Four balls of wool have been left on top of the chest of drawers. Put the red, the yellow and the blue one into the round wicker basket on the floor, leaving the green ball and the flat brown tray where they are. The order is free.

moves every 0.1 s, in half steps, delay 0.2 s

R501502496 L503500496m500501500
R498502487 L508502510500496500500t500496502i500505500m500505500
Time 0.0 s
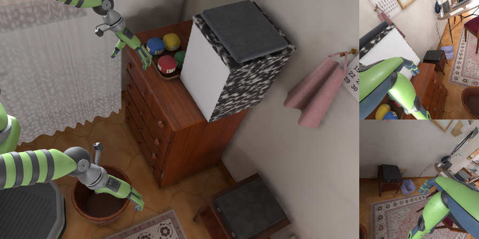C557 R489757333500600500595500470118t515472641i523610644m506610644e385664298 L487746470500600500405500530118t515527641i523390644m506390644e380654454

R495502471 L520508526500490498500
R489502451 L535514553498482498500i500505500m500504500
R485502438 L551522578499474496500t500496501i500501500m500501500
R480500429 L561528601497466495500t500499500i500501500m500501500
R479502427 L567530614497458493500
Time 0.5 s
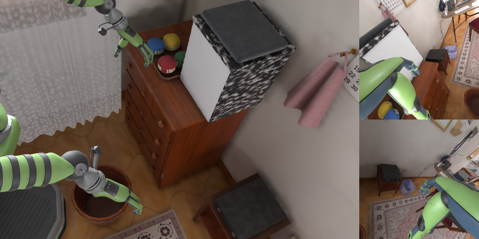C557 R488757328500600500596500470118t515472641i523610644m506610644e384664297 L490747475501600499403501524113t515523642i523395644m506395644e382655455

R480502429 L567530614496454491500
R483502440 L563528609498452491500
R488500455 L559528602498450491500
L554526593498450491500
L551524587498448489500
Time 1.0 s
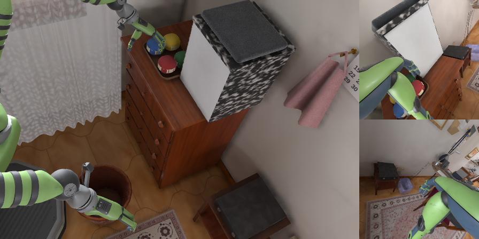C557 R484757316500600500595500470118t515472641i523610644m506610644e378661290 L503752497506600497400505495112t515522642i523396644m506395644e394661460

L548522580498450489500
R501502496 L545520575498450489500
L544520571498450491500
L543520567496450491500
L541520564496450491500
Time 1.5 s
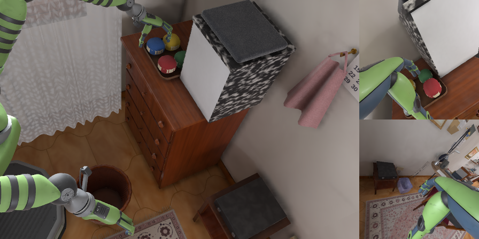C557 R483757314500600500596500470118t515472641i523610644m506610644e377661289 L513757514512599497408510462112t515522642i523396644m506395644e405667463

L539518562498448491500
L538518560498448491500
L538516558498450491500
L536516557498450491500
L534518557498450491500
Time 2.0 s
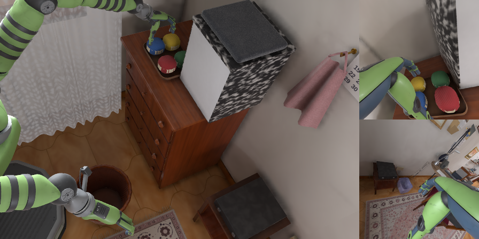C557 R483757314500600500595500470118t515472641i523610644m506610644e377661289 L521761527518598499428513432112t515522642i523396644m506395644e419673458

L535518555498450491500
L535518553498450491500
L535518553498450491500
L537518554498450491500
L537518554498450491500
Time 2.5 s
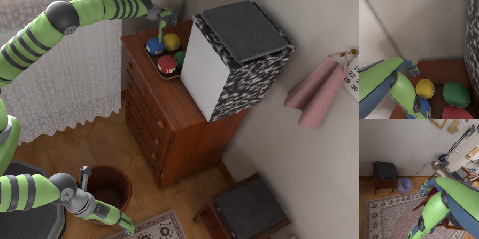C557 R483757314500600500595500470118t515472641i523610644m506610644e377661289 L527765540524597503455514412112t515522642i523396644m506395644e435684451

L537520554499452492500
L533520551499458494500
L526518537499470496500
L516512521
hold
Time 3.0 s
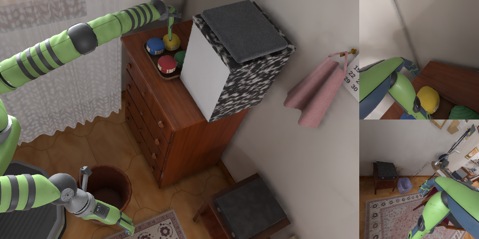C557 R483757314500600500595500470118t515472641i523610644m506610644e377661289 L534768551527596509487513402112t515522642i523396644m506395644e448704450

hold
hold
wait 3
R503504496 L501500496
L501500494
hold
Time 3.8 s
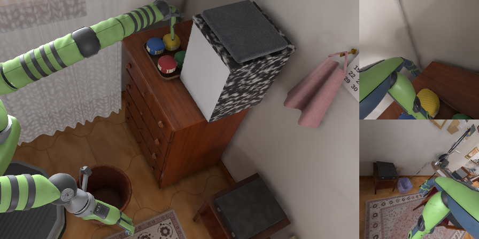C557 R483757314500600500595500470118t515472641i523610644m506610644e377661289 L536769553527596510491513401112t515522642i523396644m506395644e450710453

hold
hold
L500520502504498499500
L499546508508496499500
L499584514513494498500
L499608514513494498500
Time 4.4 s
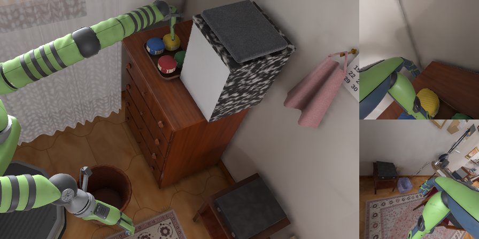C557 R483757313500600500595500470118t515472641i523610644m506610644e377661289 L536770553527596511492513401112t515522642i523396644m506395644e450710453

L498618510510496500500
L499612506t500497500i500503500m500503500
L500590500t500494500i500505500m500505500
R501502496 L500568498i500505500m500505500
L500540498t500497501i500502500m500501500
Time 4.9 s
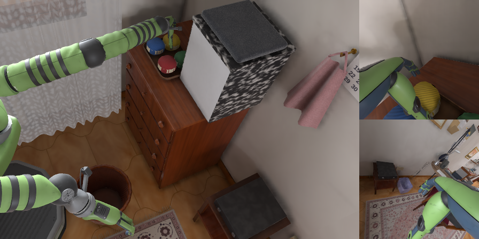C557 R483757313500600500595500470118t515472641i523610644m506610644e377661289 L536789556527595518495520402110t515521643i523396644m506396644e455722451

L501522496t499500500i500502500m500502500
Li500501500
Lt500498500i500503500m500503500
Lt500496503i500508500m500507500
Lt500488501i500512500m500512500
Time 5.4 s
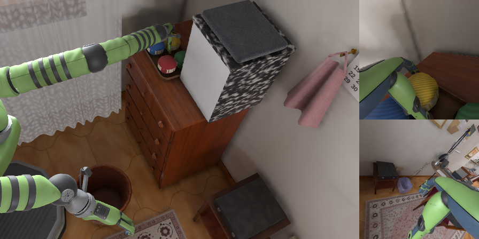C557 R483757313500600500595500470118t515472641i523610644m506610644e377661289 L536798556527594518495520402100t515516643i523401644m506401644e456727451

Lt500491500i500512500m500512500
Lt500494501i500512500m500512500
Lt500502502i500499500m500498500
Lt501496500i500499500
Lt501486501i499504500m500500499
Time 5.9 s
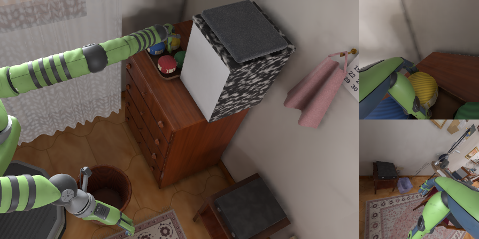C557 R483757313500600500595500470118t515472641i523610644m506610644e377661289 L536798556527594518495520402082t515511645i523414644m506413644e456727451

L500496498t501487501i499508500m500504499
L500482498t501488502
L500464498i499511499m500507499
L500436498t500493502i499512499
L498412498
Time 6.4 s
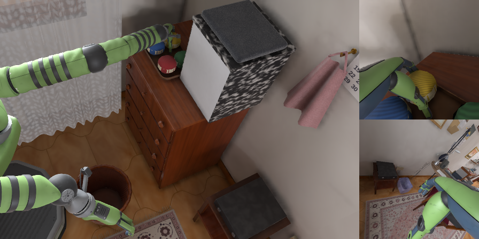C557 R483757313500600500595500470118t515472641i523610644m506610644e377661289 L536797556527595518495520402089t515510644i523407644m506406644e456727451

L498398498
L498398498
L501412496
L501430496t500493501i500507500
L501456496t500492504i500509499m500505499
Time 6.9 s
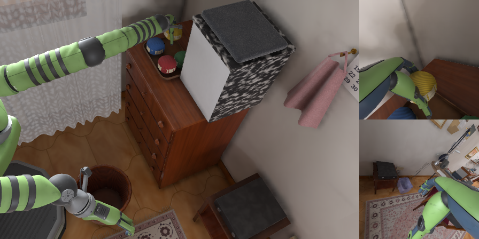C557 R483757313500600500595500470118t515472641i523610644m506610644e377661289 L535782557527594518495520402083t515509644i523411644m506410644e454718451

hold
Lt500492502m500505499
Li500507500m500504500
hold
Lt500493501
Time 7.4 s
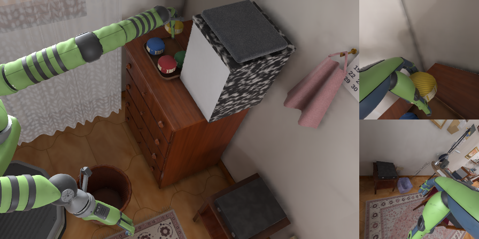C557 R483757313500600500595500470118t515472641i523610644m506610644e377661289 L536773556527595518495520402076t515505647i523415643m506414643e452714451

L499498494
L487498479
L473496460500502500500
L449496432500504502500e493430426
L432496406498506502500e482408407
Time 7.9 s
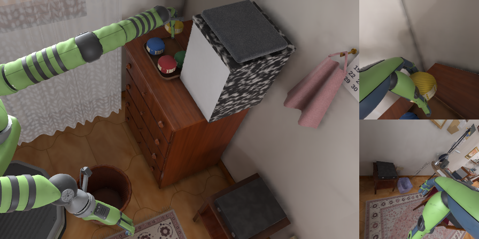C557 R483757313500600500595500470118t515472641i523610644m506610644e377661289 L535773556527594518495520402075t515505646i523415644m506414644e452713450

L419500388497508504500e470398399
L412502378497510504500t501494501i499507499m500503499e459396403
L411506374495512503500e449402411
L412508372495512505500e443408421
L414512370495514505500e440416428
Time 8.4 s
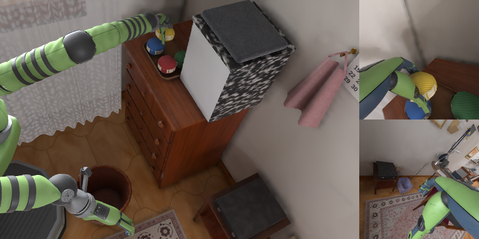C557 R483757313500600500595500470118t515472641i523610644m506610644e377661289 L523772539528595516491519402073t515504646i523416644m506415644e448695432

L416514369495514507500
L420518370493516507500
L424522368493518507500
L429528367493522507500
L435534366493524507500
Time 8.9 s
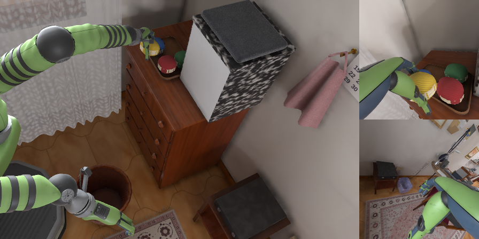C557 R483757313500600500595500470118t515472641i523610644m506610644e377661289 L505774514526596511481516403072t515503646i523417644m506415643e436678415

L443544366491526506500
L449552367490526508500
L461562367490528508500
L471570369488530510500
L487580374488532510500
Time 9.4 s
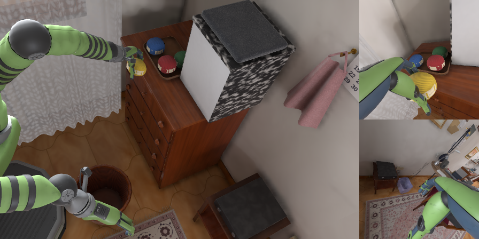C557 R483757313500600500595500470118t515472641i523610644m506610644e377661289 L492782488524597502465510407072t515503646i523417644m506416643e424667408

L496588379488532510500
L499596382488532508500
L497598382491530506500
L491598382491526506500
L485598381491524506500
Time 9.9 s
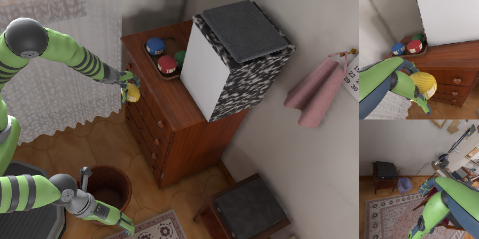C557 R483757313500600500595500470118t515472641i523610644m506610644e377661289 L489797463517598491446501416071t515503646i523417644m506416643e423667408

L479596382491522506500
L475596384491522504500e550552472
L468596384493520505500t499496500m500502500e548558458
L466594384493518505500
L462594383495516505500
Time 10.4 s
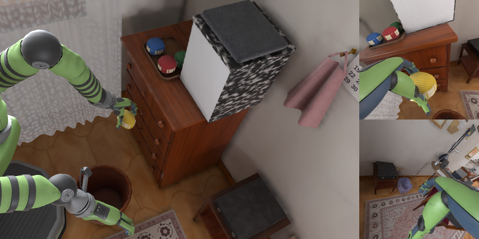C557 R483757313500600500595500470118t515472641i523610644m506610644e377661289 L485817440510598483433494426071t515503646i523417644m506416643e432675405

L460594383495514503500t500491501i500509499m500505500
L456592384495514503500
L454592386495512503500
L451588389495510503500
L452584394495510503500e512580415
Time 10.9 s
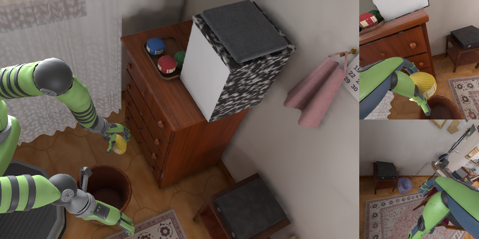C557 R483757313500600500596500470118t515472641i523610644m506610644e377661289 L478835417506597478425490434071t514503644i523418644m506417644e440688391

L458570409e505568426
L468556429498506502500t501492502i499509499m500505499
L480534456
hold
hold
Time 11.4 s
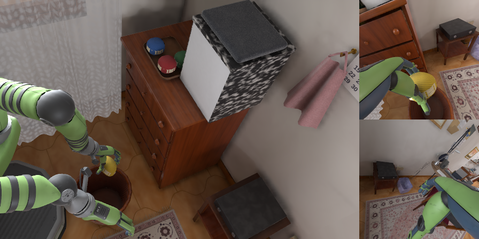C557 R483757313500600500595500470118t515472641i523610644m506610644e377661289 L469850397503597476422487439069t514502645i523419644m506418644e442702376

hold
hold
hold
hold
L502502498
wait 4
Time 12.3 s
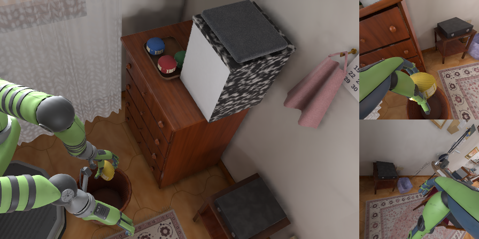C557 R483757313500600500595500470118t515472641i523610644m506610644e377661289 L467853395502597475421486440066t515501645i523420644m506419644e442704373

R503506496 L502506498
R503514496e502514500 L502512498e501514504
R501524496e502526500 L502524498e501524504
R500536498e500538500 L500534498t502493502e501536504
R500546498e502546502 L500546498e503546505
R500558498e504552503 L500556498e505556505
R503568496e507558505 L500566498e508568503
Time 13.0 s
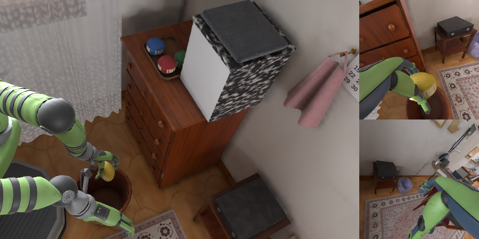C557 R483760313500600500595500470118t515472641i523610644m506610644e377664289 L468856395502597475421486440066t515500645i523420644m506419644e442708373

R503568496e505558505 L500566498e508568503
R502564498e503558505 L500562498e506564503
R500560498e502558502 L502558498t499495501e503558505
R500558498e502558502 L502558498e503558505
R500558498e502558502 L502558498t499492501i500509499m500505500e503558505
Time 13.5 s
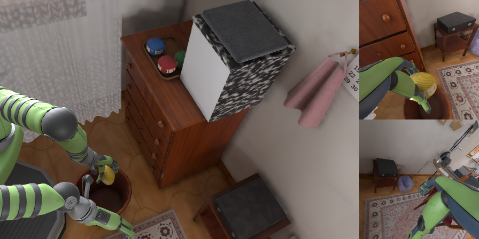C557 R483772313500600500595500470118t515472641i523610644m506610644e378674289 L468868395502597475421486440065t516500646i523420644m506419644e443719373

R500560498e501558504 L500560498e503560505
R500558498e502558502 L500558498e503558505
R501560496e502558502 L500558498e503558505
R503558496e502558502 L500556498e503556505
R503558496e502558502 L500554498e501556504
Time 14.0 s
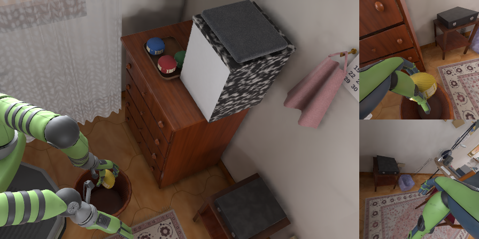C557 R483784313500600500596500470118t515472641i523610644m506610644e378686289 L468879395502597475421486440065t515500646i523421644m506420644e443731373

R502558498e501558504 L500558498e503558505
R500558498e502558502 L500556498e501556504
R500560498e502558502 L500560498e503560505
R500562498e502558502 L500560498e503560505
R500558498e502558502 L500558498e503558505
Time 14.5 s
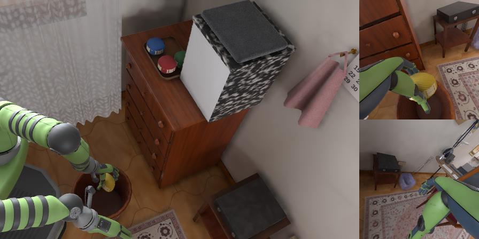C557 R483795313500600500595500470118t515472641i523610644m506610644e378697289 L468890395502597475421486440064t515500646i523421644m506420644e443742373

R500558498e502558502 L502558500t502492501e503558505
R502558498e502558502 L502556500e501558504
R503558496e502558502 L500556500e501558504
R502560498e501558504 L500558498e502558502
R500560498e502558502 L500558498e503558505
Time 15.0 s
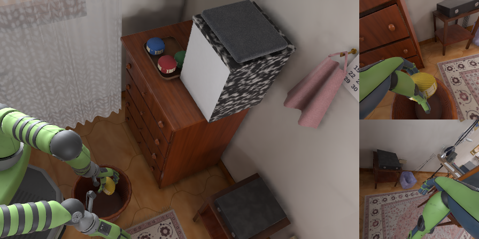C557 R483806313500600500595500470118t515472641i523610644m506610644e378708289 L468902395502597475421486440064t516500645i524421644m506421644e443753373

R500560498e502558502 L500558498e503558505
R500558498e502558502 L500556498e503558505
R500558498e502556502 L500556498e501556504
R500556498e502556502 L500554498e502556502
R500550498e500554502 L500550500e499550504
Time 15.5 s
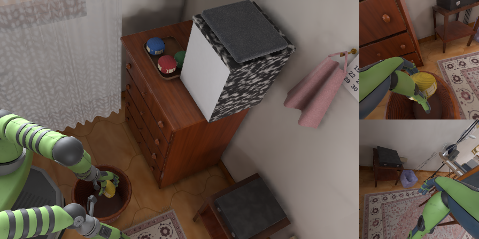C557 R483818313500600500596500470118t515472641i523610644m506610644e378720289 L468913395502597475421486440063t516499645i524421644m506421644e443765373

R500542498e496552499 L500542500t499492502m500503499e497542506
R502532498e498540502 L500532500e497532506
Le499520504
hold
R501506496
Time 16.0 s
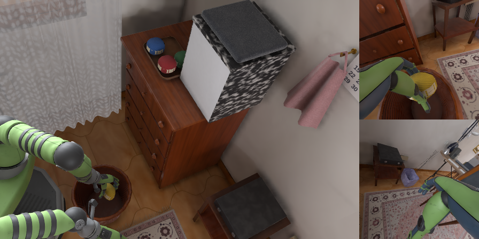C557 R483827313500600500595500470118t515472641i523610644m506610644e377730289 L468922395502597475421486440062t515499646i523421644m506421644e442774373

hold
hold
hold
L502522498
L500546500
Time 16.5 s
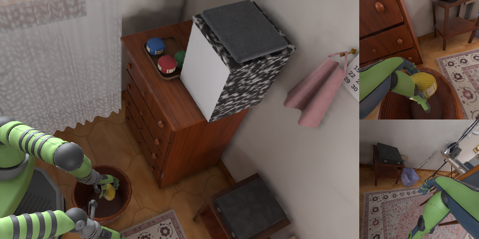C557 R483828313500600500595500470118t515472641i523610644m506610644e377731289 L468923395502597475421486440062t515498646i524422644m506420644e442775373

L500582500
L500610500
L500630502t501494501i499508499
L500640502
L498644502e525650494
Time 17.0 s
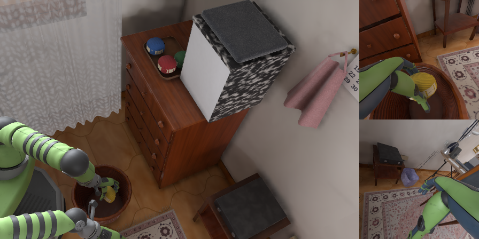C557 R483828313500600500595500470118t515472641i523610644m506610644e377731289 L468936395502597475421486440062t515498646i524422644m506420644e446785372

L498646502500502498500
L498646502
L500646502
L500646500500500500500e494646509
L498646500e486642510
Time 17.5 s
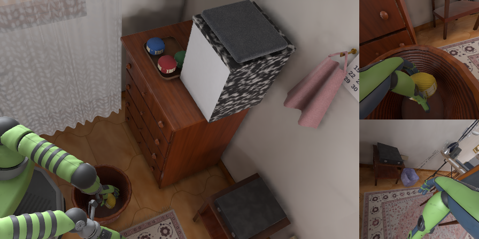C557 R483828313500600500596500470118t515472641i523610644m506610644e377731289 L468964395502597475421487441062t515499646i523422644m506421644e451814371

L498644500e477642512
L498638500
L498620500
L498598498
L500574500
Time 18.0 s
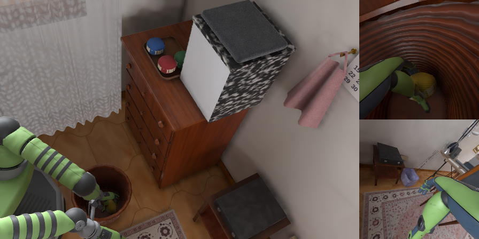C557 R483828313500600500595500470118t515472641i523610644m506610644e377731289 L468992395502597475421486441062t515499646i523422644m506421644e449841373

L500556500t500495501i499506499
L500536500t500498500i500502500m500501500
Lt500501500i500499500m500499500
Li500498500m500498500
Lt500498501i500498500m500498500
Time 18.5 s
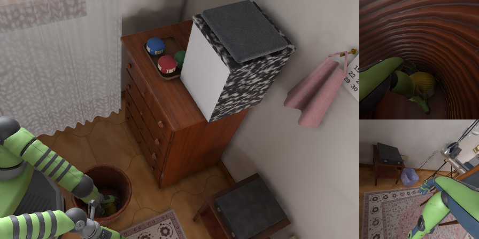C557 R483828313500600500595500470118t515472641i523610644m506610644e377731289 L468999395502597475421487441067t515502645i523421644m506420644e445855376

Lt500498501i500499500m500498500
Lt500502500i500495500m500494500
Lt500509500i500487499m500487499
Lt500517495i499480498m500483499
Lt500517495i500487500m500489500
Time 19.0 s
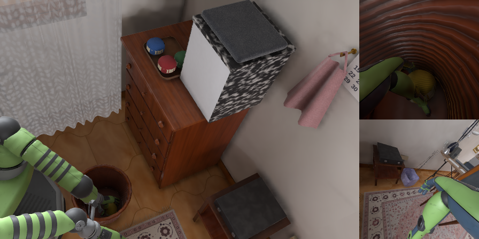C557 R483828313500600500595500470118t515472641i523610644m506610644e377731289 L468999395502597475421487441077t515506645i523414644m506414644e444857376

Lt500509497i500496500
Lt500501501
Lt500498502i500502500
hold
L500502500t500499499
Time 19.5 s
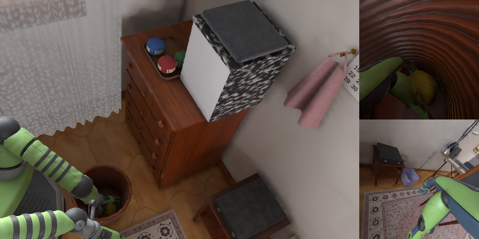C557 R483828313500600500595500470118t515472641i523610644m506610644e377731289 L467999395502597475421487441105t515520644i523400644m506401644e444857376

Lt500498500
Lt500498500
hold
Lm499500500
hold
hold
L500502500
hold
L500504502m500499500
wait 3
L498488500
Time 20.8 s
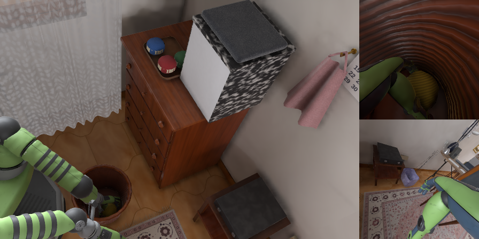C557 R483828313500600500595500470118t515472641i523610644m506610644e377731289 L468999395502597475420487441102t515518643i523400644m506401643e444857376

L498472500
L500444500
L500418500e525424486
L502390500e528396481
L502370498m500501500
L500356498
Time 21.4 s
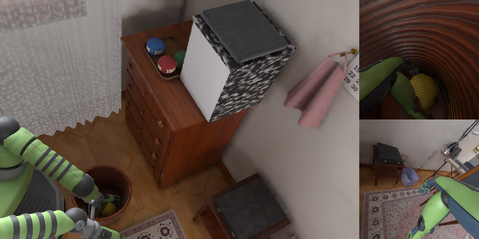C557 R483828313500600500596500470118t515472641i523610644m506610644e377731289 L467999395502597475421487441103t515518643i523400644m506400644e446850375

L500350498
L498350500e515350495
L500348500t500503500i500497500m500497500e505352497
L500348500500498500500t500506499i500494500m500493500
L502348500500496500500i500494500
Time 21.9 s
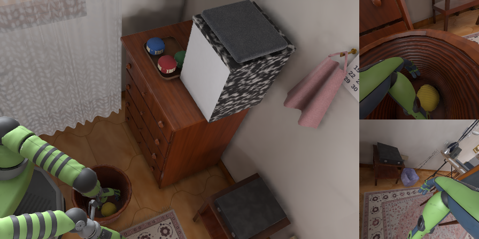C557 R483828313500600500595500470118t515472641i523610644m506610644e377731289 L468971395502597475421487441102t515518643i523400644m506401644e451824372

L503350505502494498500
L509350508502492498500t500501500
L514352513502490498500e459350511
L521352518502488498500
L526354525502488498500
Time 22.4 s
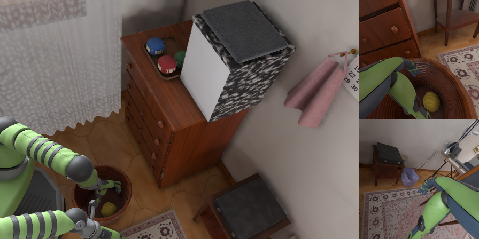C557 R483828313500600500596500470118t515472641i523610644m506610644e377731289 L468941396504597476422488438115t515524642i523394644m506394644e448794372

L531356530503488496500
L534358535503486496500
L540360538503486496500
L545362541503486496500
L549364545505486497500
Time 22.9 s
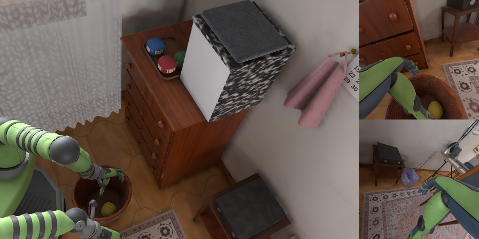C557 R483828313500600500595500470118t515472641i523610644m506610644e377731289 L473912401508597478427491432115t515524642i523394644m506394644e437765376

L550366548505484497500
L550368548505484497500
L548368549503484496500
L546366551503482494500
L544364551503482494500
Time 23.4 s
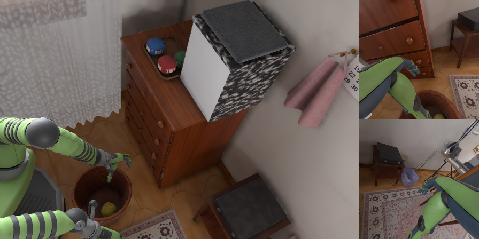C557 R483828313500600500595500470118t515472641i523610644m506610644e377731289 L483885411513597481434494425115t515524642i523394644m506394644e421745380

L539364552505482495500
L535362551505482495500
L531362552505482495500
L527360552505482495500e448488472
L523360551505482495500e455490478
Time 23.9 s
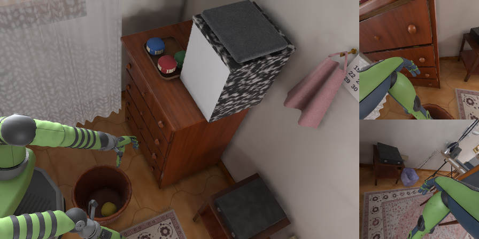C557 R483828313500600500595500470118t515472641i523610644m506610644e377731289 L491858422518597485444497417115t515524642i523394644m506394644e406737376

L519360552505482495500e463492481
L515360552505482497500e468496484
L513360553505482497500e476496489
L511360553505482495500
L510360555505480495500
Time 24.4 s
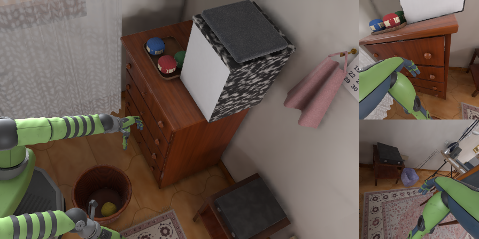C557 R483828313500600500595500470118t515472641i523610644m506610644e377731289 L496830432523597489454501411115t515524642i523394644m506394644e397735371

L510362559505480495500
L514368568505478495500
L519374577505478495500
L527386588505478495500
L533396598505478495500
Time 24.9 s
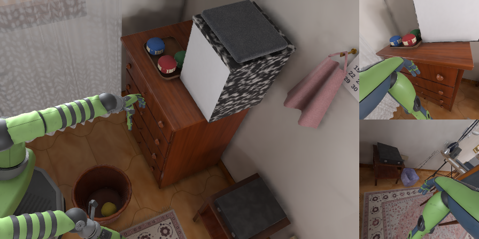C557 R483828313500600500595500470118t515472641i523610644m506610644e377731289 L498803444528596495467505406115t515524642i523394644m506394644e395735370

L541408609505480495500
L546420616505480495500
L553432622505482495500
L557444624503484494500
L560456629503486494500
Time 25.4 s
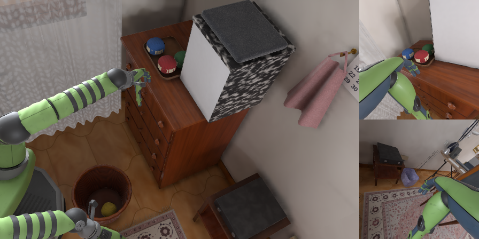C557 R483828313500600500595500470118t515472641i523610644m506610644e377731289 L505782465531595502481509402115t515524642i523394644m506394644e406736379

L561466631503488494500
L563474632503488494500
L565480632503490494500
L566488630503490494500
L564494626503492496500
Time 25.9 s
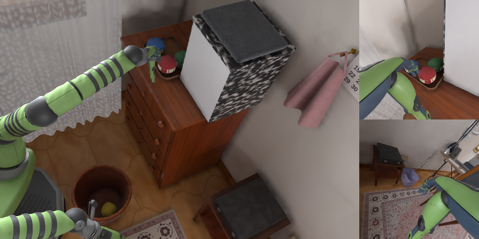C557 R483828313500600500595500470118t515472641i523610644m506610644e377731289 L517773490533594507491511401115t515524642i523394644m506394644e423739398

L554498605503494496500
L542500581503496496500
L526500547
L514500523
hold
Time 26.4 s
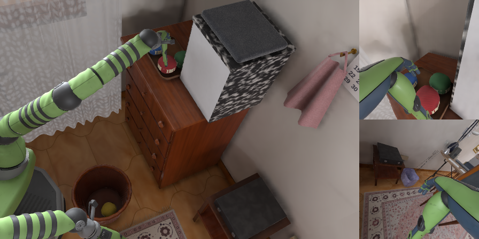C557 R483828313500600500596500470118t515472641i523610644m506610644e377731288 L529772514534594510497512401115t515524642i523394644m506394644e436748422

hold
hold
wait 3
L503498494
hold
hold
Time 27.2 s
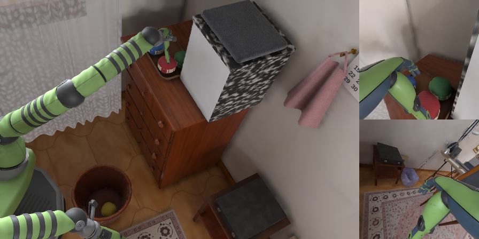C557 R483828313500600500596500470118t515472641i523610644m506610644e377731288 L530772517535593511497513401115t515524642i523394644m506394644e438750426

hold
L503520496t500498501i500502500m500502500
L503544496
L505580497i500501500e516518470
L505602497e521522465
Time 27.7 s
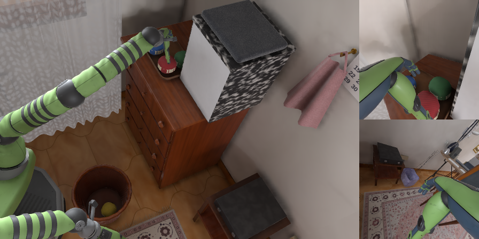C557 R483828313500600500595500470118t515472641i523610644m506610644e377731288 L530772517535593511497513401114t515524642i523394644m506394644e438750426

L502610498e520522467
L500600498i500503500m500503500
L501582496t500497500i500505500m500505500
L500562498i500505500m500505500
L500538498t500496499i500503500
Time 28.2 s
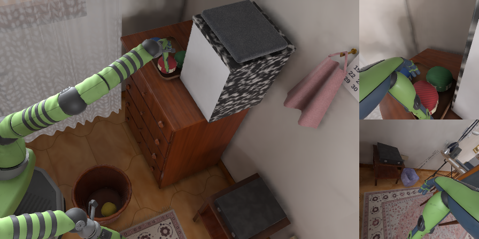C557 R483828313500600500596500470118t515472641i523610644m506610644e377731288 L531790517535593511497513401111t515522643i523396644m506396644e440753419

Lt499500500m500501500
Lt500495501i500505500m500502500
Lt500497501i500503500m500503500
Lt500495502i500508500m500509500
Lt500492500i500511500m500512500
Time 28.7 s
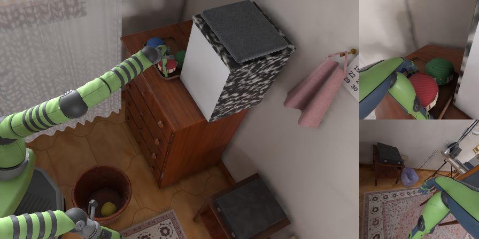C557 R483828313500600500595500470118t515472641i523610644m506610644e377731288 L531797517535593511497513401101t515518643i523402644m506401644e441754417

Li500512500m500512500
Lt500490500i500512500m500512500
Lt500499503i500501500m501500500
Lt500497500i500501500m500499500
Lt501488501i499507499m500504498
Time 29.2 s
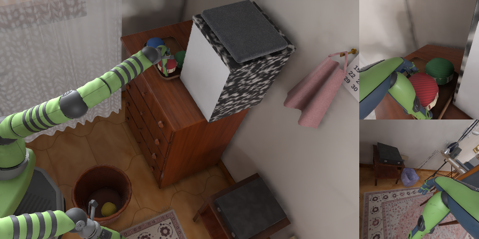C557 R483828313500600500595500470118t515472641i523610644m506610644e377731288 L531798517535593511497513401083t515513645i523415644m506414644e441754417

L502498498t501488501i499509499m500506498
L502486498t501488502
L502466498
L500436498t501490503i499511499
L500414498
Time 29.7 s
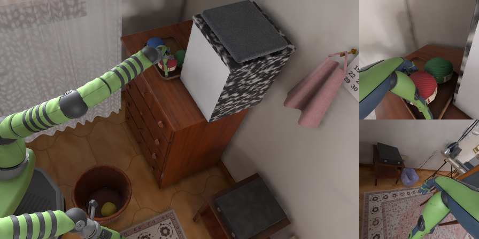C557 R483828313500600500595500470118t515472641i523610644m506610644e377731288 L531797517535593511497513401090t515514643i523410644m506409644e441754417

L500400498
L501398496
L500412498
L501432496
L500458498
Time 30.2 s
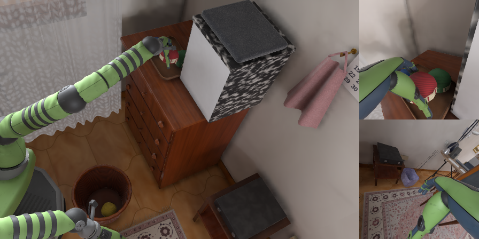C557 R483828313500600500595500470118t515472641i523610644m506610644e377731288 L531782517535593511497513401083t516511644i523413644m506412643e439752422

Lt500491501i500510500m500507500
hold
hold
hold
Lt500492503i499508499
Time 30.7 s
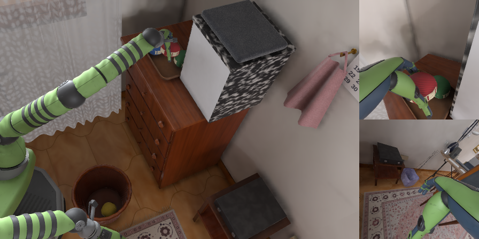C557 R483828313500600500595500470118t515472641i523610644m506610644e377731288 L531773517535593511497513401080t516509644i523415644m506414644e438751426

L499500494
L485498481500500502500
L468498462497500504500
L447498435495502505500t499494503i499509498m500506498e462458428
L428502414495504507500t499493502e446448409
L413508399492506511500e431442400
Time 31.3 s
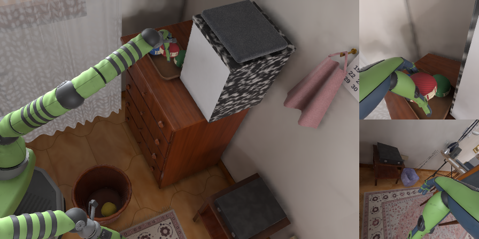C557 R483828313500600500596500470118t515472641i523610644m506610644e377731288 L529773515534593511497512401074t516506645i523417644m506416644e437749423

L406514391490506512500
L404524389489508514500t501493501m500503500
L405532387487508516500
L409542388487508518500t501494501
L410550390487508518500
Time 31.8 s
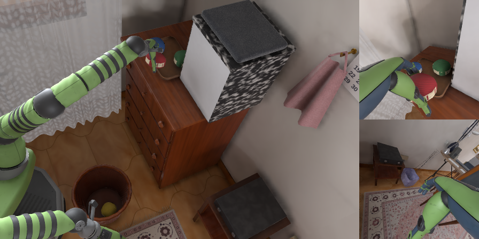C557 R483828313500600500596500470118t515472641i523610644m506610644e377731288 L513774496529595504493507400071t515505646i523420643m506418643e423738403

L414560393487510518500
L417570395487510518500
L423580399487510518500
L426586403487508518500
L430594406487508516500
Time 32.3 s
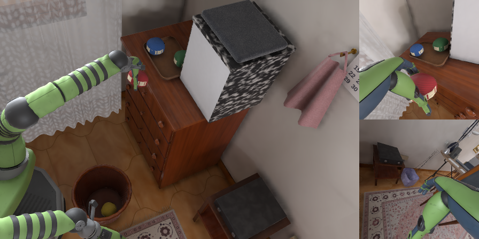C557 R483828313500600500595500470118t515472641i523610644m506610644e377731289 L495785475519598494487497401070t516504646i523420643m506418644e407732388

L433600411489506514500
L439608414489506514500
L444614419490506512500
L447620421490506510500
L452624426492506511500
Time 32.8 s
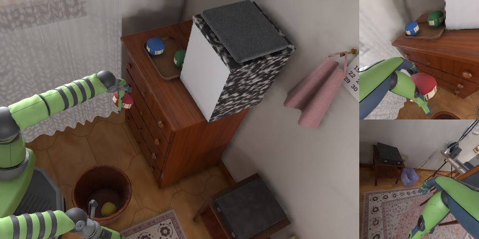C557 R483828313500600500595500470118t515472641i523610644m506610644e377731289 L480803456509599486482487402069t516503646i523420643m506419644e396732377

L456628431494506509500
L459630434494504509500
L461634438495504507500
L464636441495504507500t499496501i500506500m500503500
L466638443495504505500
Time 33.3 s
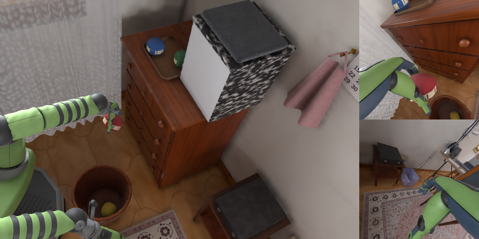C557 R483828313500600500595500470118t515472641i523610644m506610644e377731289 L470828442502598480479481404069t516503646i523420643m506419644e393734371

L468638443495502505500
L468636443495502505500
L466636443
L465636445497502504500
L465638445497502504500
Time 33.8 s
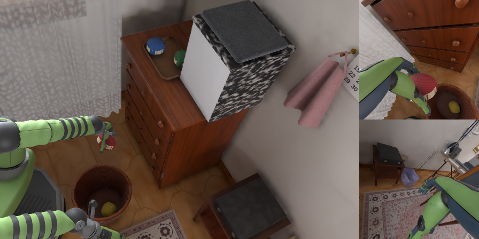C557 R483828313500600500595500470118t515472641i523610644m506610644e377731289 L463855430497597476478476405068t515504646i523421644m506419644e399737369

L465638445
L468638443498502502500
L466638443498502502500t501495500i500506499m500503499
L466636443
L466636443498500502500
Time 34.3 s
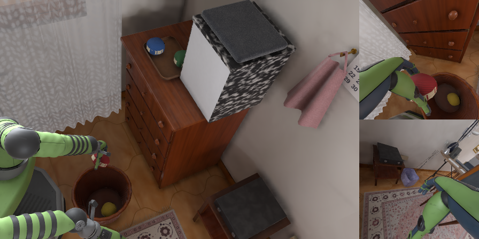C557 R483828313500600500595500470118t515472641i523610644m506610644e377731289 L456882419494597475478474406068t515504646i523421644m506419644e412745369

L466636443
L468634443
L467628445
L472608454
L478584463t501491502i499509499m500506499
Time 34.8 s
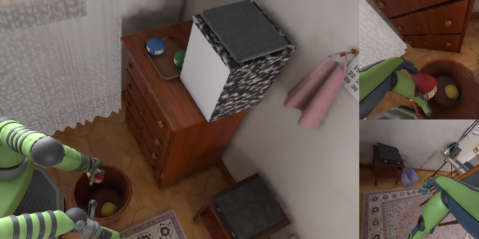C557 R483828313500600500595500470118t515472641i523610644m506610644e377731289 L450909408493596474477473406069t515504645i523421644m506419644e429760369

L486552477
hold
L499510496
hold
hold
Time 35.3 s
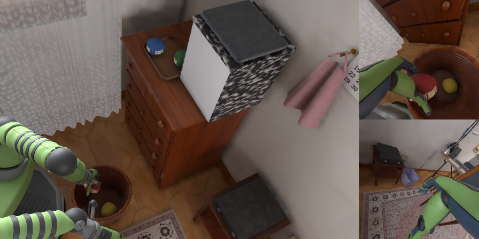C557 R483828313500600500596500470118t515472641i523610644m506610644e377731289 L446925402494596474477473406067t516503645i523422644m506421644e437773367

hold
hold
hold
L500500500
L500500502
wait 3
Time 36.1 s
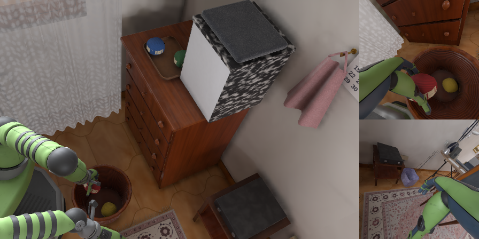C557 R483828313500600500595500470118t515472641i523610644m506610644e377731289 L446925402494596474477473406065t516502645i523423644m506421644e438774368

L500520500
L500544502
L499578504
L499604504
L499624504498502500500
L499636504
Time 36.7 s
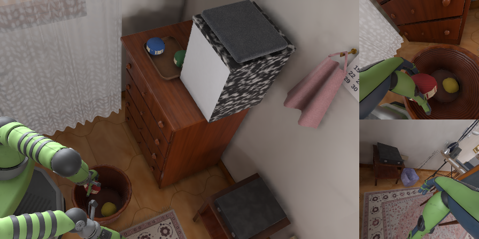C557 R483828313500600500595500470118t515472641i523610644m506610644e377731289 L445931402493596474477473406065t516502645i523423644m506421644e441779369

L499640506
L497642506
L497642504
L498642502
L500642502t499493501
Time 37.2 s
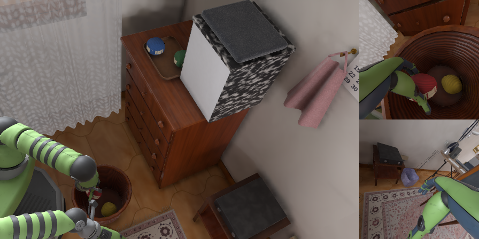C557 R483828313500600500595500470118t515472641i523610644m506610644e377731289 L445956403493596473477472407065t516502645i523423644m506421644e452804374

L500642502
L498640500
L498634500
L498614500
L500592500
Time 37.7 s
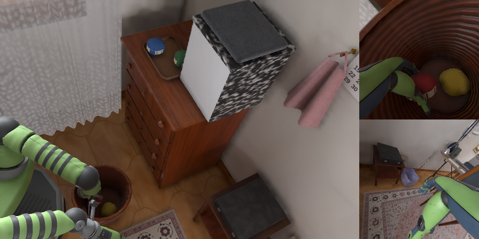C557 R483828313500600500596500470118t515472641i523610644m506610644e377731289 L445985404493596473477472407065t515502645i523423644m506421644e452832376

L500570500
L500554500t501495501i500505499m500503500
L500534500t500498501i500502500m500501500
L500520498t500501500i500499500m500499500
Li500498500m500498500
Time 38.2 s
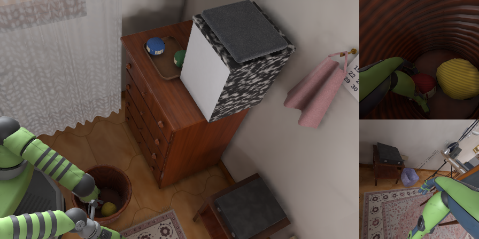C557 R483828313500600500596500470118t515472641i523610644m506610644e377731289 L445999404493596473477472407065t515502645i523423644m506422644e446850375

Lt501498500i500498500m500498500
Lt501498501i500498500m500498500
Lt501501500i500494500m500493500
Lt501506502i499484499m500485499
Lt501509499i499478499m500483500
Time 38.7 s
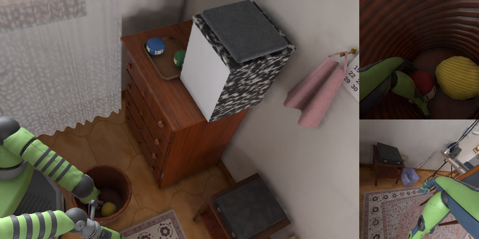C557 R483828313500600500595500470118t515472641i523610644m506610644e377731289 L445999404493596473476472407075t515509643i523419644m506418644e445852375

Lt501513497i499477499m500484500
Lt500509497i500480498m500488500
Li501483498m500490500
Lt499500500
hold
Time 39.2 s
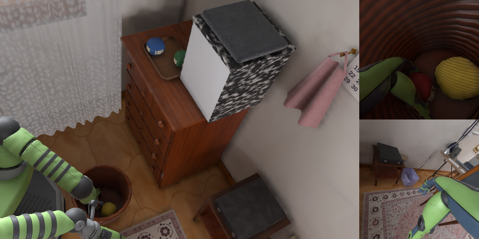C557 R483828313500600500595500470118t515472641i523610644m506610644e377731289 L445999404494596474476473407104t516521642i522402643m506401643e445852373

Lt500498500
Lt500497500i501492499m500496500
Li501493499
Li501495500m500498501
Li501496500
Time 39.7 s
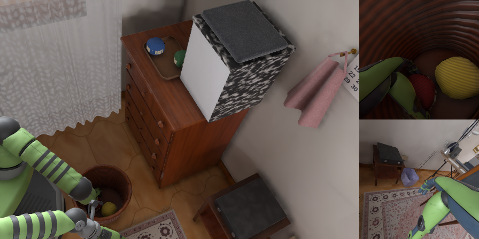C557 R483828313500600500595500470118t515472641i523610644m506610644e377731289 L445999404494597475476474406106t515518643i523396643m506398643e444852372

Li501497501m500499501
Li501497501m500499501
L498506500i501498501m500499501
L498496500i501498500
L498478500i501499500m500500501
L498448500i501500500m500501500
L500416498i500504500e538416515
L500386498i499504500m500502499e539390511
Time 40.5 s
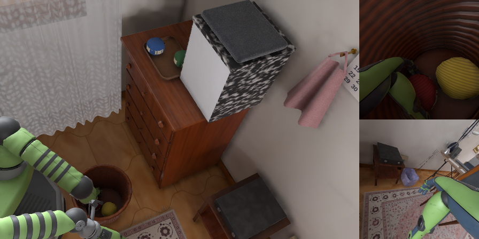C557 R483828313500600500596500470118t515472641i523610644m506610644e377731289 L445999404494596474476473407106t515518643i524396644m506398645e445851373

L500366498i499504500
L500352498
L500348500
L498346500
L500346500t500502500i500498500m500498500
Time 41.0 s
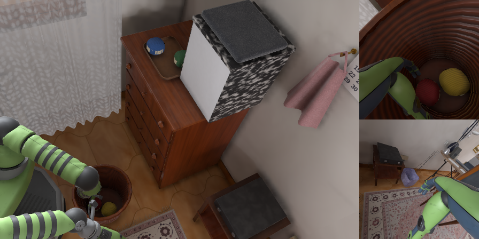C557 R483828313500600500595500470118t515472641i523610644m506610644e377731289 L445979404494596473476472407102t515518643i523401644m506400644e452830375

L502346502502500500500t500507499i500492500m500492500
L505346507t500508499i500491500m500491500
L511348516504498499500
L517350528505496497500
L525354539507494497500
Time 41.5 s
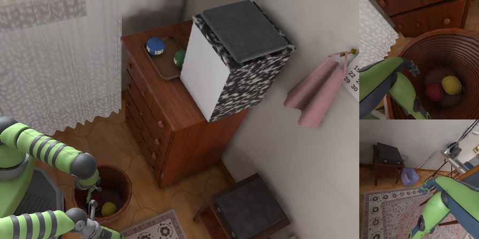C557 R483828313500600500595500470118t515472641i523610644m506610644e377731289 L446948405494596474476473407118t515525642i523393644m506392644e452799376

L530358546507494497500
L537362554507494497500
L540366560507492497500
L545370565507492497500
L546372569507492497500
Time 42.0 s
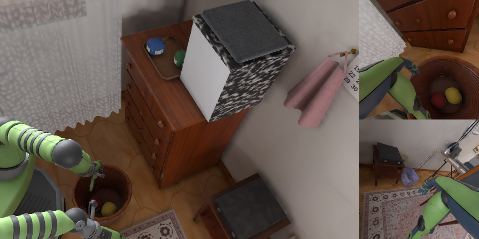C557 R483828313500600500596500470118t515472641i523610644m506610644e377731289 L451920413498597477479477405118t515526642i523392644m506391644e441772375

L548374572507492497500
L549374574507490495500
L550374572507490495500
L546374573509490496500
L544372573509490496500e455474482
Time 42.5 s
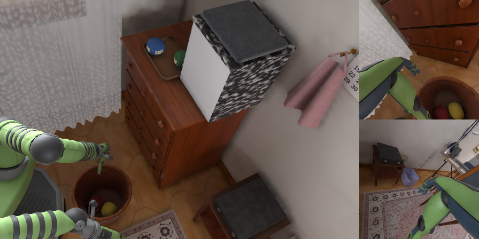C557 R483828313500600500595500470118t515472641i523610644m506610644e377731289 L461894428501598481484481403118t515526642i523392644m506391644e427756371

L542372573511492496500e460476487
L538370572511492496500e467478494
L535370574511494496500e472480497
L531368573511496496500
L529368572511496496500
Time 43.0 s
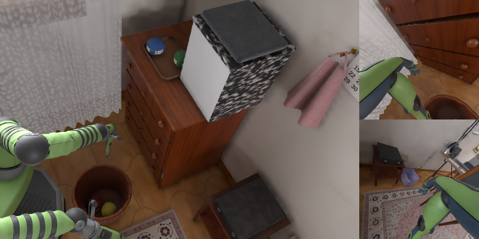C557 R483828313500600500595500470118t515472641i523610644m506610644e377731289 L469869443505599487490487401118t515526642i523392644m506391644e417750367

L526368572509498496500
L524366571509500496500
L522366571509502496500
L518364570511502498500
L516364570511504498500
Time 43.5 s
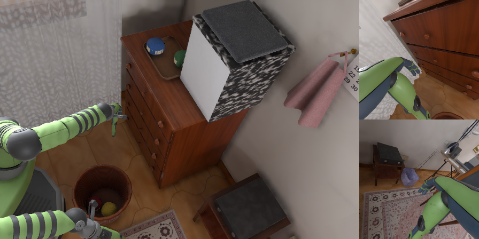C557 R483828313500600500595500470118t515472641i523610644m506610644e377731289 L475843458509599493491493401118t515526642i523392644m506391644e412746368

L514364570511506498500
L512364569509508496500
L511366571509510496500
L515368576509512496500
L517372582511512496500
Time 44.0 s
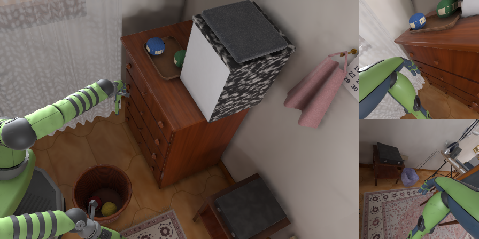C557 R483828313500600500595500470118t515472641i523610644m506610644e377731289 L478816472511599499487500401118t515526642i523392644m506391644e408739374

L524380590511514494500
L531386595511516494500
L540396603509518494500
L547404608509518494500
L552416615509516494500
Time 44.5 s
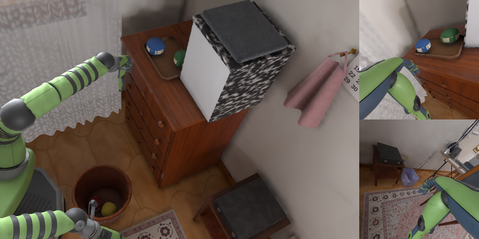C557 R483828313500600500596500470118t515472641i523610644m506610644e377731289 L483791490514599504478507403118t515526642i523392644m506391644e406732387

L560428619509516494500
L565440622509514494500
L571450623507514493500
L568462616507512495500e538522637
L566470608505510495500e538532627
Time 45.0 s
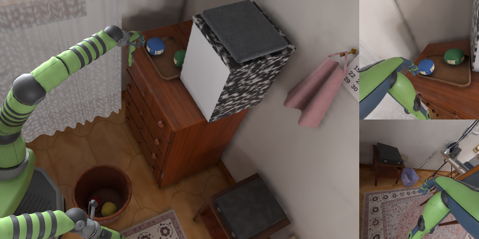C557 R483828313500600500595500470118t515472641i523610644m506610644e377731289 L494776513518598507468513406118t515526642i523392644m506391644e410728411

L561478599505506495500e544542614
L562486593505504495500e554554605
L563494589505504495500e561568601
L558500582e560574596
L550502570e553574589
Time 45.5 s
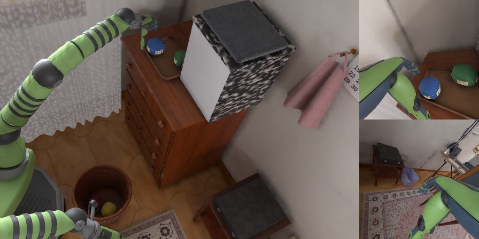C557 R483828313500600500595500470118t515472641i523610644m506610644e377731289 L507771534520597509463517409118t515526642i523392644m506391644e419735435

L536504549501502496500e536558568
hold
L510502510
L504500501
hold
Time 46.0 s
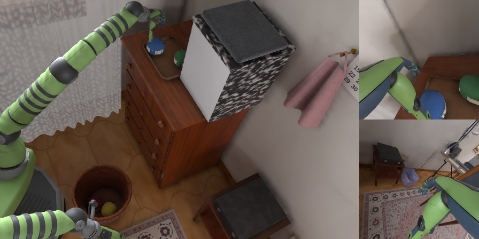C557 R483828313500600500596500470118t515472641i523610644m506610644e377731288 L515771546522597510462518409118t515526642i523392644m506391644e428747450

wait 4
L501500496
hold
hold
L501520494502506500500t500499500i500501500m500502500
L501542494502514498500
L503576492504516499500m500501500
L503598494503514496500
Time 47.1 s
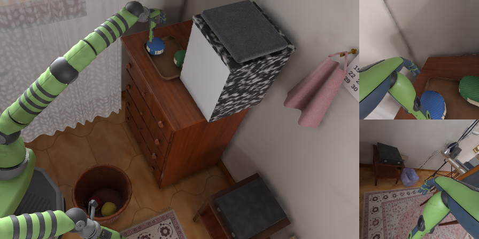C557 R483828313500600500595500470118t515472641i523610644m506610644e377731288 L515772546523597510462519410118t515526642i523392644m506392644e428747450

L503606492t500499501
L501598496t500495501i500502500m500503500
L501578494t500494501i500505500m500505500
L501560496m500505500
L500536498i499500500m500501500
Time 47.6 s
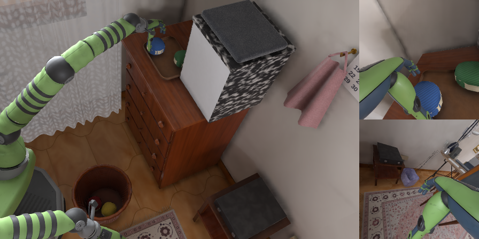C557 R483828313500600500595500470118t515472641i523610644m506610644e377731288 L515789546525596509455520413115t515524642i523393644m506393644e425743447

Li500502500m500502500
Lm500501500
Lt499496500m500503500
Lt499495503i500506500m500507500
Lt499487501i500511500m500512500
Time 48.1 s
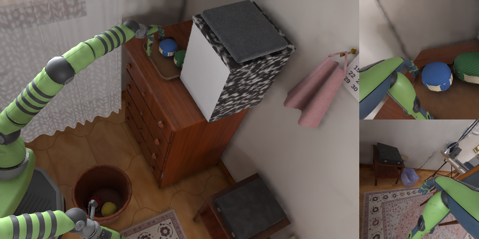C557 R483828313500600500595500470118t515472641i523610644m506610644e377731288 L515796546525596509455520413106t516519643i523398644m506398644e426743447

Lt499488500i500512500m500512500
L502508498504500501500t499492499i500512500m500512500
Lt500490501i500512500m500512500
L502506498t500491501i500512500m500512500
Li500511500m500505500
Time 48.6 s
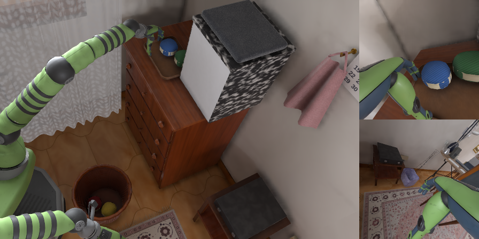C557 R483828313500600500595500470118t515472641i523610644m506610644e377731288 L515796545525596508454519413084t515512643i523412644m506413644e426744447

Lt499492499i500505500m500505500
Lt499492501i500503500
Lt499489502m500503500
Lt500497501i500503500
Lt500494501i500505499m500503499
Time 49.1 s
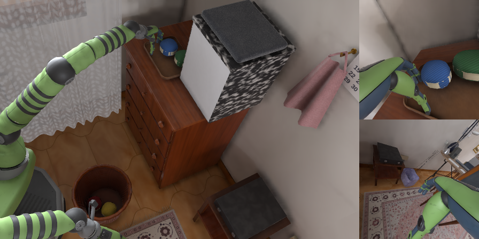C557 R483828313500600500596500470118t515472641i523610644m506610644e377731288 L515796546525596510454520413060t515501645i523426644m506425644e426744446

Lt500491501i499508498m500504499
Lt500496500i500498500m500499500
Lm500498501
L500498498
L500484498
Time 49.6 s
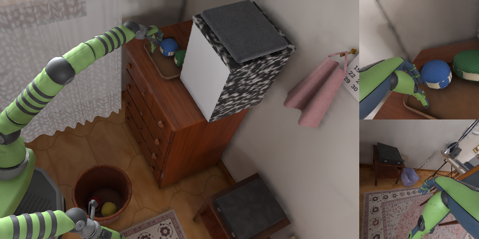C557 R483828313500600500596500470118t515472641i523610644m506610644e377731288 L515796546525596510454521413044t515489647i522432643m506429643e426744446

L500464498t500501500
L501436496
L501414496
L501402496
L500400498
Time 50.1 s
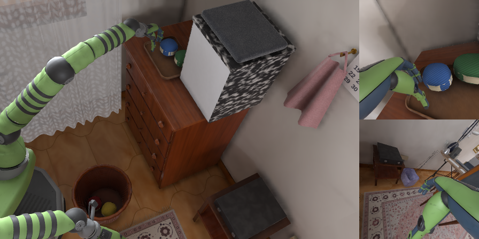C557 R483828313500600500595500470118t515472641i523610644m506610644e377731288 L515792546525596510455521413050t515492646i523427644m506427644e425743446

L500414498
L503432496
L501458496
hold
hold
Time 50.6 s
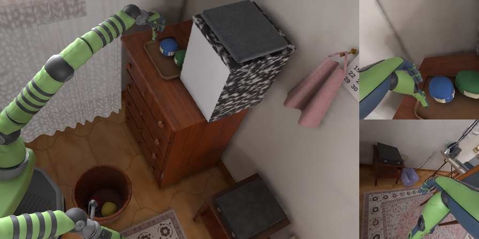C557 R483828313500600500595500470118t515472641i523610644m506610644e377731288 L515774546525596510455521413050t515492646i523427644m506427644e424744449

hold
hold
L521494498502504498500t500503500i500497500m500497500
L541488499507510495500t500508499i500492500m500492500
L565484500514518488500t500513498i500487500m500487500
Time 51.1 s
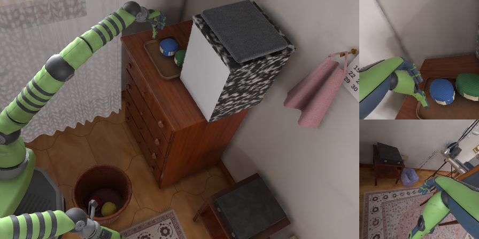C557 R483828313500600500595500470118t515472641i523610644m506610644e377731288 L515771546525596510454521413050t515492646i523427644m506427644e424744450

L575486500521524484500t500516497i500484500m500484500
L575492500524526482500t500515500i500483500m500483500
L565500498522524482500t500518499i500483500m500482500
L543504500517518487500t501516498i500484500m500483500
Lt500513497i500489500
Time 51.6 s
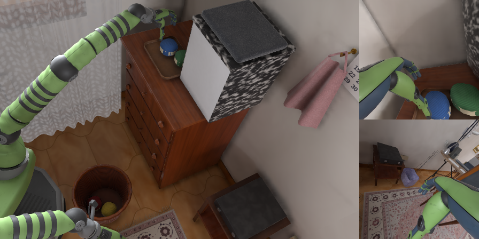C557 R483828313500600500595500470118t515472641i523610644m506610644e377731288 L528769546534593516446534423091t515511645i523405644m506405644e427748453

hold
Lt500503499
L503500496500500500500
hold
hold
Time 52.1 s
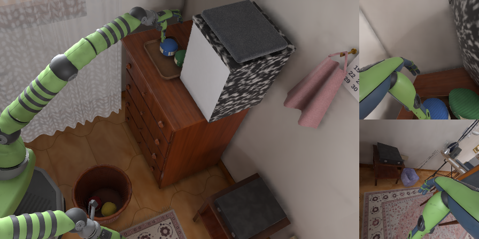C557 R483828313500600500595500470118t515472641i523610644m506610644e377731288 L532769547539590519443540428118t515526641i523391644m506391644e427748454

hold
L501522496m500501500
L503546496
L505580497e506500489
L505604497
L503612496i500501500
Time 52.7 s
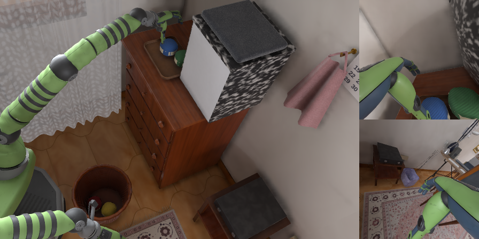C557 R483828313500600500595500470118t515472641i523610644m506610644e377731288 L533772547539590519443540428118t515526641i523391644m506391644e427748454

L501604496t500498501i500502500m500502500
L501582496t500496502i500504500m500504500
L500562498i500504500m500504500
L500538498t500496501i500504500m500504500
L501520496t500496501i500502500m500501499
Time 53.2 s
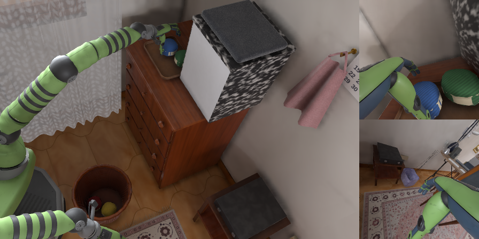C557 R483828313500600500595500470118t515472641i523610644m506610644e377731288 L533791547539590519443540428116t515524642i523393644m506394644e427747452

Lt500499500m500501500
Lt500497501i500502500
Lt500493502i500505500m500503500
L502506498t500489503i500507501m500504500
Lt500488503i500507501m500505500
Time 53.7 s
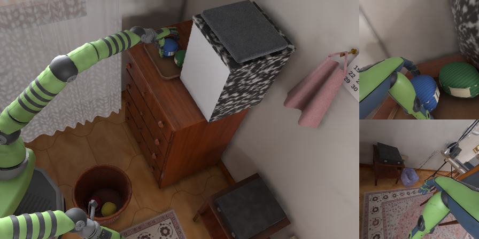C557 R483828313500600500595500470118t515472641i523610644m506610644e377731288 L533796547539590519443540428108t515520643i523398644m506397644e427747452

Lt500489501i500506500m500504500
Lm500503500
Lt500494500i500503500m500503500
Lt500493502i500507500m500506500
L502500498
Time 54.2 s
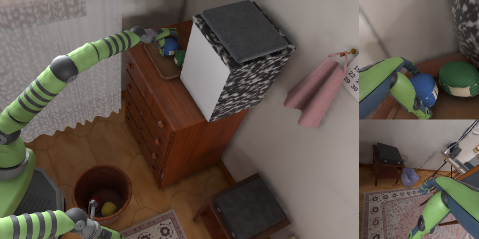C557 R483828313500600500595500470118t515472641i523610644m506610644e377731288 L533796547539590518443539428089t516508645i523406644m506403644e427748452

L502486498t500489503m500504500
L502466498t500489504
L500436498i499508500
L501412496t500493501i499508499m500504499
L501398496t501493499m500504499
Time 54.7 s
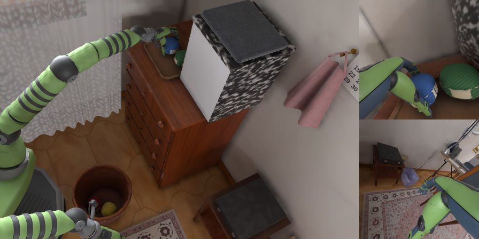C557 R483828313500600500596500470118t515472641i523610644m506610644e377731288 L533794547539590519443540428086t515507647i523407644m506406644e427748452

L501398496
L501412496
L501432496
L501458496
hold
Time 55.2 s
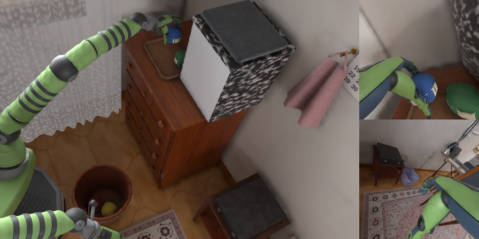C557 R483828313500600500595500470118t515472641i523610644m506610644e377731288 L533775547539590519443540428087t515509644i523407643m506406643e427748453

L501490496
Lt500492502i500508500m500504500
hold
hold
L490500478
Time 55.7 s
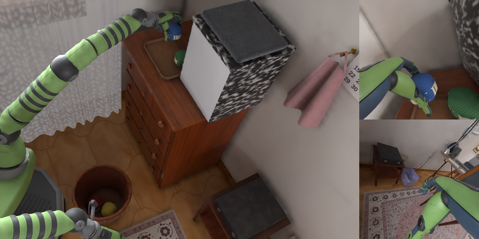C557 R483828313500600500595500470118t515472641i523610644m506610644e377731288 L533771547539590519443540428082t516506645i523409644m506408643e427748454

L478498455502502502500
L464496428502504502500
L453496410501506504500
L449498401501506504500
L447500401501506506500
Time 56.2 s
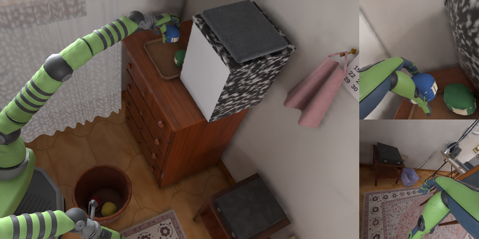C557 R483828313500600500595500470118t515472641i523610644m506610644e377731288 L530771540539590519442540429080t515504645i523410644m506409643e423743449

L449500403501506506500
L450500406501506506500
L452500408501508506500t501494501i499506500m500503500
L453500410503508507500
L453502410501508506500i499506500e448470438
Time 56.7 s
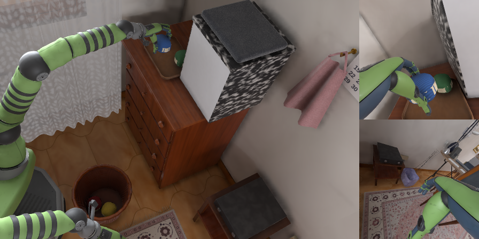C557 R483828313500600500596500470118t515472641i523610644m506610644e377731288 L519770522537591519438539432078t515504646i523411644m506409643e408729437

L453504402502508509500t500494501i500507500e456474421
L450504397502508509500e458480409
L442504386502508509500t500494501m500503500e448480405
L437508377502510509500e436482405
L435516366502512511500e427486407
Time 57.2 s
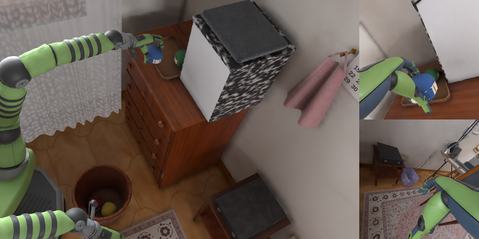C557 R483828313500600500595500470118t515472641i523610644m506610644e377731288 L509771504534592518433538436077t516503645i523412644m506411644e397722423

L436524362504514511500t500491501i499508499m500505499e425490411
L440536361504516513500
L444544362505518515500
L451558365505520517500t500490502i500508500
L459572370507522518500
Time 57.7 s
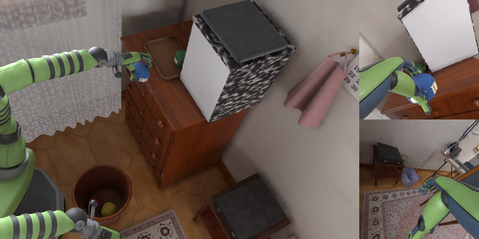C557 R483828313500600500595500470118t515472641i523610644m506610644e377731288 L497775478530594518425535444075t515502645i523413644m506412643e383720403

L469590379507524520500
L480606389507526520500
L495620406506526521500
L508630422507526520500
L519640442507526520500
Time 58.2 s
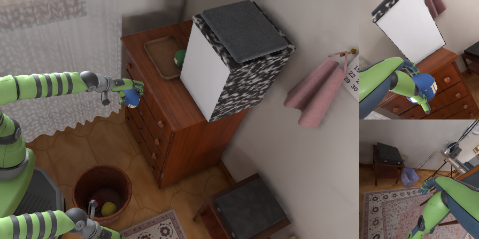C557 R483828313500600500595500470118t515472641i523610644m506610644e377731289 L489792454522596518414528458072t515500645i523414644m506413643e373721392

L526644456507524518500t501491502i499510499m500506500
L529648465505524517500
L524650468505522515500
L516650468505522515500
L506650469506522513500
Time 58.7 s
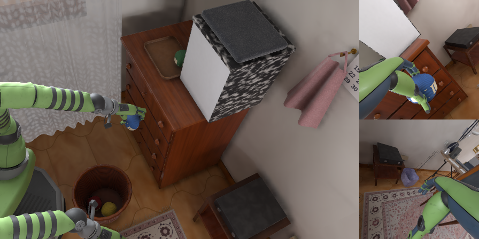C557 R483828313500600500595500470118t515472641i523610644m506610644e377731289 L492820444512597520405517474069t516499646i523416644m506415644e383721396

L498650469506520513500
L488650467504518513500
L480650466504518513500
L472648464502516511500
L466646463502516511500
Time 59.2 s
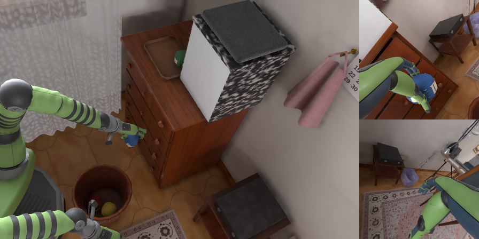C557 R483828313500600500595500470118t515472641i523610644m506610644e377731289 L493849438506597523401509488068t516499646i523417644m506416644e402726402

L460646462502514511500
L456644463502514511500
L450644462502514509500
L446642464502512509500
L442640463502510509500
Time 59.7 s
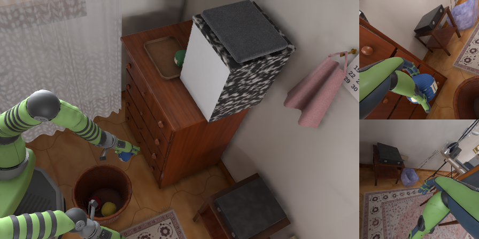C557 R483828313500600500595500470118t515472641i523610644m506610644e377731289 L485878432501597525400501498067t516499646i523417644m506416644e421737402

L437640464503510507500
L433638463501510506500t500490501i500508499m500504499
L432634463501508506500
L431628465501508506500
L439612468
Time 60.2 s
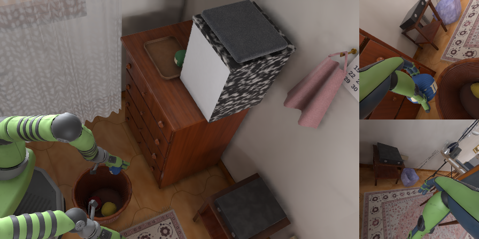C557 R483828313500600500595500470118t515472641i523610644m506610644e377731289 L473906425498596527400497506067t516498646i523417644m506416644e439757393

L450590475501504504500
L467560482
L481532491500502502500
hold
hold
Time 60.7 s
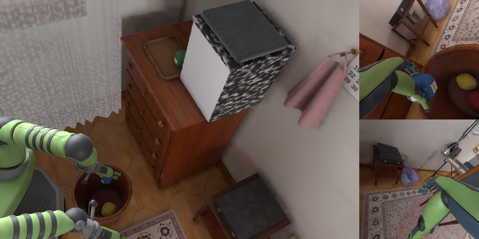C557 R483828313500600500596500470118t515472641i523610644m506610644e377731289 L463924420496596528401494509066t516498646i523417644m506416644e449778384

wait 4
L502500500
hold
hold
hold
L500520498
L502542498
L503576496
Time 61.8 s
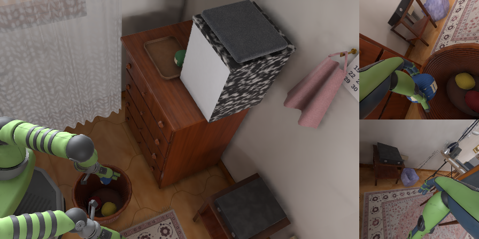C557 R483828313500600500595500470118t515472641i523610644m506610644e377731289 L462925420496596528401493509065t516497646i523417644m506416643e449779385

L505602497
L505622497e528632483
L505634497e523640484
L505638495e516644489
Re502500502 L503640496e511642498
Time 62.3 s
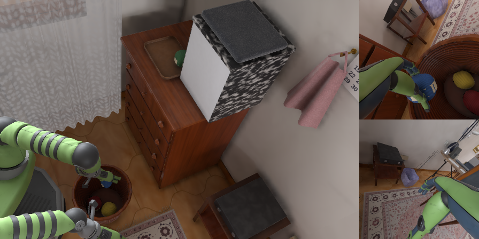C557 R483828313500600500595500470118t515472641i523610644m506610644e377731289 L463940419496596528401493509065t516497646i523417644m506416643e454794383

L503640496e504640501
L500640498e499638508
L500640498e493636515
L500640498e485636516
L500636498t500493501m500504499e479630516
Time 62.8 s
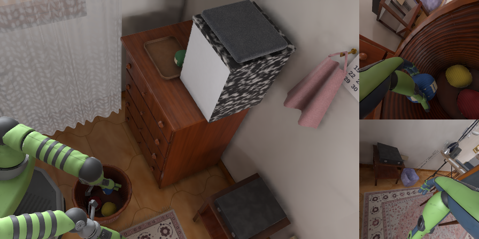C557 R483828313500600500595500470118t515472641i523610644m506610644e377731289 L464967419496596528401493509065t516497646i523417644m506416643e456822381

L498630498e474622518
L498610498e474604518
L498590500e477584516
L500568500e481564515
L500552500t500494501i499505500m500503500e484548511
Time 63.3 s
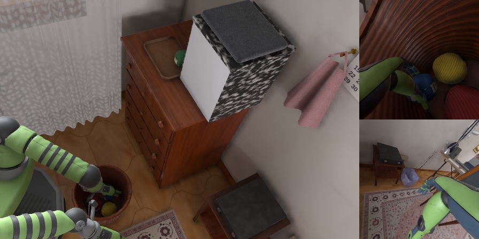C557 R483828313500600500595500470118t515472641i523610644m506610644e377731289 L464993419496596528401493509065t515498646i523417644m506417643e452847384

L500532498t500498500i500502500m500501500e488532508
L498520500502500500500t501500500i500499500m500499500e493518505
Lt502500500i500499500m500499500
Lt502500501i500499500m500499500
Lt502500501i500499500m500499500
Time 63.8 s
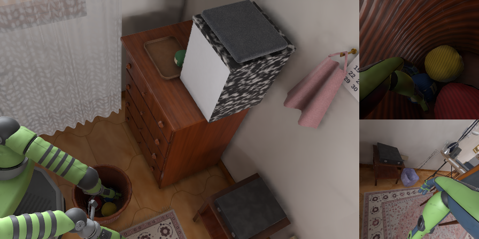C557 R483828313500600500595500470118t515472641i523610644m506610644e377731289 L464999418496596528401493509070t514500645i523416644m506415644e449855386

L500504500t502504500i500496500m500495500
Lt501511498i500489500m500488500
Lt501515499i500486500m500485500
Lt501509498i500491500m500492500
Lt500506499m500498500
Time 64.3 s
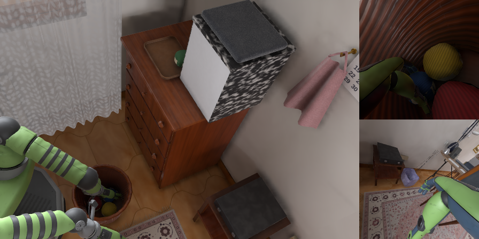C557 R483828313500600500596500470118t515472641i523610644m506610644e377731289 L464999419496596529401493509083t515507644i523409644m506408644e449856386

Lt499504499m500501500
hold
hold
Lt500499499
hold
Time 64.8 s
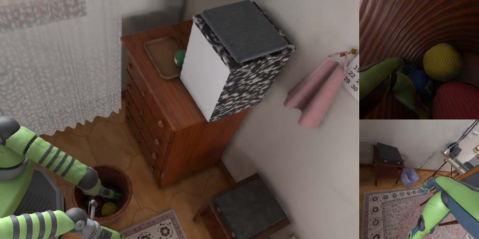C557 R483828313500600500595500470118t515472641i523610644m506610644e377731289 L464999419496596529401493509103t515518644i523401644m506400644e449856386

L500496500
L500486500
L500466500
L500444500
L502418498
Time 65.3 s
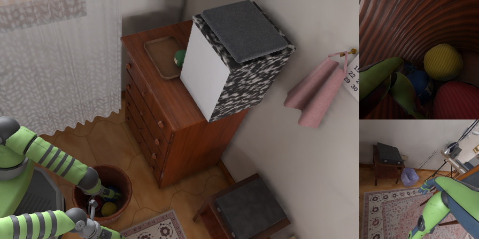C557 R483828313500600500595500470118t515472641i523610644m506610644e377731289 L464999419496596529401493509102t515517643i523401644m506400644e449856386

L500394498
L503374496
L501362496
L503358492t500504500i500495500m500495500
L504356491t500510498i500489500m500489500
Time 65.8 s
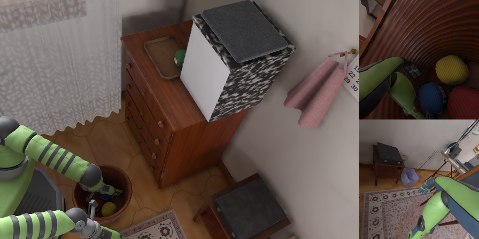C557 R483828313500600500596500470118t515472641i523610644m506610644e377731289 L464984419496596529401494509102t515517643i523401644m506400644e453841383

L506356489
L506356489
L507356485t500502499e483356491
L507358483e475352491
L509358481e465352494
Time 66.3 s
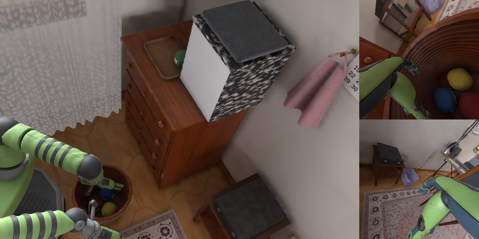C557 R483828313500600500595500470118t515472641i523610644m506610644e377731289 L465955417496596528401494509118t515527641i523390644m506390644e455813381

L509364481e458354498
L509376481e455366502
L507398485e458390505
L504424489e466420506
Le479454504
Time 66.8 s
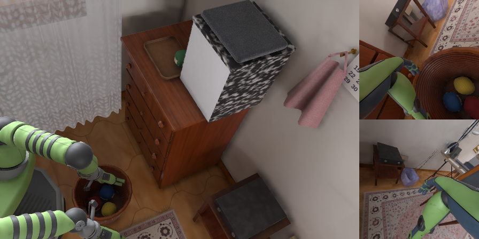C557 R483828313500600500596500470118t515472641i523610644m506610644e377731289 L467928413496596528401493509118t515528641i523390644m506389644e449783379

L503480496
hold
hold
L500500498
hold
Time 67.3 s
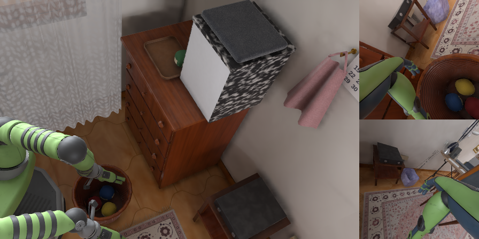C557 R483828313500600500596500470118t515472641i523610644m506610644e377731289 L467920412496596529401493509118t515528641i523390644m506389644e444773379

hold
hold
hold
hold
hold
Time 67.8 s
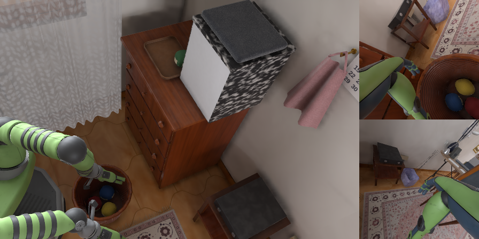C557 R483828313500600500595500470118t515472641i523610644m506610644e377731289 L467920412496596529401493509118t515528641i523390644m506389644e444773379

hold
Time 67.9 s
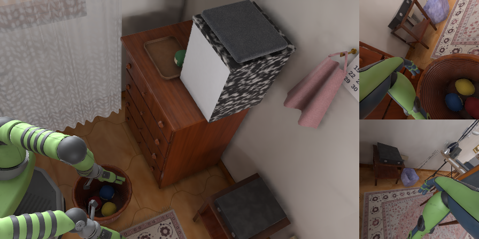C557 R483828313500600500595500470118t515472641i523610644m506610644e377731289 L467920412496596529401493509118t515528641i523390644m506389644e444773379

hold
hold
hold
hold
hold
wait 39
done
